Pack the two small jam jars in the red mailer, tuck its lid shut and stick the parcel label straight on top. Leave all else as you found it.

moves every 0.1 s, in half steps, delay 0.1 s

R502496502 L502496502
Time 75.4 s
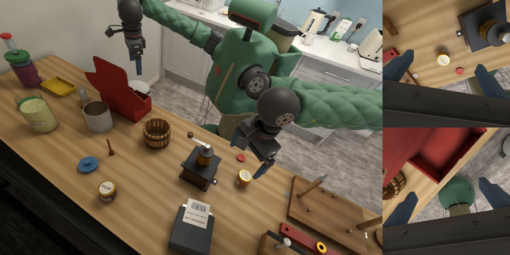C547 R450613441500600500458500591110e426578564 L552614331500600500457500590110e677566351

R502494502 L502494502
R502486504e498492492 L502486504e490490491
R500474504e498480494 L502474504e490478491
R500460504e498468492 L502460504e490466491
R502452504e498464492 L502452502e488462491
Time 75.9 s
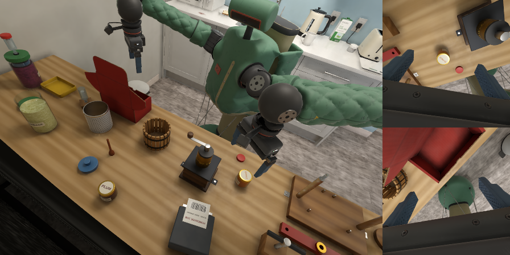C547 R450610441500600500458500591110e426575564 L552611331500600500457500590110e677563351

R502446502e499460490 L500446502e488458491
R502448502e499458490 L500446502e488458491
R502452502e498460492 L502450504e490458491
R500456504e498462492 L502454504e490460491
R500458504e498464492 L502458504e490460491
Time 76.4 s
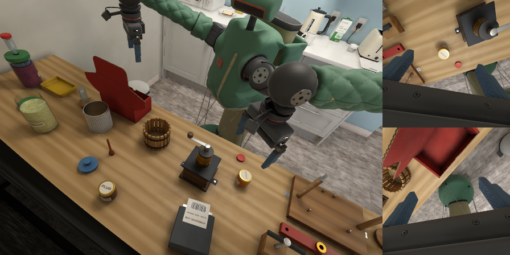C547 R450597441500600500458500591110e426564564 L552598331500600500457500590110e677552351

R500456504e498464492 L500456504e488460491
R502456502e499464490 L502456502e491462489
R502456502e499462490 L502454502e491462489
R502456502e498462492 L502456502e491460489
R502456504e498462492 L502454504e488458491
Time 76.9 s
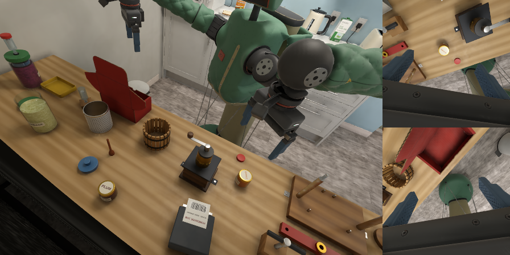C547 R450586441500600500458500591110e426553564 L552587330500600500457500590110e677542351

R502456504e498464492 L502456504e488460491
R502458504e498464492 L502456504e489462489
R502456502e499462490 L502456504e489460489
R500456502e499462490 L502456504e489460489
R500454502e499460490 L502454502e488458491
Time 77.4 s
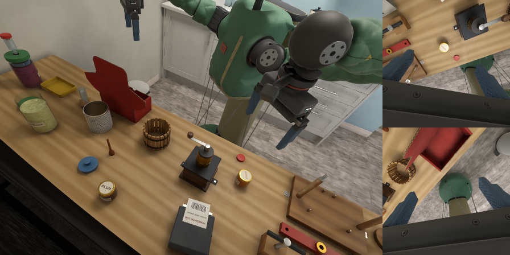C547 R450577441500600500458500591110e426543564 L552578331500600500457500590110e677531351

R502456504e498462492 L502454502e489460489
R502458504e496464492 L502456504e489460489
R502466504e496466492 L500466504e489462489
R502478504e496478492 L500478504e489474489
L502488502
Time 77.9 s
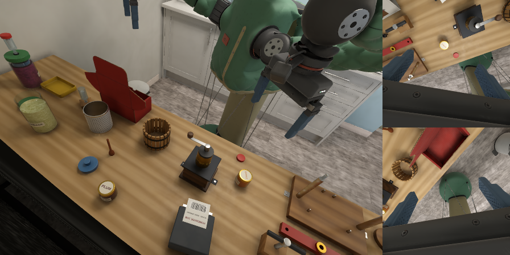C547 R450566441500600500458500591110e426532564 L552567331500600500457500590110e677520351

R500496502
hold
hold
hold
B500499501
B499494508
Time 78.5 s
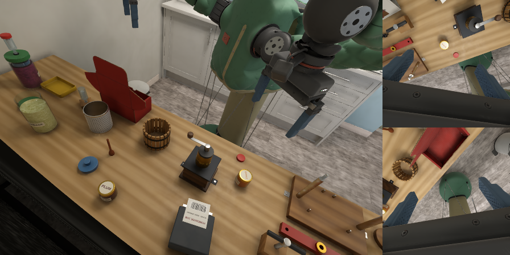C547 R450566441500600500458500591110e426530564 L552567330500600500457500590110e677518351

R502496504 B497484520
B496473534
B495463546
B495454558
B494446567
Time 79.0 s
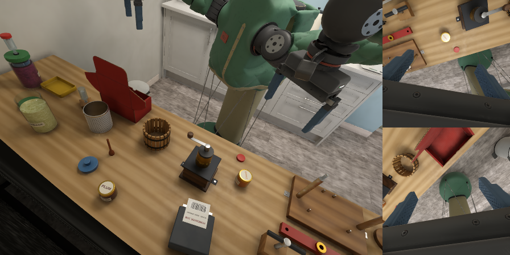C547 R453566438500600500450500587110e419530560 L566567337500600500449500586110e688518369

B494441575
B494439577
B494438578
B493437579
B493443573
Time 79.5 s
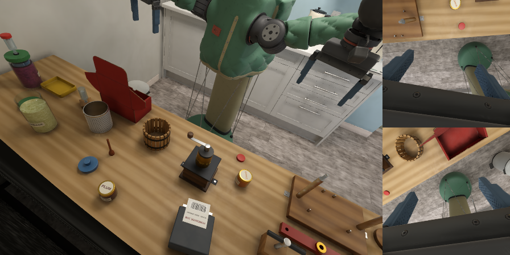C547 R465566432500600500429500570110e401531539 L600567363500600500428500570110e710518426

B494448567
B495455557
B495463546
B496472535
B498484521
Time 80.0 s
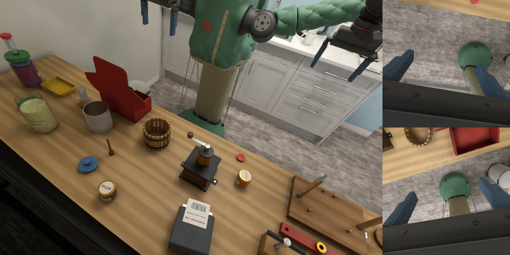C547 R477566429500600500415500553110e390530518 L623566393500600500415500552110e717519478

hold
hold
hold
hold
hold
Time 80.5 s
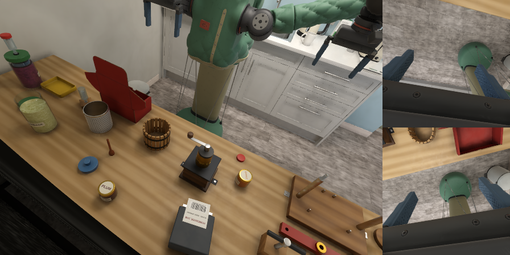C547 R479566428500600501413500549110e389530514 L627567397500600500413500549110e717519487

hold
hold
hold
hold
hold
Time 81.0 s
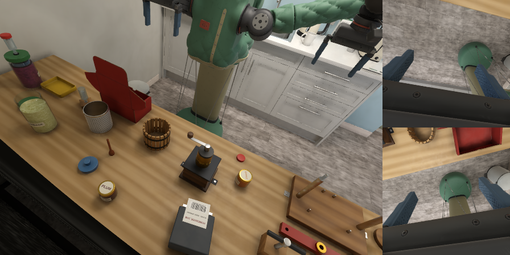C547 R479566429500600500413500549110e389530515 L627566398500600500413500549110e717518487

L500498504
L500500504
L504502500500498502500
L506506496
L508510494500496504500e507524482
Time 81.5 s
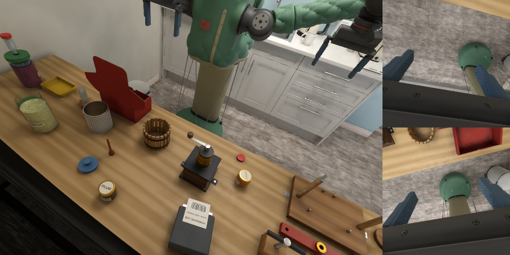C547 R479566429500600500413500549110e389530515 L627567397499600500413499549110e717519487

L510514493498496504500e509532482
L513518489498496506500e511536483
L513522489500494506500e509532482
L511524487500494506500e509536478
L511530485500494506500e511544477
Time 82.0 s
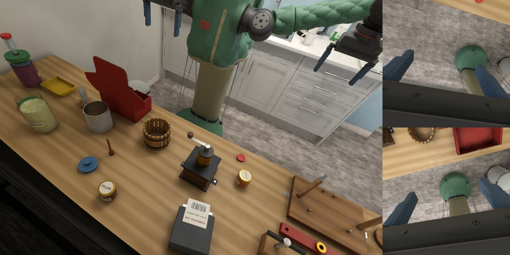C547 R479566428500600500413500549110e389530515 L630571394495600499411496546110e720525486

R498498504 L511534483500494508500e511548477
L511538481500494508500e511552475
L507540478500494508500e512556473
L505544478500494508500e510560469
L501546478500494508500e508562466
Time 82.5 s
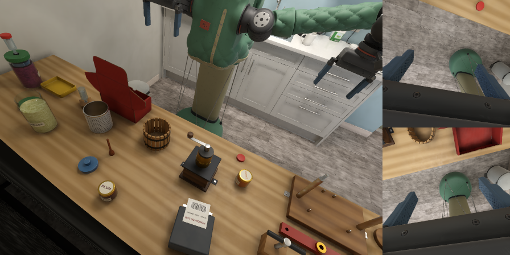C547 R479566429500600500413500549110e389530515 L633582388488599499409489540110e723536484

L497550474500494508500e506562464
L494554472500494508500e504566462
L490556471500494508500e502568460
L486556471500494508500e499570456
L480556473500496508500e495566454
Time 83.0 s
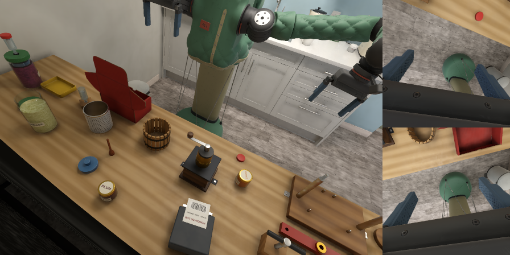C547 R479566429500600500413500549110e388531515 L632597381480598498408482535110e725551478

L474560470500498508500e491562451
L468558470500498506500e487556449
L464558470500498506500e483562445
L458556470e479560441
L454556469498500504500e475550440
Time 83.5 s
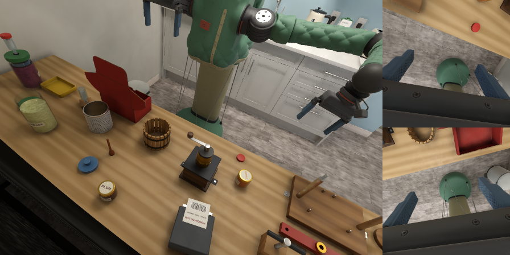C547 R479566429500600500413500549110e388530515 L625613372474597498409476533110e724565468

L450554471e473540440
L447550473498500502500e469540438
L443546473498502502500
L443544473
L441540475496502500500
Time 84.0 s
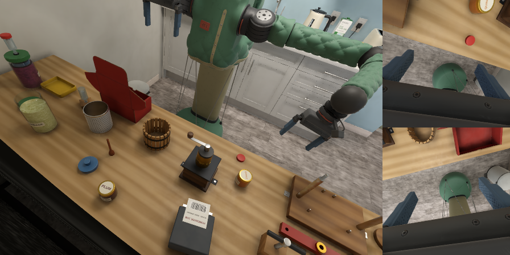C547 R479566429500600500413500549110e388531515 L612627364472596498409474533110e717575455

Re505506488 L441536475494504498500e459520440
L441532477494504498500e457514439
L433532472494504498500e450508429
Re505504490 L427536472494506496500e444504427
L437528474492506494500e450498435
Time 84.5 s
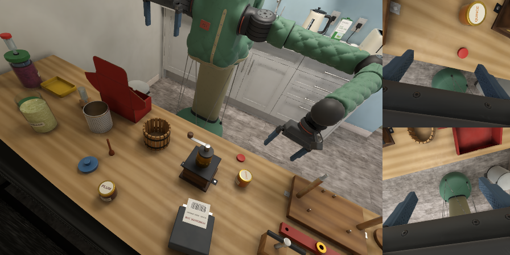C547 R479566429500600500413500550110e388530515 L600636358472596496410475536110e709580442

L449520477492504494500e457496445
L455516481492504496500e457492449
Re505504490 L457512482492504496500e457486453
L461508482492504494500e454484455
L463506480490504493500e456484457
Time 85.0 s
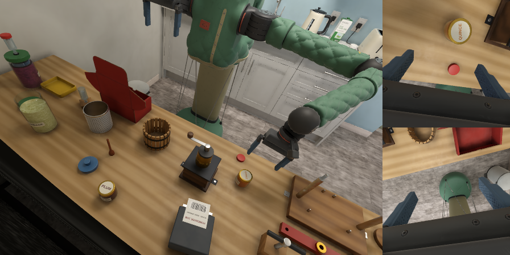C547 R479566429500600500413500549110e388530515 L584644350477597491411483542110e699577430

L467504482492504494500e460482462
L471502484492502494500e460480464
L475500485492502494500e464480468
L477500485492504496500e464476470
L481496485492504496500e466480472
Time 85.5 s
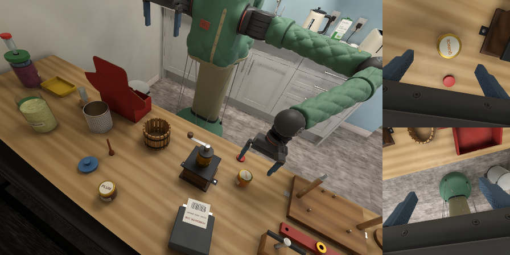C547 R479566429500600500413500549110e388530515 L576646345482597485411491545110e690572422

L485494487492502496500e467482474
L489496489494502496500e469482476
L490496491494502496500e471484478
L490494493496500496500e473484480
L492494494496500496500e473486480
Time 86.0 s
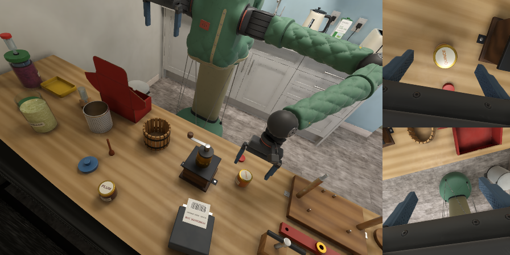C547 R479566429500600500413500549110e389530515 L572646341486597480412497548110e685567418

L494494496e479490485
L496496498
L498496500498500500500
hold
hold
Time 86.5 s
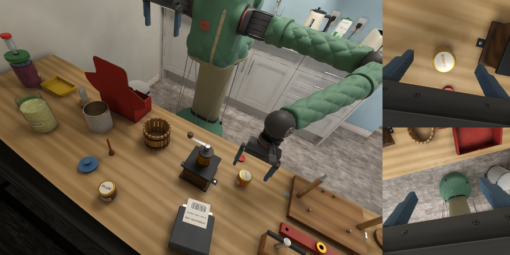C547 R479566429500600500413500549110e389530515 L571646339487597478412499548110e683565417

hold
hold
L500494504
L500492506
hold
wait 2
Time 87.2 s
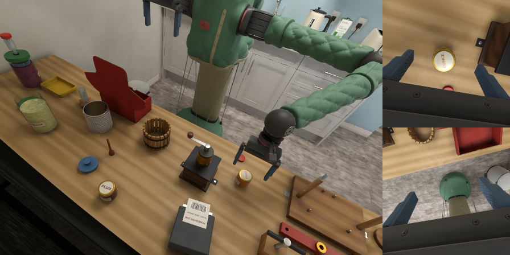C547 R479566429500600500413500549110e389530515 L571645340487597478412500548110e684565417

L500512504500502498470
L500530504
L500550504
L500562504e479510483
L502562504498500500500
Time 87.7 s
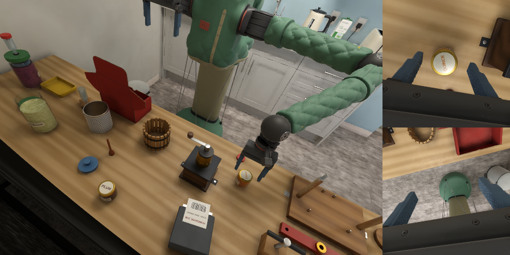C547 R479566429500600500413500549110e389530515 L571653340488597478413500549080e683567416

L500554502
L500538504
L500518502
L500506504
hold
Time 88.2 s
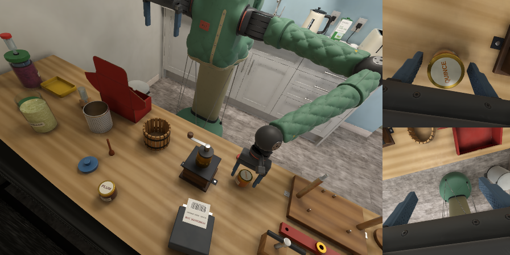C547 R479566429500600500413500549110e389530515 L571664340488597477413501549080e681569415

hold
L500496502500500500460
L500496502
hold
hold
hold
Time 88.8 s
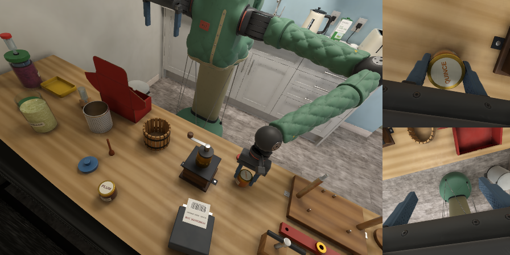C547 R479566429500600500413500549110e389530515 L571665340488597477413501549054e680569415

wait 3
R490502505498498500480 L498486504
R475508509496496500500 L498478506
R455516515494494498500 L493464514
R437524518492490498500 L487456525
R419534523490486497500e451546553 L474446543e490484497
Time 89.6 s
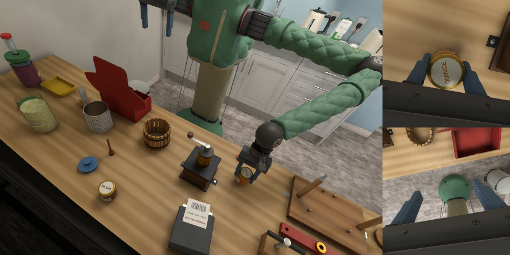C547 R474568430500600498412501547090e385533519 L570661341488597477413500549054e681569415

R406540525488484499500e448550567 L463444560e488480493
R400542526486484497500e448556575 L452446575e484482491
R402544526488484497500e452562575 L449454587e483486489
R402542526488484497500e455558580 L445454591e477484487
R404542525488484499500e463556578 L445456589e473482480
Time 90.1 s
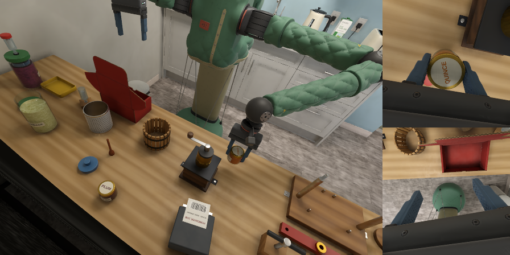C547 R448580436504599487406508533090e371546540 L559648359488597477413501549054e681565415

R402542524486484499500e465556582 L443456589e463480478
R402542526486484497500e471556584 L441454589e459478474
R400542528488484497500e475554585 L437460585e448476469
R400542526488484497500e481550579 L429468578e436474462
R400542524486484499500e485546579 L420478570e418472455
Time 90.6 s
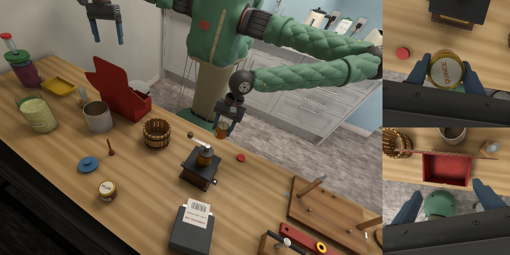C547 R423591442509597477402513517090e363559564 L544638381488597477413501549054e675559412

R402542524486484497500e490542578 L410486563e403474450
R402542526488484497500 L405492557e391476450
R408540525488484499500 L403494553e384478453
R419534523488486499500 L401496550e384484455
R431528520490488499500 L401498552e380488459
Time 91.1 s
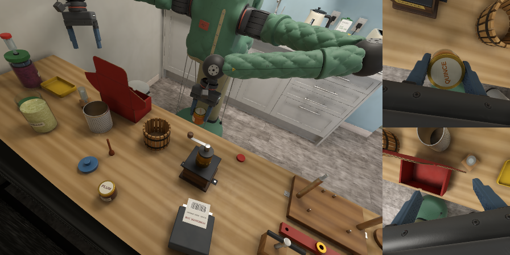C547 R398603448515594468401516501090e360569586 L520636396488597477413501549054e651552401

R451518513492492500500 L403498551e378488465
R471512508496496500500 L403496549e379490471
R490502503498498500500 L403496551e375492477
R500498502 L405498551e375496483
L403496551e374498489
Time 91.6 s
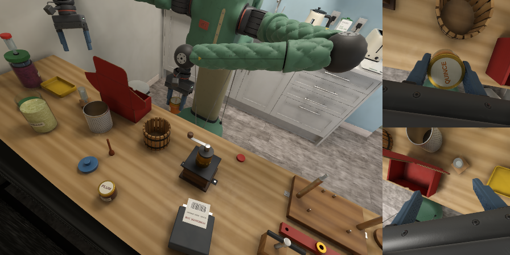C547 R388607451517592464402517495090e360573595 L494636409489597477413501549054e621548393

L403496551e378500493
L405496551e378504499
L405496551e380506503
L405498551e383508507
L405496549e383508513
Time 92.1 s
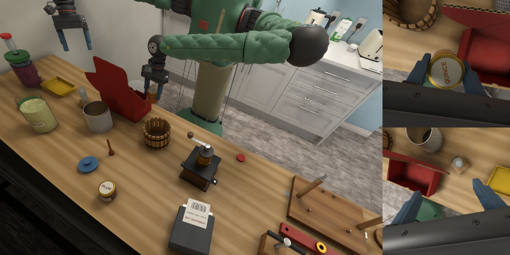C547 R388607451517592464402517495090e360573595 L470636421489597477413501549054e590546392

L403496551e381510519
L403494551e384512523
L403496551e386516528
L405496549e388518532
L415496545e402518530
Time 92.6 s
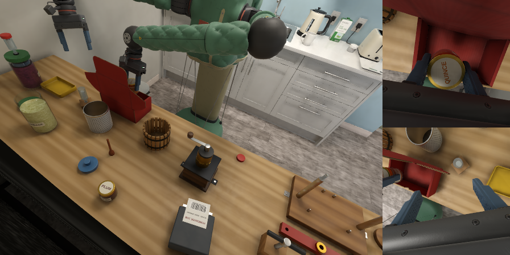C547 R388607451517592464402517495090e360573595 L441637435489597477413501549054e561547398

L430496538e418520527
L450496525e439516523
L471496516
L489494509
hold
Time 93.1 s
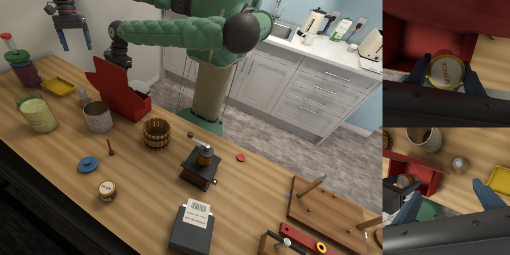C547 R388607451517592464402517495090e360572595 L427637443488597477413501549054e544548404

hold
L502496500
hold
hold
R504494502 L504496500
R506494502 L506496498
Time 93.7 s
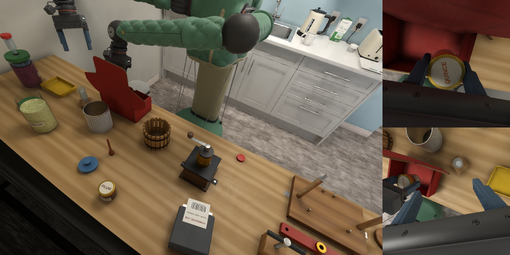C547 R388607451517592464402517495090e360572595 L426637443488597477413501549054e544549404

R506494500
hold
hold
hold
R504496502 L502506498
L502516496500498502500
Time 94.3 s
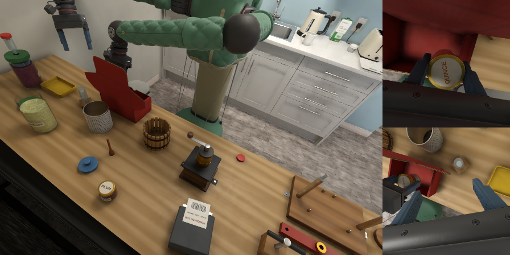C547 R388607451517592464402517495090e360572595 L427637442488597477413501549054e544549404

L502536492
L501552490e484542499
L498566492e480546501
L496568494e476550503
L498566496e480552501
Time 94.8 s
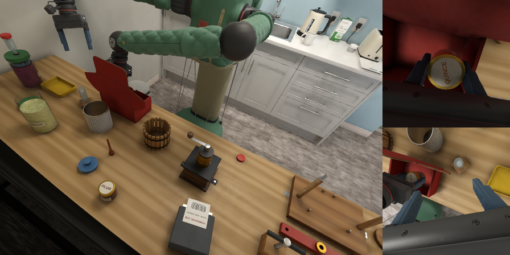C547 R388607451517592464402517495090e360573595 L426646440488597477412500548054e543555403

L500558496e480548503
L502544496e484540503
L502530496e486532503
L500514498e488522503
L502506500
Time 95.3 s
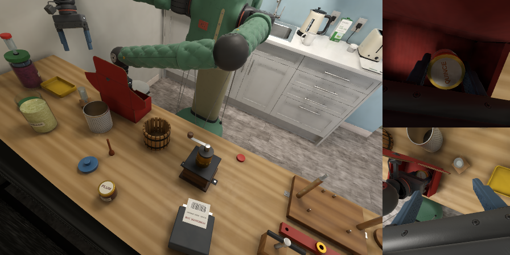C547 R388607451517592464402517495090e360572595 L425662439488597477412500548054e540564403

hold
hold
L502498500500500500512
L502496500
L504490502
L504480502
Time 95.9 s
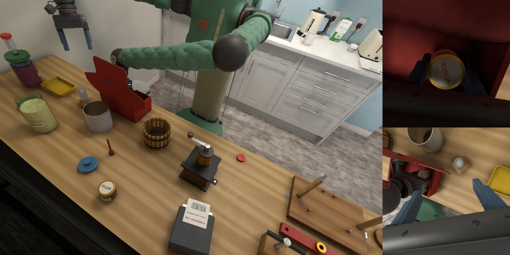C547 R388607451517592464402517495090e360572595 L425664439488597477412500548055e540565403

L506460504
L506440506
L510416509e508460502
L516404507500498500500e512452503
L528400498500496500500e526450497
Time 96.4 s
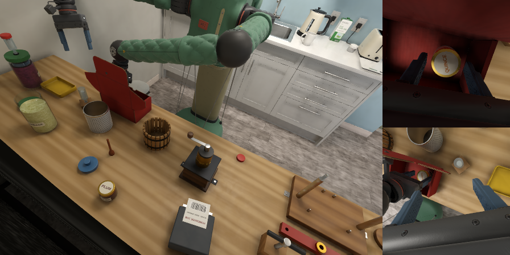C547 R388607451517592464402517495090e360572595 L426655439488597477412500548066e542558403

L545408487500494500500e543456490
L564416472500494500500e561462483
L578424464500492500500e575466480
L584432459500490500500e581470481
L587430457500490500514e585470483
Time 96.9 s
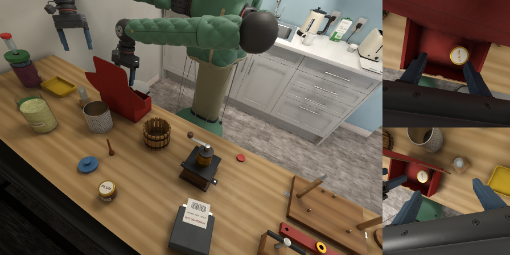C547 R388607451517592464402517495090e360572595 L438630435488596476410500544066e557544400

L586430459500490500500e585472487
L587430457500490498500e587474489
L587432455500490498500e591478491
L583436455500490498500e584480495
L571448448500490500500e576488496
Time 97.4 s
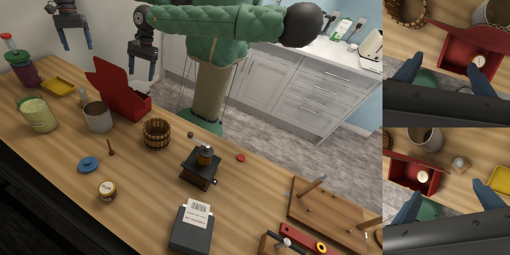C547 R388606451517592464402517495090e360572595 L460613424490596476407500536080e583535396

L553464441500490500500e554500497
L528490425500490500500e528516494
L503512416500490500500e500524492
L485532405500488500500e483534489
L478540403500490500500e471540488
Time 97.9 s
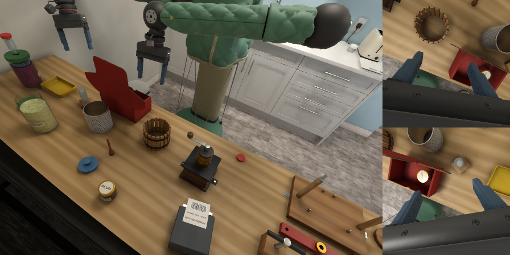C547 R388606451517592464401516495090e360572595 L471607406492597475404499527080e598534395

L474544398500490500500e463544488
L474544398498490500500e459544490
L474544402498490500500e454544491
L474542402498490502500e448542493
L472544398500490502500
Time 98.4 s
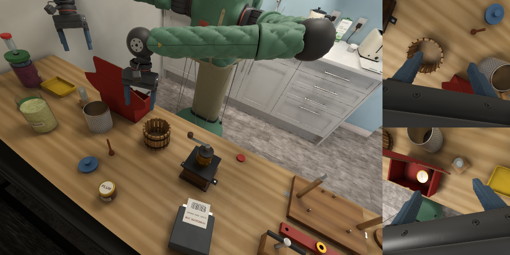C547 R388607451517592464402517495090e360573595 L464618380496597475402500518080e591543393

L472544396500490500500
L472546398498490500500e434554496
L472544400498490502500e432548500
L472544400498490502500e428550504
L474544400498490502500e422558506
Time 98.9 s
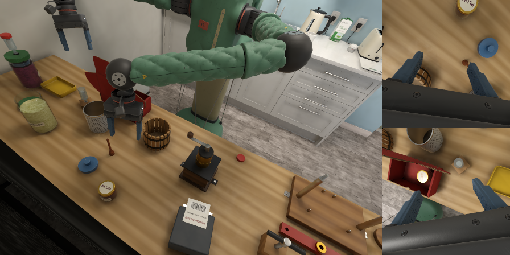C547 R388607451517592464401517495090e360572595 L456629356498597475400500509080e580553392

L472542400498492502500e411562509
L474542402498492500500e405564515
L475538412498492500500e405562521
L478532427498492502500
L485522449498494502500
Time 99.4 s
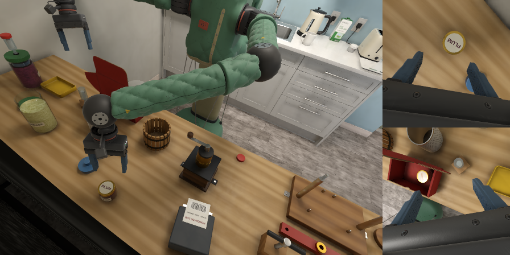C547 R388607451517592464401517495090e360572595 L448642327500597475400501500080e562565394

L492510467
L497502486
hold
hold
hold
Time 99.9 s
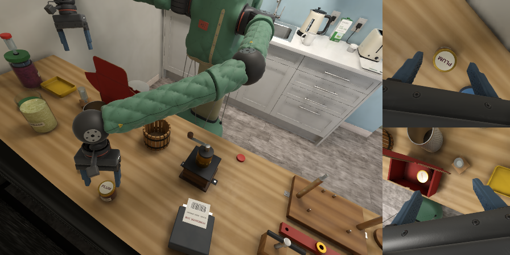C547 R388607451517592464401517495090e360573595 L446646319500597474400500498080e555570396

L502512500500498500500
L502528500
L500550502
L502560502
L502562502e459550516
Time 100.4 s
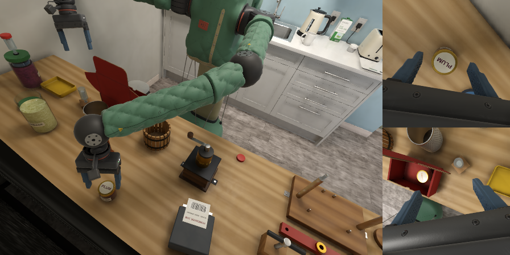C547 R388607451517592464402517495090e360573595 L445652319501597474400500497080e554574397

L502552502
L502532504
L504518502
L504506500
L504500502
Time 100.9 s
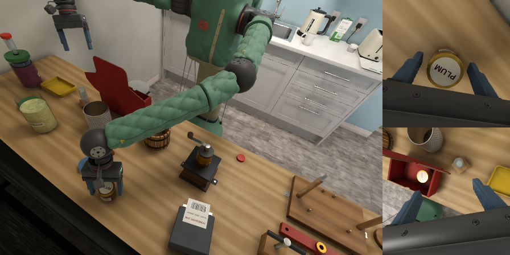C547 R388607451517592464402517495090e360573595 L445664319501597474400500497080e552580397

hold
L504496502500500500460
hold
hold
hold
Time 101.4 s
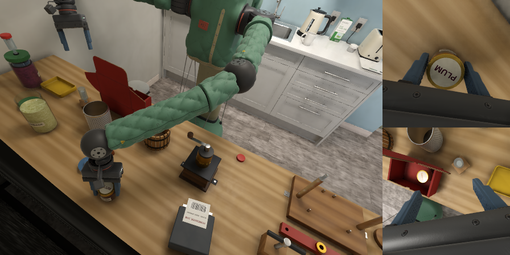C547 R388607451517592464402517495090e360573595 L445665319501597474400500497054e552581397

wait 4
L504496502
hold
hold
L504486502
L504478504
L505462512500502500500
L509452525
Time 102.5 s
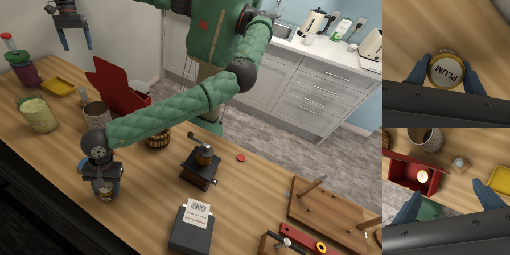C547 R388607451517592464402517495090e360573595 L445663319501597474400500497054e552580397

L514438543500504500500e516470495
L517434561500506500500e527462492
L520434579500510500500e539460490
L523438587502510500500e541460492
L525438592502510500500e540460494
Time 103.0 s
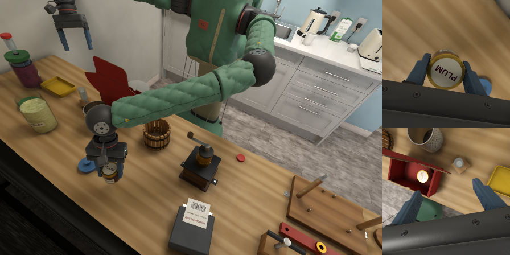C547 R388606451517592464402517495090e360572595 L448649332500596474400500502054e564568394

L525438594502510500500e536462496
L525440594500510500500e530468498
L525440594500510500500e528468500
L523440591502510500500e524468501
L523438593502510500500e522466503
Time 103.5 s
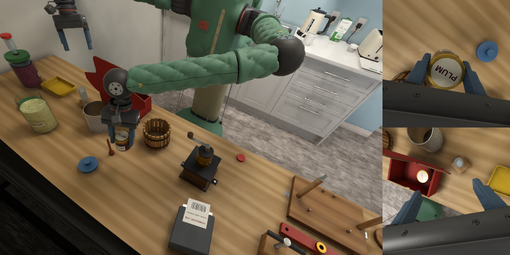C547 R388607451517592464402517495090e360573595 L454635356497596474401500511054e579554392

L525438594500512500500e520472503
L525438596500512500500e518470505
L525440594502510498500e512468507
L525438596502510498500
L522438597502510500500
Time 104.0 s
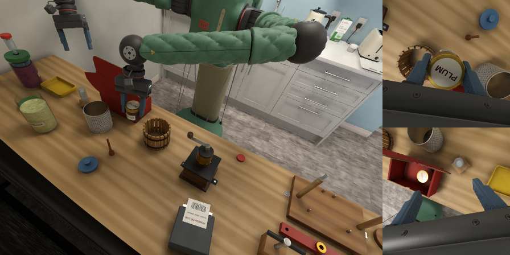C547 R388607451517592464402517495090e360573595 L460620379495596474402500520054e588543393

L523440593500510500500e508470508
L525440594500510500500e505466510
L523444593500510500500e499470510
L513458589502510500500e490480507
L500482578502512500500
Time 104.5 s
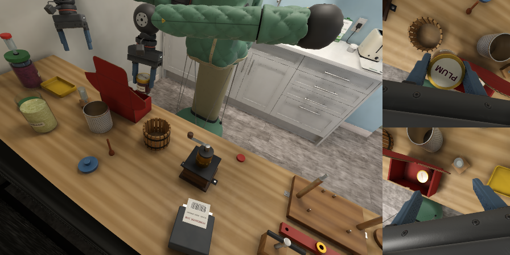C547 R388607451517592464402517495090e360573595 L465605404492596475404500529054e593533396

L482516567502512500500
L469544556500510500500
L457566550500510500500
L451578545500510500500e420542497
L450582541500510500500e418546499
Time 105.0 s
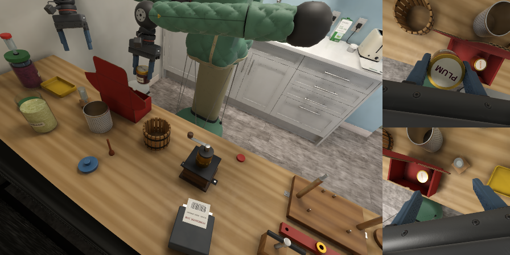C547 R388607451517592464402517495090e360573595 L460612420490597476408500538054e584535396

L452580541500510500500e418550501
L456572538500510502500e428550502
L464560532500508502500e440546503
L475542523500506502500e454536503
L487524515500504500500e466524504
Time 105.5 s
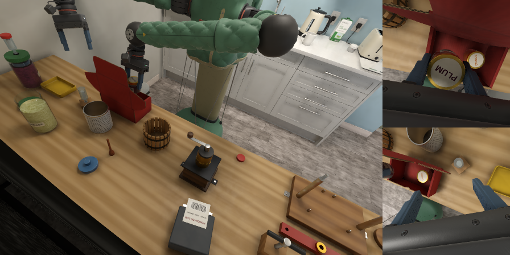C547 R388607451517592464402517495090e360572595 L447632430488597477411500546054e567545397

L496508508
hold
hold
hold
L502506500
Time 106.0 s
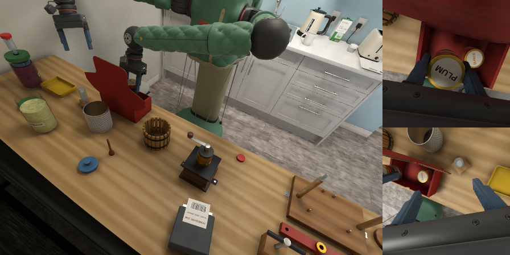C547 R388607451517592464401517495090e360572595 L445636432488597477412500547054e563547397

L502518498
L502538496500502502500
L500554494
L500566494e480546497
L498572494e476548499
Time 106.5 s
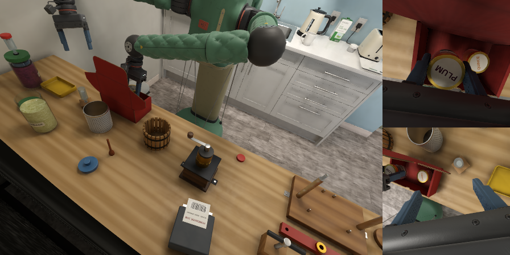C547 R388607451517592464402517495090e360572595 L444644431487597477412500548054e563552396

L498568494e478548499
L500562494e480550499
L500544496e482538501
L500532498e484534501
L502516498e488522501
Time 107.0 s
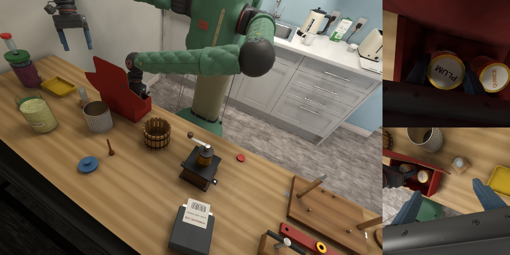C547 R388607451517592464402517495090e360572595 L443662429487597477412500548054e559562396

L502506500e490516501
L502502500e492510502
hold
hold
hold
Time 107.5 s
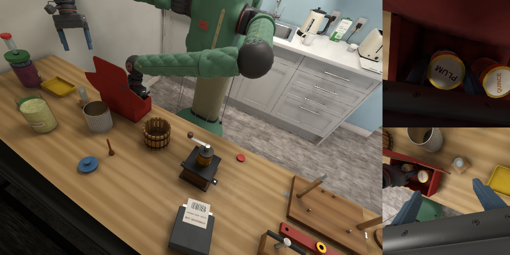C547 R388607451517592464402517495090e360572595 L443664429487597477412500548054e559563396

hold
L502496502500500500512
L502494502
L504490502
L504482502
L506466504
L506448506
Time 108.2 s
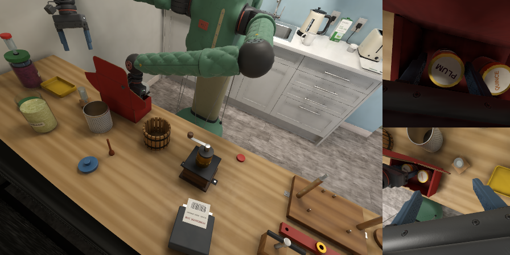C547 R388607451517592464402517495090e360572595 L443663429487597477412500548066e559563396

L508426506e506470502
L512412507500502500500e512460503
L520404499502508502500e530454500
L531412492502514504500e548460495
L543414478502520508500
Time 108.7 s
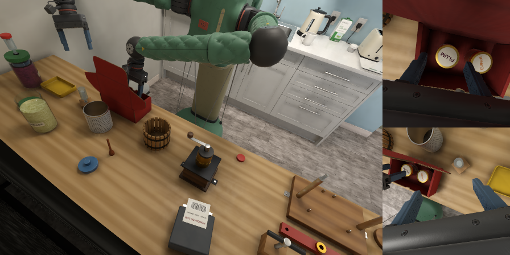C547 R388607451517592464402517495090e360572595 L445645430486597478414499550066e564552396

L554422469501526510500
L559428457501532512500
L557432451503534512524
L551432445503536512500e605506492
L543434444503534512500e590506497
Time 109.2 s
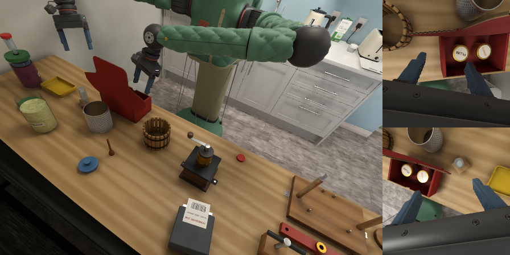C547 R389607451517592464401516495090e360572595 L458625421473595485429491570069e591547392

L537438448501530512500
L531450456501524510500
L522464467502518506500
L515476479502512504500
L509488490
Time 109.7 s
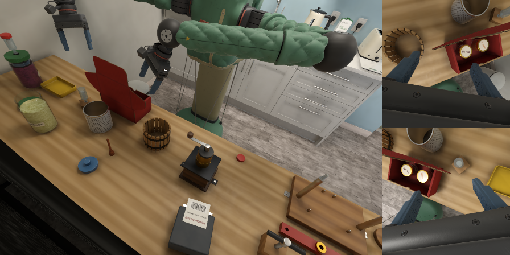C547 R388607451517592464401517495090e360573595 L467610408461592495450484585090e612548392

hold
L502496502
hold
R504498500 L502498502
R512508493 L498508500
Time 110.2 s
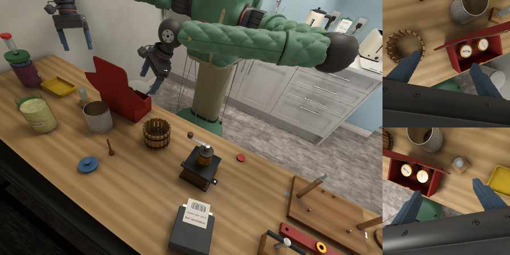C547 R388607451517592464402517495090e360573595 L467610407461592496451483586090e614549392

R521522483 L492522500
R532542472 L484542499498500500500e468522492
R538556464 L478556499e460526492
R534564466 L476560499e456530491
R526562471500498500500 L478556499e460534492
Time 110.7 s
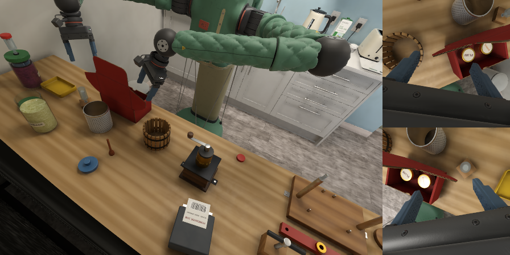C547 R394615446517592464402517495090e360575589 L464618407461592495451484586090e610552391

R519560477 L480550499e466532492
R515554479 L484544499
R513538485 L488528499
R509522490500500502495 L494516500500500502495
R504510496 L500508500
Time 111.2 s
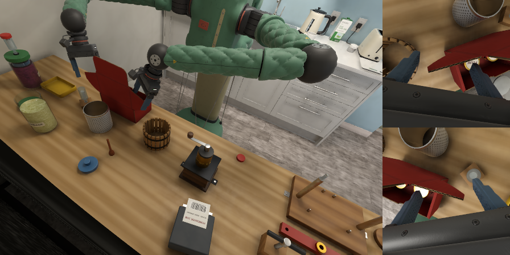C547 R398631439518592465402517494090e360579582 L458631406461592495451484586090e603557390

R504506498500502500495 L502504502500498500500
R506500502500512496500 L502500504504490500495
R506496506502520492495 L504496506508480502500
R506494508505526488500 L506494508512474503495
R508494508505528488495 L507494510512472503500e492506500
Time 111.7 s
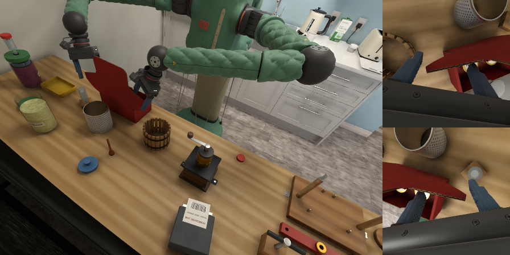C547 R398632439517592464402520504077e360580582 L458632407460592495444480580075e603559390

R510494509503528488500 L507496510512472505495e494504500
R510494509503528488495 L505496510512472505500
R510494509505528488500 L505494510512472505495
R510494509505528488495 L505496512512472505500
R512494509503528488500 L505496512512470505495
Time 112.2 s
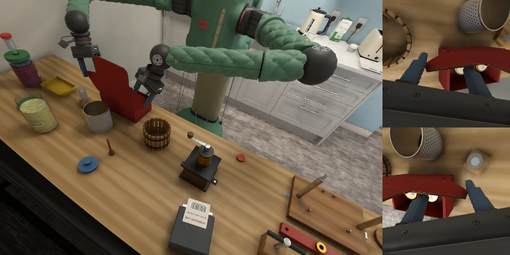C547 R400632441518591463408529527067e360580584 L459632409459591494428471563065e604559390

R512494509503530488495 L503498514514468505500
R514494509505530486500e500498496 L503496512514468505495e490508499
R514492509505532486495 L503498514514468505500
R516492509503532486500 L503498514514468505495
R516494509503530486497 L503500518510472507500
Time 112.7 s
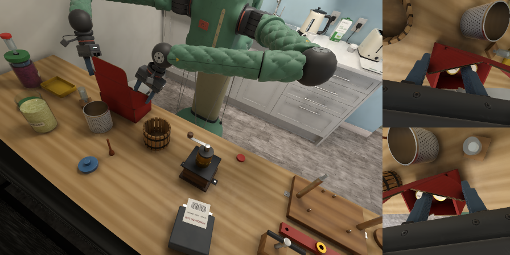C547 R402631443518590462423537551053e360580587 L459632412457590493415462537056e604560389

R516494509505532486500 L501500518502480508500
R516492507505532486500 L501500522494488508500
R520492505503532486500 L496500528484498507500
R522492505503530484500 L494502530478504507500e470496500
R524492503503528484500 L492504530472510502500e458492502
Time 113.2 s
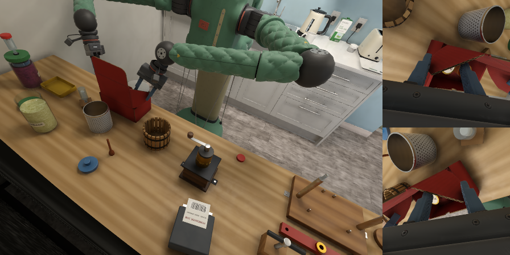C547 R407631445518589459447544573050e360580588 L458632418452587484413457526051e603561389

R524492501503528486500 L492506528466514500496e452486503
R526492499503526486500 L491508524462512496500e444486503
R528492498501524488500 L491508522462508492495
R526494495501522488500 L491508516463504490495
R522494495501518490500 L491506512463500488500
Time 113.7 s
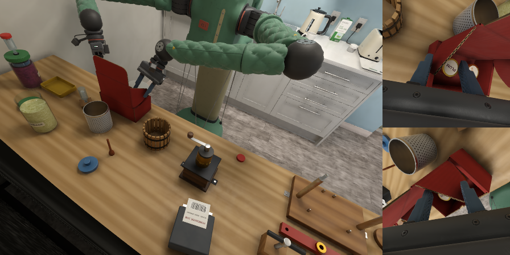C547 R412630445519588456471547583050e360581588 L455635424453580462416471545043e592556390

R520494495500512492500e499496484 L492506508465492488495
R520494495498510494500e499498482 L492504504465486486500e401478520
R516496495 L498502500467482486495e405480523
R514498497 L502500498469482488500
L504498498480486493495
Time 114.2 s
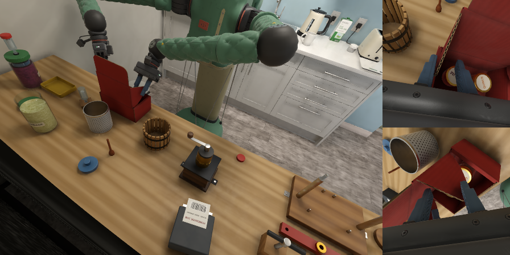C547 R416629443520587454482549585050e360580586 L453636425466568435410495543033e570550395

hold
L506496498500498500495
L506496500500500500500
L504498502500500500495
L500498502
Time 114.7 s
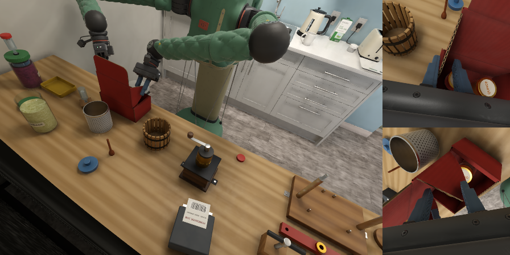C547 R417629443520587454482549585050e360580585 L454637424470565430408500539018e564549396

L500498502500500500495
L502496500
L504496500500500500496
hold
L502498500500500500497
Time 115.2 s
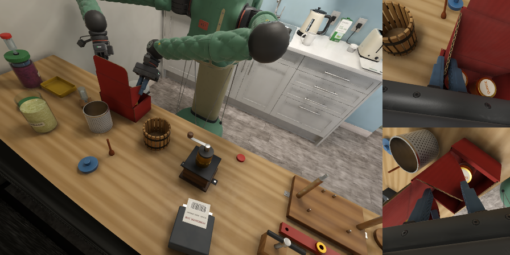C547 R417629443520587454482549585050e360580585 L454637424470565430408500539009e564549396

hold
L502498502500500500497
hold
hold
L504498500500500500505
R504498502498500502500 L504500502496500502500
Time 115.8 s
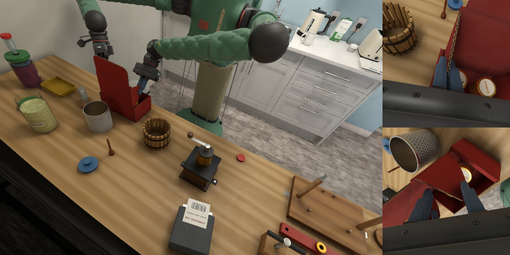C547 R417629443520587454482549585050e360580585 L454637425470565430408500539002e564549397

R506500504494500504500 L506502504492498504500e484506503
R509504511488498505500 L506506508486498507500
R511510517482498507500 L507510510479500511500
R511514519477498509500 L507514510473500512500e459520508
R513516519475498511500 L507518510471500514500e451522511
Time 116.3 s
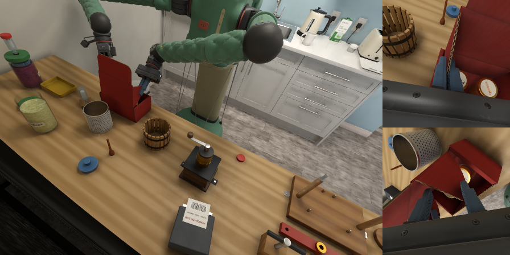C547 R418631445517584448479555581050e360581590 L454638426467556424408499539002e560550397

R511518517475498511500 L507520510471500516500e449526513
R513518515475498511500 L507520510471500516500e449532513
R511518513475498511500 L506520508475500515500e453532513
R511516513477496509500 L506518506477500513500
R507512510484498507500 L506516504481504509500
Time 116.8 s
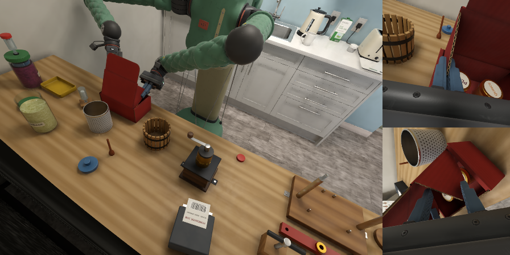C547 R420636449511572431472569567050e361585600 L456643428461529412408496539002e548555401

R506506506490498505500 L506510502488508503500
R506502502 L508506500492508500500
R504500500498500502500 L508504498496508498500
hold
R504498500498500500500 L504502500502502498500
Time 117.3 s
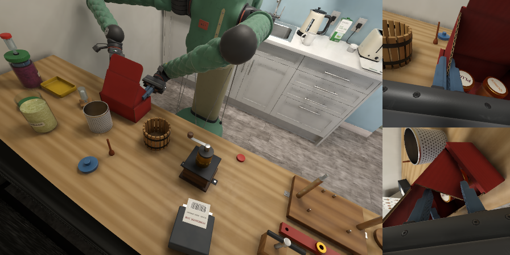C547 R421639450509566425468573560050e362588604 L457645428455516412411498545002e544557402

hold
hold
R504490508
R505482518502502500500
R508468533504504498500
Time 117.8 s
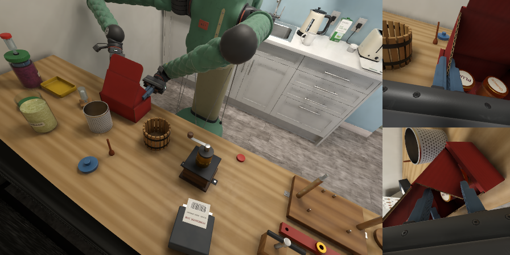C547 R421638451509565425468573560050e362588604 L457645428455516412411498546002e544556402

R506460538508508496500
R492458534514514497500
R479460525520518495500
R465460518524522493500
R461460514527526492500
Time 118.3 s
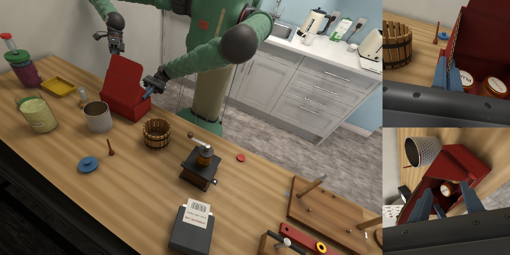C547 R418628459503574432478567571050e362584609 L457645428455516412411498546002e544556402

R461460510527526492500
R464458506527526492534
R473460490527526492500e491478441
R484462471526526493500e491476415 Le502506498
R493460448528526494500e491478385
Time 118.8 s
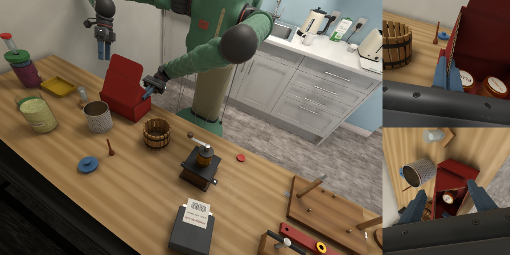C547 R409620460497586449499551586073e361578603 L457645428455516412411498546002e544556402

R500462436526526493500e495476378
R504458430527526492500e501476370
R508460432527526492500e507474374
R520466437527526492500
R535476446524526493500
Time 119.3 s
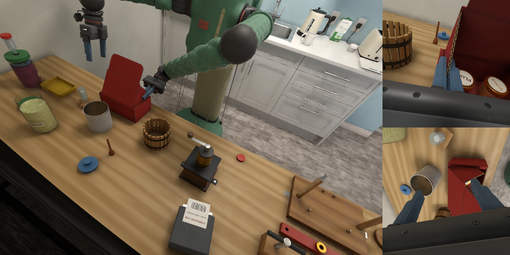C547 R408610443495597476526525593084e360571573 L457645428455516412411498546002e544556403

R563486456524524493500
R578498468522522495500
R571502480518518495500
R555502489512512497500
R540504500506506498500
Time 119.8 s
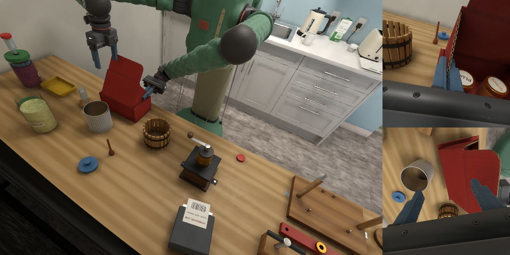C547 R423608433498600496545505589084e365567547 L457645428455516412411498546002e544556403

R536510508504502498500
R529514514506500496500
R523516517508500496500e503506490
R517520519510500495500
R515522521510500495500
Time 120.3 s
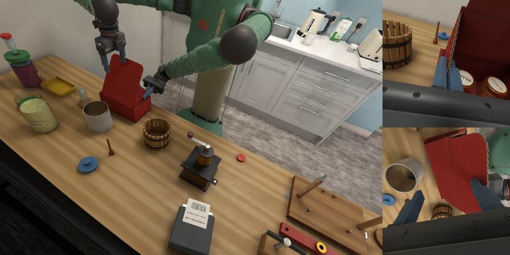C547 R430612435500600501546499589084e367567543 L457645428455516412411498546002e544556403

R513528521512498493500
R513534519512498493500
R511538517512500493500
R509540515512500495500
R507540510512500495500
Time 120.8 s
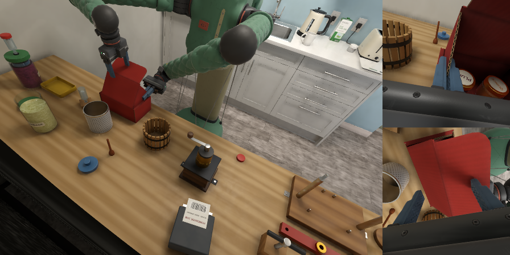C547 R433620440507599514545484588084e367571542 L457646428455516412411498546002e544557403

R504538504510500495500
R502534502508500496500
R502532500508500496500
R500528498506500498500
R498524496504500498500
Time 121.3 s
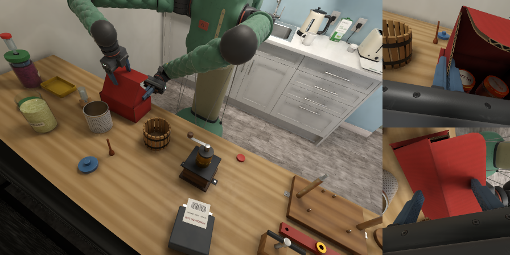C547 R434629441512596524544473586085e367576539 L457646428455516412411498546002e544557403

R498518496500500500500
R500516496496500502500
R500512496492500506500
R500508498488500507496
R500504498484500507500
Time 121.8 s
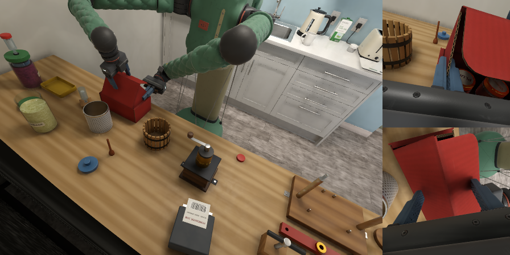C547 R433634440511597523544475586084e367579539 L457646428455516412411498546002e544557403

R500504496484500507495e498500508
R498506494483500509495
R500504496485500509500
R500504496488500507495
R500504496490500505500 L502498502502500500512
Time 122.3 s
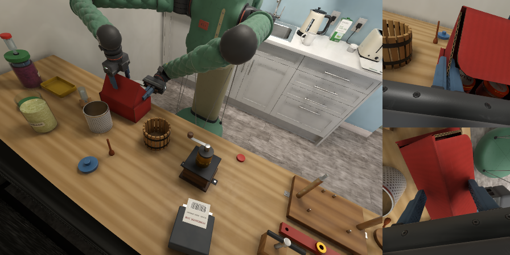C547 R433635439505599510546488588071e366578542 L457646428455516412411499546002e544556403

R500502498492500504496 L504498502
L504496504
L509494515e496502502
R500500500498500502500 L514492527e492504504
R500502500494500504500 L518492531e492508504
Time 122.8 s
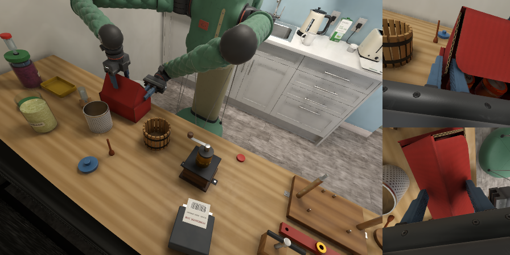C547 R432635439503600506546493589067e366578544 L458645430455517412411498546014e544556403

R502504500488500507497 L518492527e494508502
R502506500483500509500 L526490532e494510504
R502508500479500511496 L538488534500500500528e500506500
R504512504477500513500 L555490517498502498500e518496493
R506512506475500513497 L569488490496504496500e543478484
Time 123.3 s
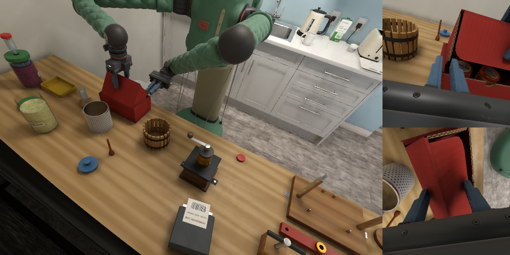C547 R432637439497600494546507589061e365579547 L464643438455517413411499546014e542557403

R506516508473500514500 L577486458492506492500e563456482
R508518508471500514497 L578482434491510487500e600456472
R508516508473500512500 L572480424489514485500e641480458
R508516506477500513500 L573480420487516483500e669500456
R506516506479500511500 L573476416485516483500e658478473
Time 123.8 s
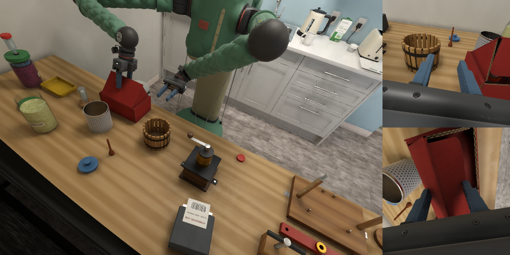C547 R433641441485595471544533584056e363581554 L483640424448515416416511553042e563548397

R506514506481498509500 L571478418485516481500e628446495
R502508506496500502500 L566478424487516481500e612432508
R502502506514500493500 L560480433489514483500e628468505
R502496506525500487500 L560480433489514485500e662508501
R504496504525500487500 L562484427489514485500e684532507
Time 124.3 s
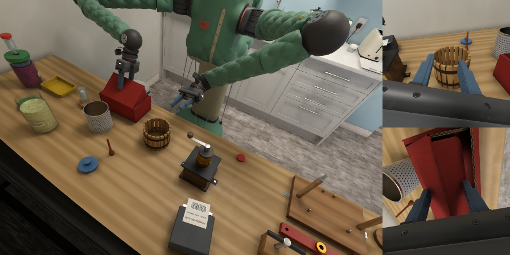C547 R434643442482592466542538582057e363583556 L498635406440514421426529561042e599537394

R506496504523500489503 L564482430487514485500e679538518
R507500510521500491500 L564480430487514485500e679538530
R507504514519500491508 L564478428487516483500e668538544
R509508519517500491500 L569478422487516483500e663536553
R509512519517500491509 L571478422487518483500e649540563
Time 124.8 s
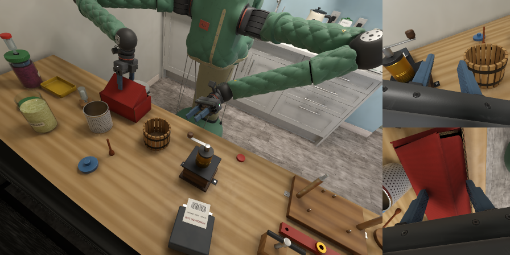C547 R435643444492598485545517587068e363581553 L515631385432515429442547566042e647546401

R507514516514500493500 L573476418485518481500e644552568
R505516512512500495500 L571480418485518481500e632568570
R504516508510500495500 L571478420485516481500e610572566
R502520508510500495500 L571480422487516481500e593570563
R500518506510500495500 L564478428487516483500e567558552
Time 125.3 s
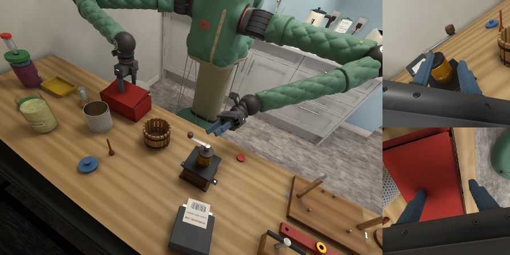C547 R437647447497600495546506589077e364583551 L534626363424519437461564566042e685560419

R500518504508500494500 L551484441489514485500e542540534
R498516504506500496500 L539486456493510490500e521528519
R498512504 L528488468494506492500e513518511
L515492485496504496500
hold
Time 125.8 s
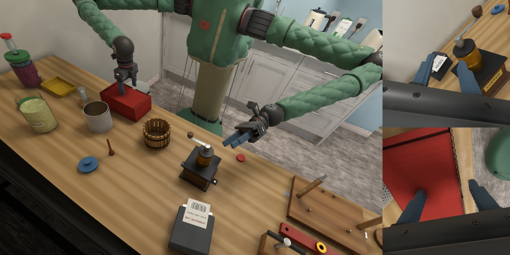C547 R437650447500600500546501589077e364584550 L545623351421522443474572564042e698570430

L500496502
hold
R500504502
hold
L498496504
L496496506
hold
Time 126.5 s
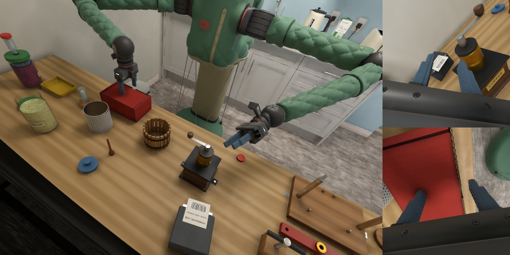C547 R437650447499600499546501589077e364584550 L546623350420522444475572564042e699571431

L496494504
hold
hold
R500496502 L498498492498502498500
R498486504 L497502480496504496500
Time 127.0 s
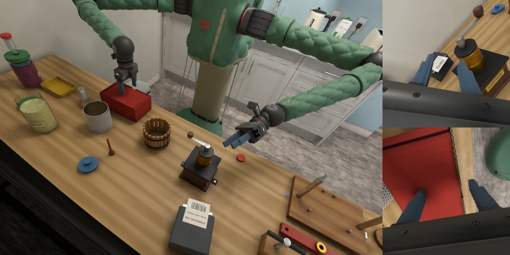C547 R437650447499600499546501589077e364584550 L545623350420522444475573564042e698571430

R496470506 L494512462492508492500e474508472
R493456512 L491522447491510487500e468514466
R485454523 L489532439489512485500
R478458535 L490536437489514485500
R469466544 L490540437489514485500
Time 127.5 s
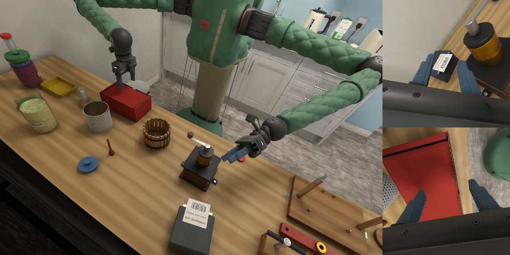C547 R435642450500600500546500589077e363581553 L543629337418526449488579560042e693573425

R465476550 L489538441489512485500
R459482556 L491540443489512485500
R454484565e490490574 L491538445489512485500e473536478
R445484579 L491542445489512485500e454552467
R437480591 L489534449489510487500e454556469
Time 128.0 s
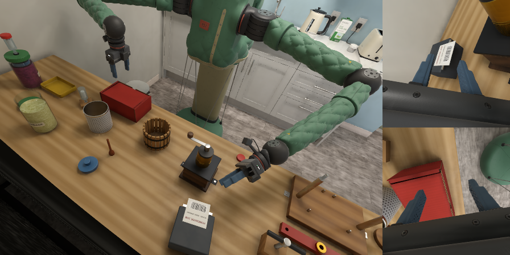C547 R426637462500600500546500589077e361579570 L541640322416532456504584553042e685584418

R435482592 L494528464492506492500e461548476
R437482589 L497512478496504496500
R446484577
R459488560
R472492542
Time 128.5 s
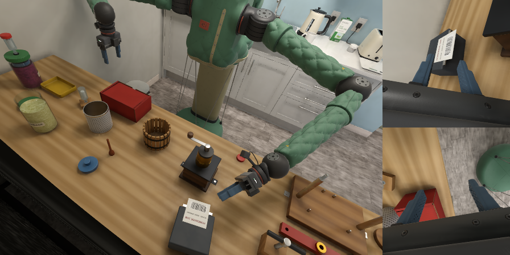C547 R410632485500600500546500589077e361577600 L540646314416535459513587548042e680592415

R483496525
hold
hold
hold
hold
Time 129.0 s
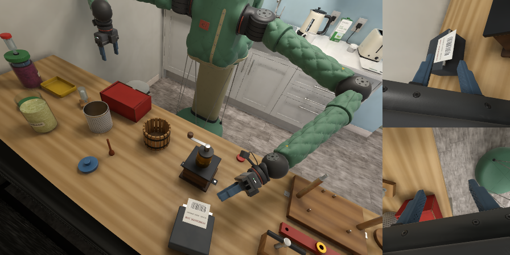C547 R406632490500600500546500589077e362577608 L539646313416535459512587548042e679592414

R500496504
hold
R498496504 L502496502
R498498504 L502496500
hold
hold
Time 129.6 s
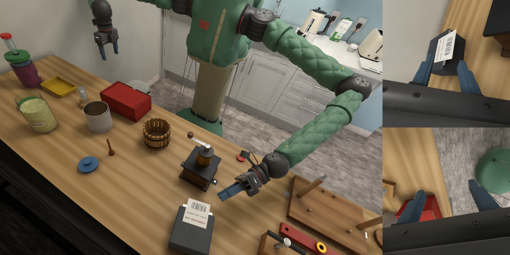C547 R406632490500600500546500589077e362577609 L540646313416535459512587548042e680592414

hold
L494500500
L486506497
L476514493
L473518490500500498500
L471514488
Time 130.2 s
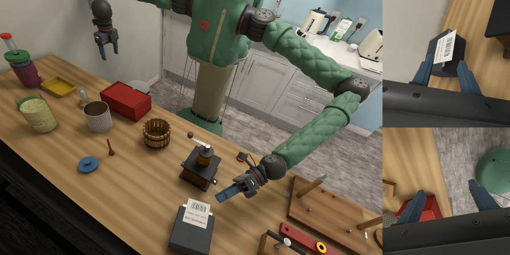C547 R406632490500600500546500589077e362577609 L537648312416535459512587548042e677593413

L473504488
L474502491
L476500491
L482500493
L488500495
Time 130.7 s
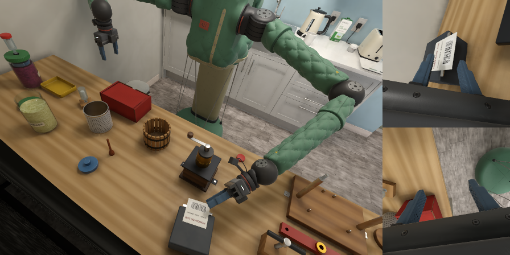C547 R406632490500600500546500589077e362577609 L530651309416536459513587548042e670595409

L494498500
hold
hold
L500496502500500500460
L500496502500500500460
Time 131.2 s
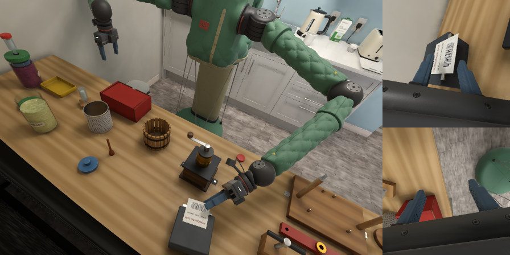C547 R406632490500600500546500589077e362577609 L528651308416536459513587548042e669595408

L500496502500500500460
hold
hold
hold
hold
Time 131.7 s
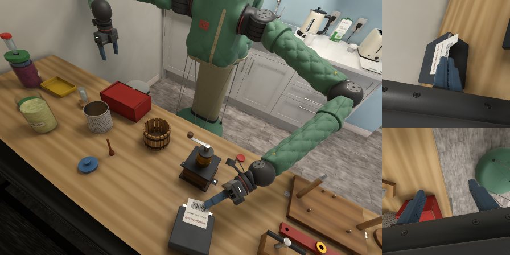C547 R406632490500600500546500589077e362577609 L528651308416536459513586549000e669595408

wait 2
Le492524500
hold
Le492536502
Le492542504
Le492542504
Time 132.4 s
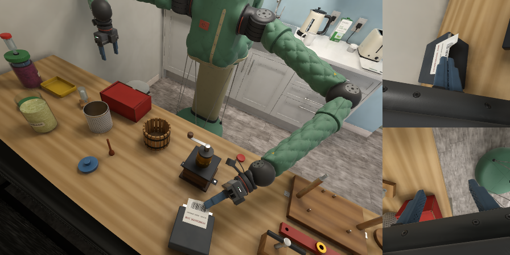C547 R406632490500600500546500589077e362577609 L528651308416536459513586549000e669598408

Le492538504
Le490542503
Le490546505
Le488548505
Le488552507
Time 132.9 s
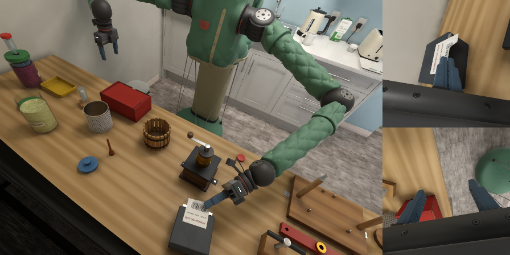C547 R406632490500600500546500589077e362577609 L528651308416536459513586549000e670606411

Le488548507
Le486550507
Le482554507
Le481558509
Le479560511
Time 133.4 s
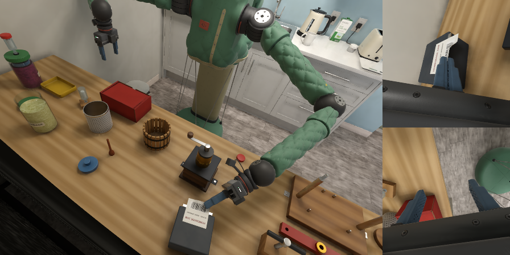C547 R406632490500600500546500589077e362577609 L528651308416536459513586549000e669617413

Le475562511
Le473564512
Le471564512
Le469564512
Le465566514
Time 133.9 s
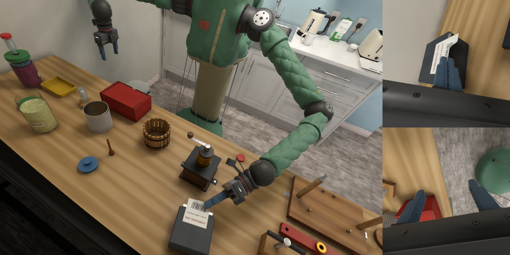C547 R406632490500600500546500589077e362577609 L528651308416536459514586549000e667630417

Le461568516
Le457570518
Le453572517
Le449570517
Le443572519
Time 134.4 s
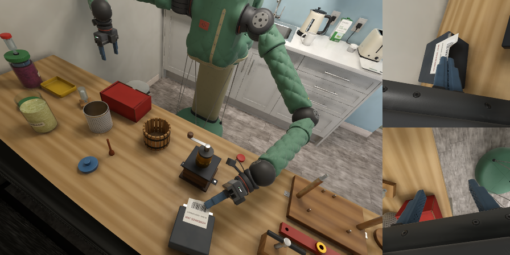C547 R406632490500600500546500589077e362577609 L528651308416537459514586549000e661645422

Le439570519
L498496502498500502500e439562517
L498496502498500500500e456536507
L496494502498500496500e476508495
L496492502497500490500e489490485
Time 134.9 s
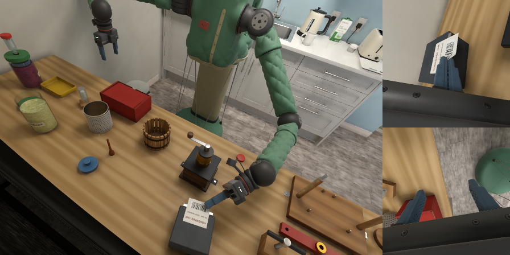C547 R406632490500600500546500589077e362577609 L529651308416537459514586548000e651659428

L498490502495500486500
L498488502495500486500
L498482502497500490500
L500470504
L500454506502500500500
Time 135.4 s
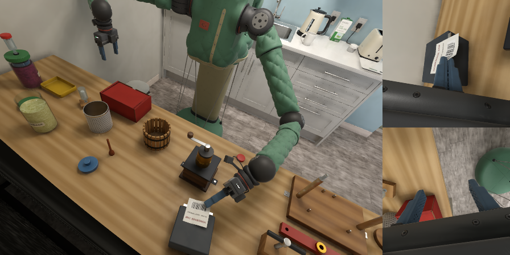C547 R406632490500600500546500589077e362577609 L528649308421544458524586545000e652655425

L499438514506500504500
L495426522508500508500
L486418535508500506500
L475416547506502504500
L465414558504504502500
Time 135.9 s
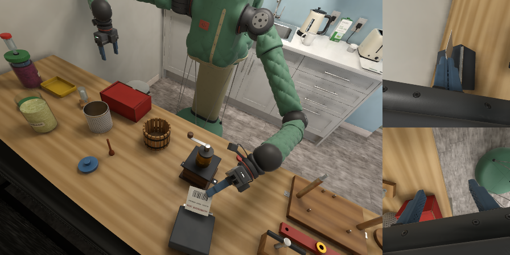C547 R406632490500600500546500589077e362577609 L526634312419543460521584549000e653651422

L458414564504504500500
L456416564506504500500
L456414566504504500500
L456422570504504500500
L454434571504504500500
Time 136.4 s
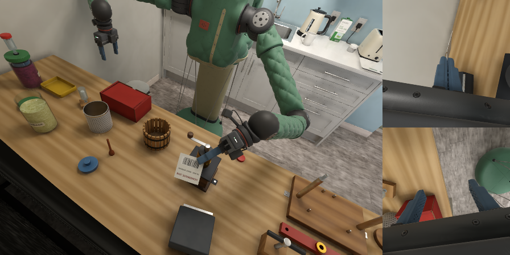C547 R406632490500600500546500589077e362577609 L516612328418544464522582552000e650645417

L447454579504506500500
L443474585506506500500
L439488591
L439494593504504500500
L436500595504504500500
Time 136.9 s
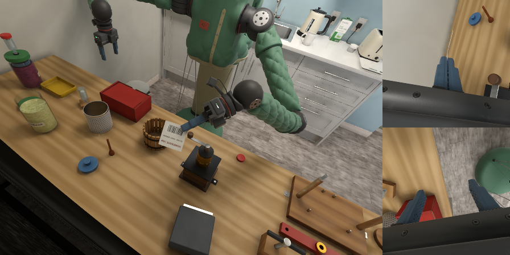C547 R406632490500600500546500589077e362577609 L502602349417546469524580555000e642645414

L439498593504504500500
L438498595504504500500
L441498593506506500500
L439498593e440516495
L438498595504504500500
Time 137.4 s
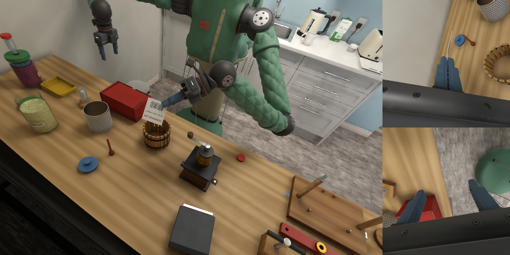C547 R406632490500600500546500589077e362577609 L485603373416547473526578557000e630651413

L438498595504504500500
L438498595506504500500
L436498595506504500500
L439500593504504498500e424514502
L441506593504506498500e428514506
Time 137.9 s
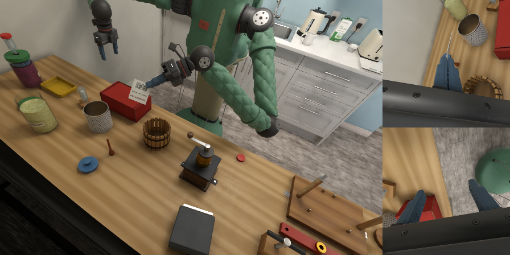C547 R406632490500600500546500589077e362577609 L468603397415548478528576559000e612655413

L443518589504506500500e433522514
L447538583504504500500e442536525
L451552577504504500500e452542533
L451562577506504500500e458548540
L456564572e464546542
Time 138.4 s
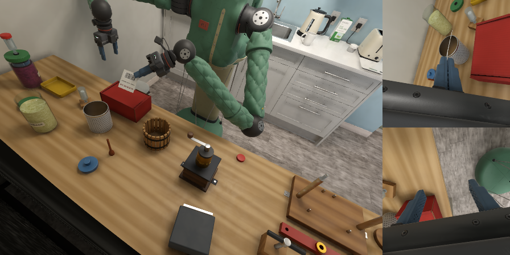C547 R406632490500600500546500589077e362577609 L453611420415550483531573561000e597662418

L458564568504504500500e466544542
L460558562504504500500e470540540
L471546546e476530531
L482526531502502500500
L495510514
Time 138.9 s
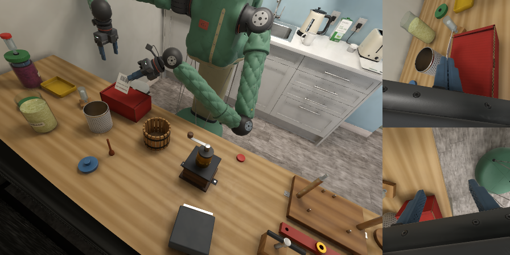C547 R406632490500600500546500589077e362577608 L442626436414550487532571562000e589673428

hold
L504498502
hold
hold
hold
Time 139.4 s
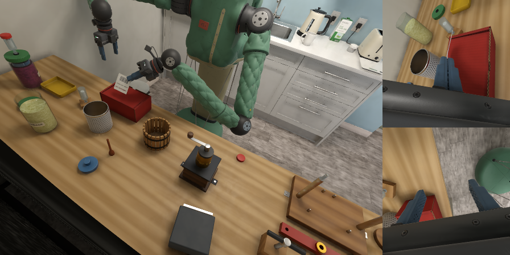C547 R406632490500600500546500589077e362577608 L441628438414550488533571563000e589674429

L504498500
L504498498
hold
hold
L504500500
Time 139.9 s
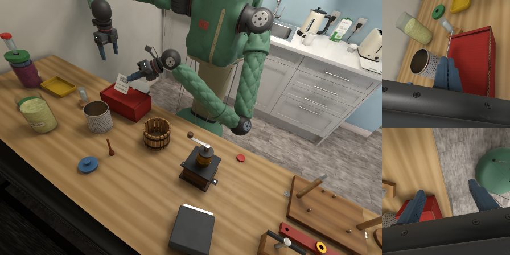C547 R406632490500600500546500589077e362577608 L441628437414550488533571563000e589674429

L504508500
L504520500
L506534500
L508544502500500502500e527518518
L510548507
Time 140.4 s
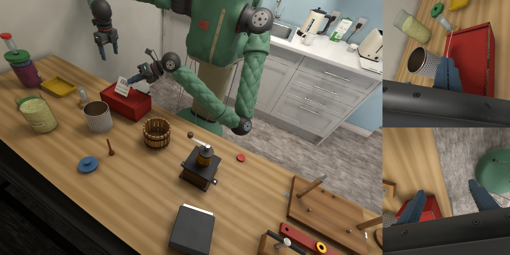C547 R406632490500600500546500589077e362577608 L441633437414550488533571563000e591676431

L510542509
L507534510
L508528508
L506522506
L506518506
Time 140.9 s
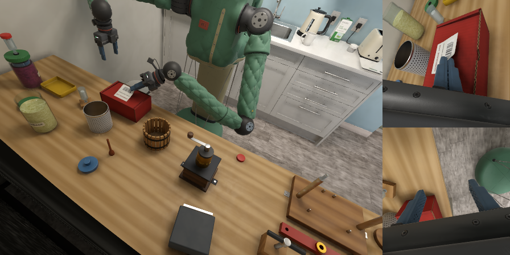C547 R406632490500600500546500589077e362577608 L443644439414550488532571563000e597681436

L504510504
L502504502
L502500500
L502498500500500500513
L502494498
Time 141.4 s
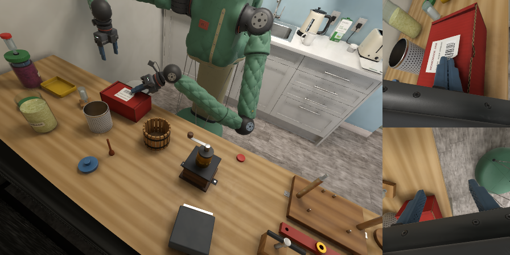C547 R406632490500600500546500589077e362577608 L443647440414550488532571563000e599683438

R504496498500500500495 L500488496e493490486
R511498489 L502488496e495490486
R518500473 L506490498e496494492
R533504448498500502495 L512490501
R544508426e488502401 L520486501
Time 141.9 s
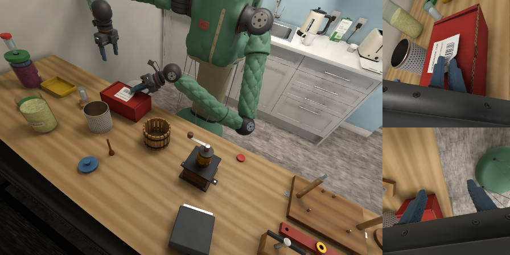C547 R407632489500600500546500589072e361577605 L443645439414550488532571563008e599681436

R553512411498500502495e491502381 L534480502
R555512407e497504376 L548472501
R557512407498500502495e503506374 L566464496
R557510407496500502500e509508378 L579456490
R557510407496500500495e513508385 L587454487
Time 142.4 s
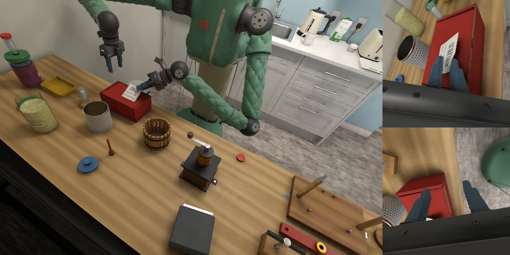C547 R419636465499600499546501589057e360578576 L453640438414550488532571563013e606679434

R557512407496500500500 L591452485
R553514419498500502495 L589454485e577466480
R548520433 L583458487e575464482
R541524446498500500495 L569464488
R534526462 L546474493
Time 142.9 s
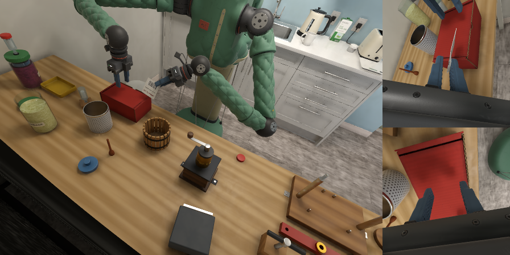C547 R433640443498600497546503589047e364579549 L475629434414550488532571563013e626671429

R525520475498500500495 L524484497
R517514485 L508494500
R508506494500500500495
R504500500
R502496502498500500495
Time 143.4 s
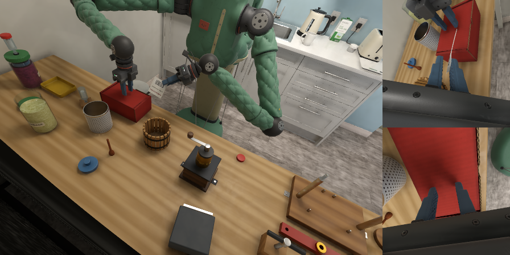C547 R439646436498600497546504589032e367582540 L482626433414550488532571563013e632669428

hold
R502496502500500500495
hold
R500498500500500500495
hold
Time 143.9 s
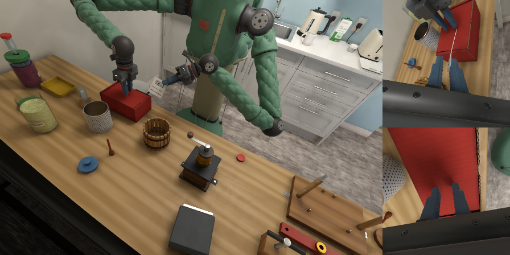C547 R439646436498600496546504589022e367582541 L481626433414550488532571563013e632669428

R502498500500500500496 L500498502
R502498500
R502498500
L502498500
hold
R492496506 L502498502500500500487
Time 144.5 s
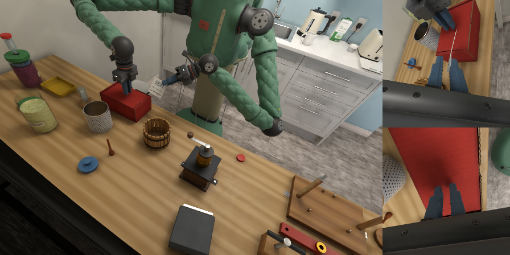C547 R439646436499600496546504589013e367583540 L481626433414550488532571563013e631669428

R475494511 L500498502
R451492519 L496498502
R428490528500500502500 L492496504
R414488533e482494563 L486496505
R410488535e484494565 L480498505
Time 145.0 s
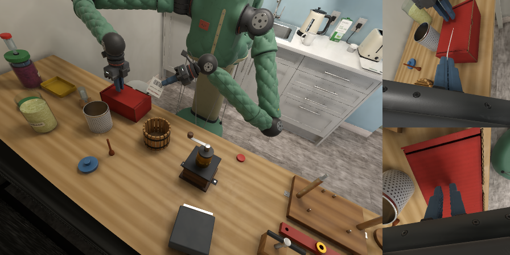C547 R427645440498600496546504589013e364582549 L480626433414550488532571563000e630669428

R418488531e487494559 L466500504
R440492525 L450500505498498498500
R463494514 L436500506e415510487
R484494505 L425500508498496496500e406504489
L421502508498496496500e402504492
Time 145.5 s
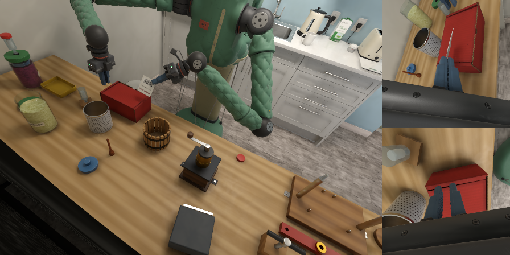C547 R410643446498600496546504589013e361580563 L467626434415551487533571563000e617671427

L419502509498496496500e402504498
L421502512498496496500e408502501
L425500510498496498500e414498503
L439500509498496498500e430496502
L462500506498498498500
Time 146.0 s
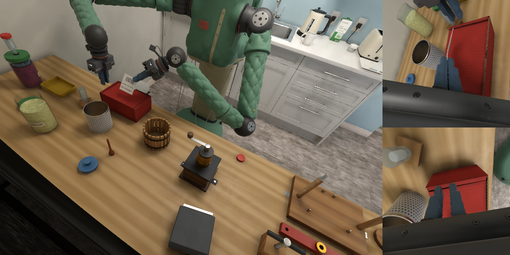C547 R410643446498600496546504589013e361580564 L446628437417554483533570563000e593671426

L478496503
hold
hold
hold
L502496502
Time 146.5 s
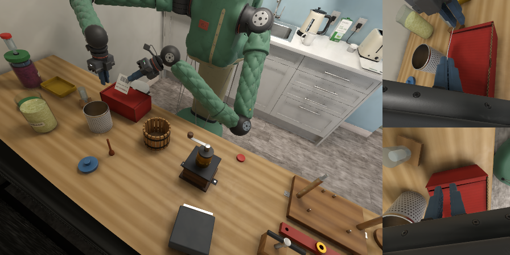C547 R410643446498600496546504589013e361580563 L442628437418554482533571562000e587671426

hold
R504498502
R506496502
hold
L504496502
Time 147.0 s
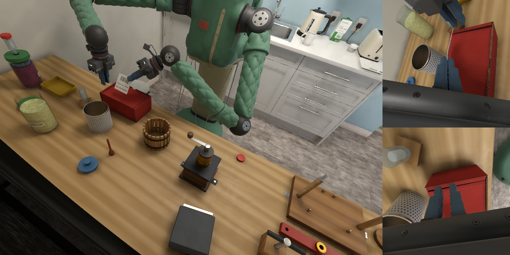C547 R411643446498600496546504589013e361580564 L442628437418554482533571562000e587671426

hold
L502498500
L502508500
L502522500
L504538502
L506546504
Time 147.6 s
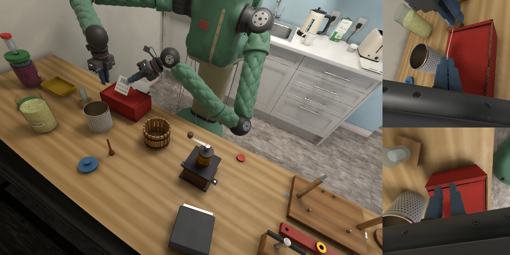C547 R411643446498600496546504589013e361580564 L442631437418554482533571562000e588672427

L508546508e523520517
R504498500 L507544510e523518515
R512498497 L507536510e517516515
R521498491 L507530510e513514515
R535500484 L506524506e509510513
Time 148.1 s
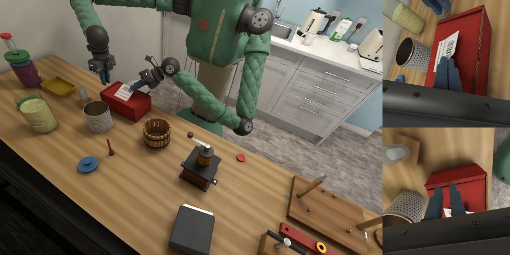C547 R412643446498600496546504589013e361580563 L443643439418554482533571562000e594678432

R543502478 L506518504e508508508
R539502480 L504510504e502504506
R529500488 L504504502e500502502
R516498495 Le498498500
hold
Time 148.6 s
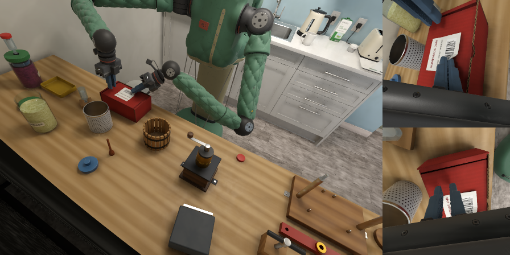C547 R420644441498600497546504589013e363581555 L443647440418554482533571562000e596680434

hold
hold
hold
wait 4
R518500493
R537506484
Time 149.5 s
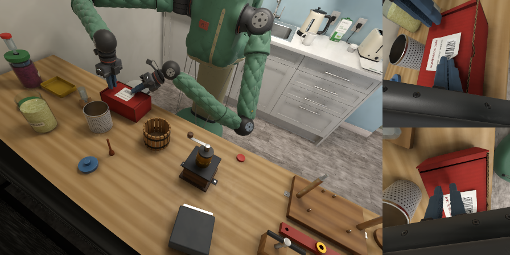C547 R420644441498600496546504589013e363581554 L443647440418554482533571562000e596680434

R552512475 L504498498
R552514473
R541512480
R529510490
R512512497
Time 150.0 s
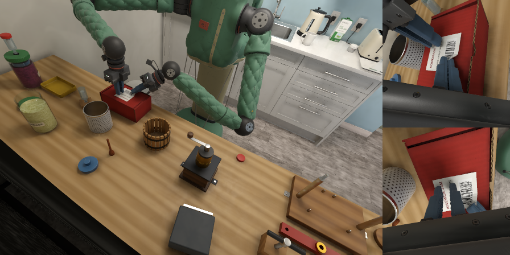C547 R430647435498600497546504589013e366583544 L443647439418554482533571562000e596680434

R506514498
R504510500
R504504500 L502494500500500500513
L500490498
L500486496
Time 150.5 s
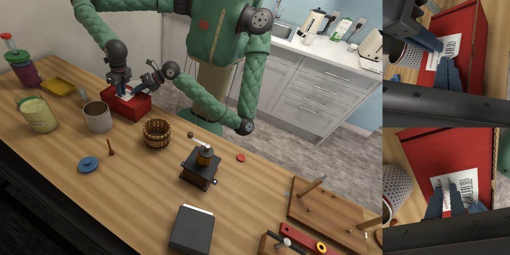C547 R432650435498600497546504588013e366584543 L443647440418555482534570562000e596679434

L502490500
L506492500
L510492503
L516490505
L526486505
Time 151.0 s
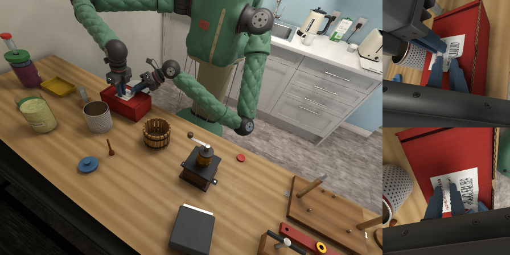C547 R432650435498600497546504589014e366584543 L444645439418555482534571562013e596679433

L536480504
L554472497e539488484
Re502500494 L573462490e555480479
L587454483e571472476
L593450481e577468476
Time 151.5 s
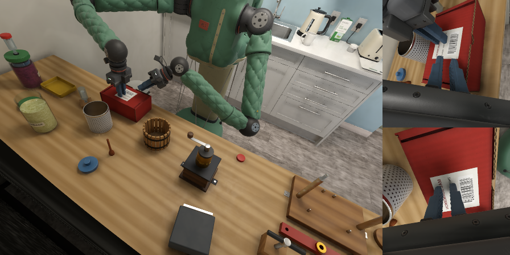C547 R432650435498600497546504589014e366584543 L455640439418555482533571562013e605677431

L597450478e583466477
L593452479e581466481
L575460482e569468486
L555470487e553474489
L530484496
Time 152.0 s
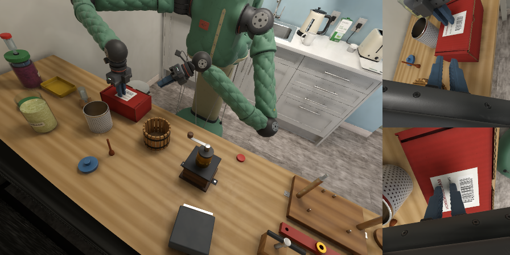C547 R432650435498600497546504589014e366583543 L478628433418554482533571562013e625668426

hold
R502504500498500500500
L500498500
hold
hold
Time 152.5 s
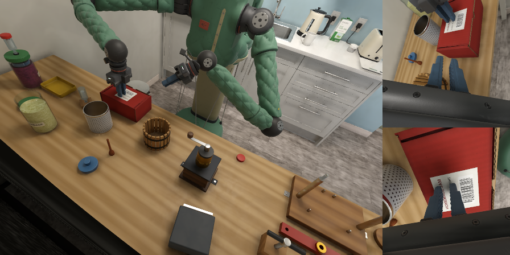C547 R432650435498600496546505589014e366584543 L481626433418555482533571562013e629666425

hold
hold
hold
L502498502
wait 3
R504492500
R504484502500500500500
R509484517
R512492531
R510506527500500500500
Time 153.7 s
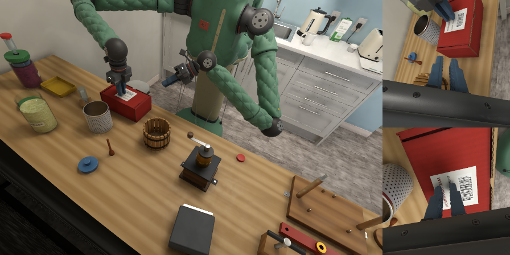C547 R432648436498600497546504589013e366583544 L481626432418555482533570563013e629667425

R505516510
R502514500
R502502498498500502500
R502492500
R506482498500500500500
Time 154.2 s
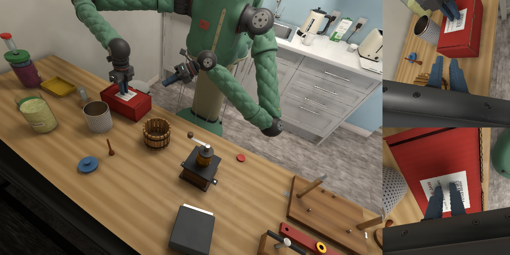C547 R434650439498600496546504589013e365584546 L481626433418555482533571562013e629666425

R525482489
R541492482
R535508486502500500500
R516518493
R502514500500500500500
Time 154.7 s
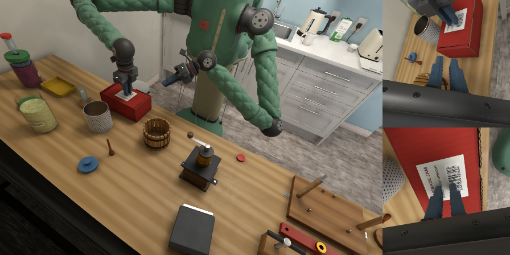C547 R439649436498600497546504589013e367584540 L481626432418555482533571562013e629666425

R500502502496500502500
R500492504498500500500
R502482504502500500531e502492492
R504484500e505490486
R506494498
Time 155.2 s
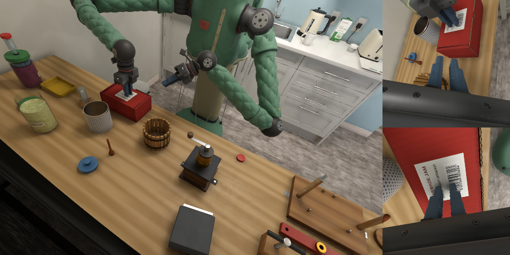C547 R439649436498600496546504588019e367584540 L481626432418555482533571563013e629666425

R506508500
R504514500
R502512500
R500502500498498500500
R502492502
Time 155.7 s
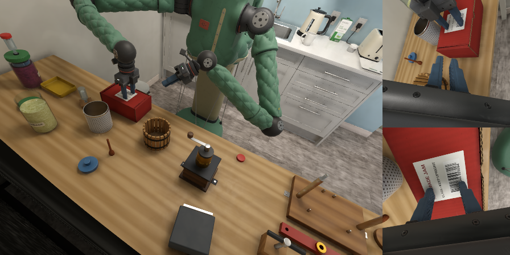C547 R440650436497600497546504589044e368584539 L481626433418555482533571562013e629666425

R496482504500500500500
R473482514
R452492527
R463508524
R485516511502500500500
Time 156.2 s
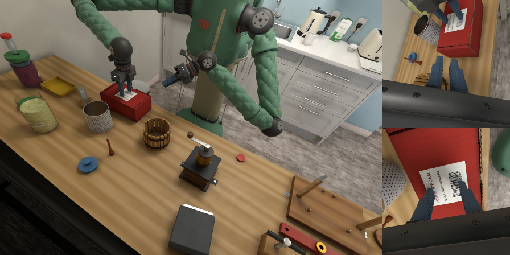C547 R435648438498600496546504589044e366583545 L481626432418555482533571563013e629666425

R500514500500500500500
R502504498498500502500
hold
hold
hold
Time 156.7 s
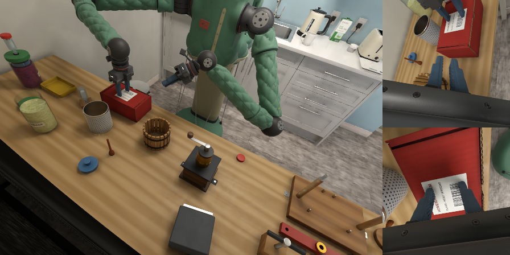C547 R433650439497600496546505589044e365584547 L481626433418555482533571562013e629666425

R502496500
R502484500498500500535
R500462506
R497442516e495472510 L502496502
R492430534 Le496504498
R487424545500500502500
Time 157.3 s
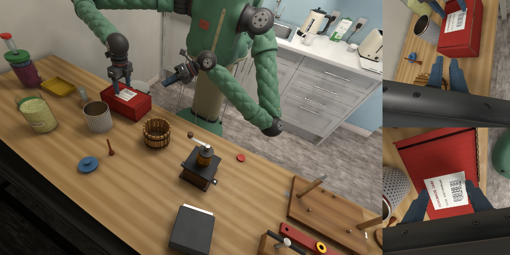C547 R432644440498600495546505589076e364581549 L481626432418555482533571562013e629667425

R483422551
R485432553
R488446539
R493464526
R497482512
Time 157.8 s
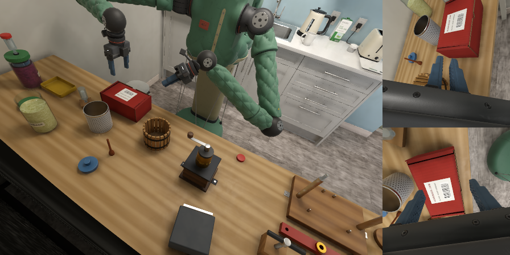C547 R428626452497600495546506589079e362573561 L481626433418555482533571562013e629666425

R502492504
hold
hold
hold
hold
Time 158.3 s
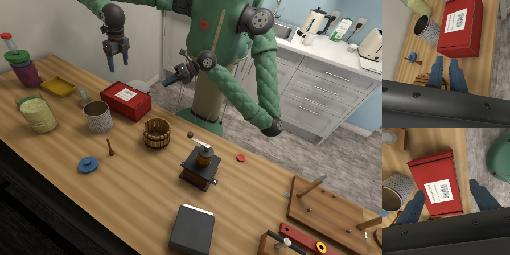C547 R427624454497600495546505589079e362572563 L481626432418555482534571562013e629666425

hold
hold
hold
hold
hold
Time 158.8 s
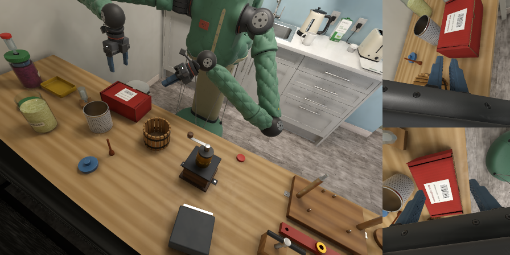C547 R427624454497600495546505589079e362572563 L481626433418555482534571562013e628666425

done
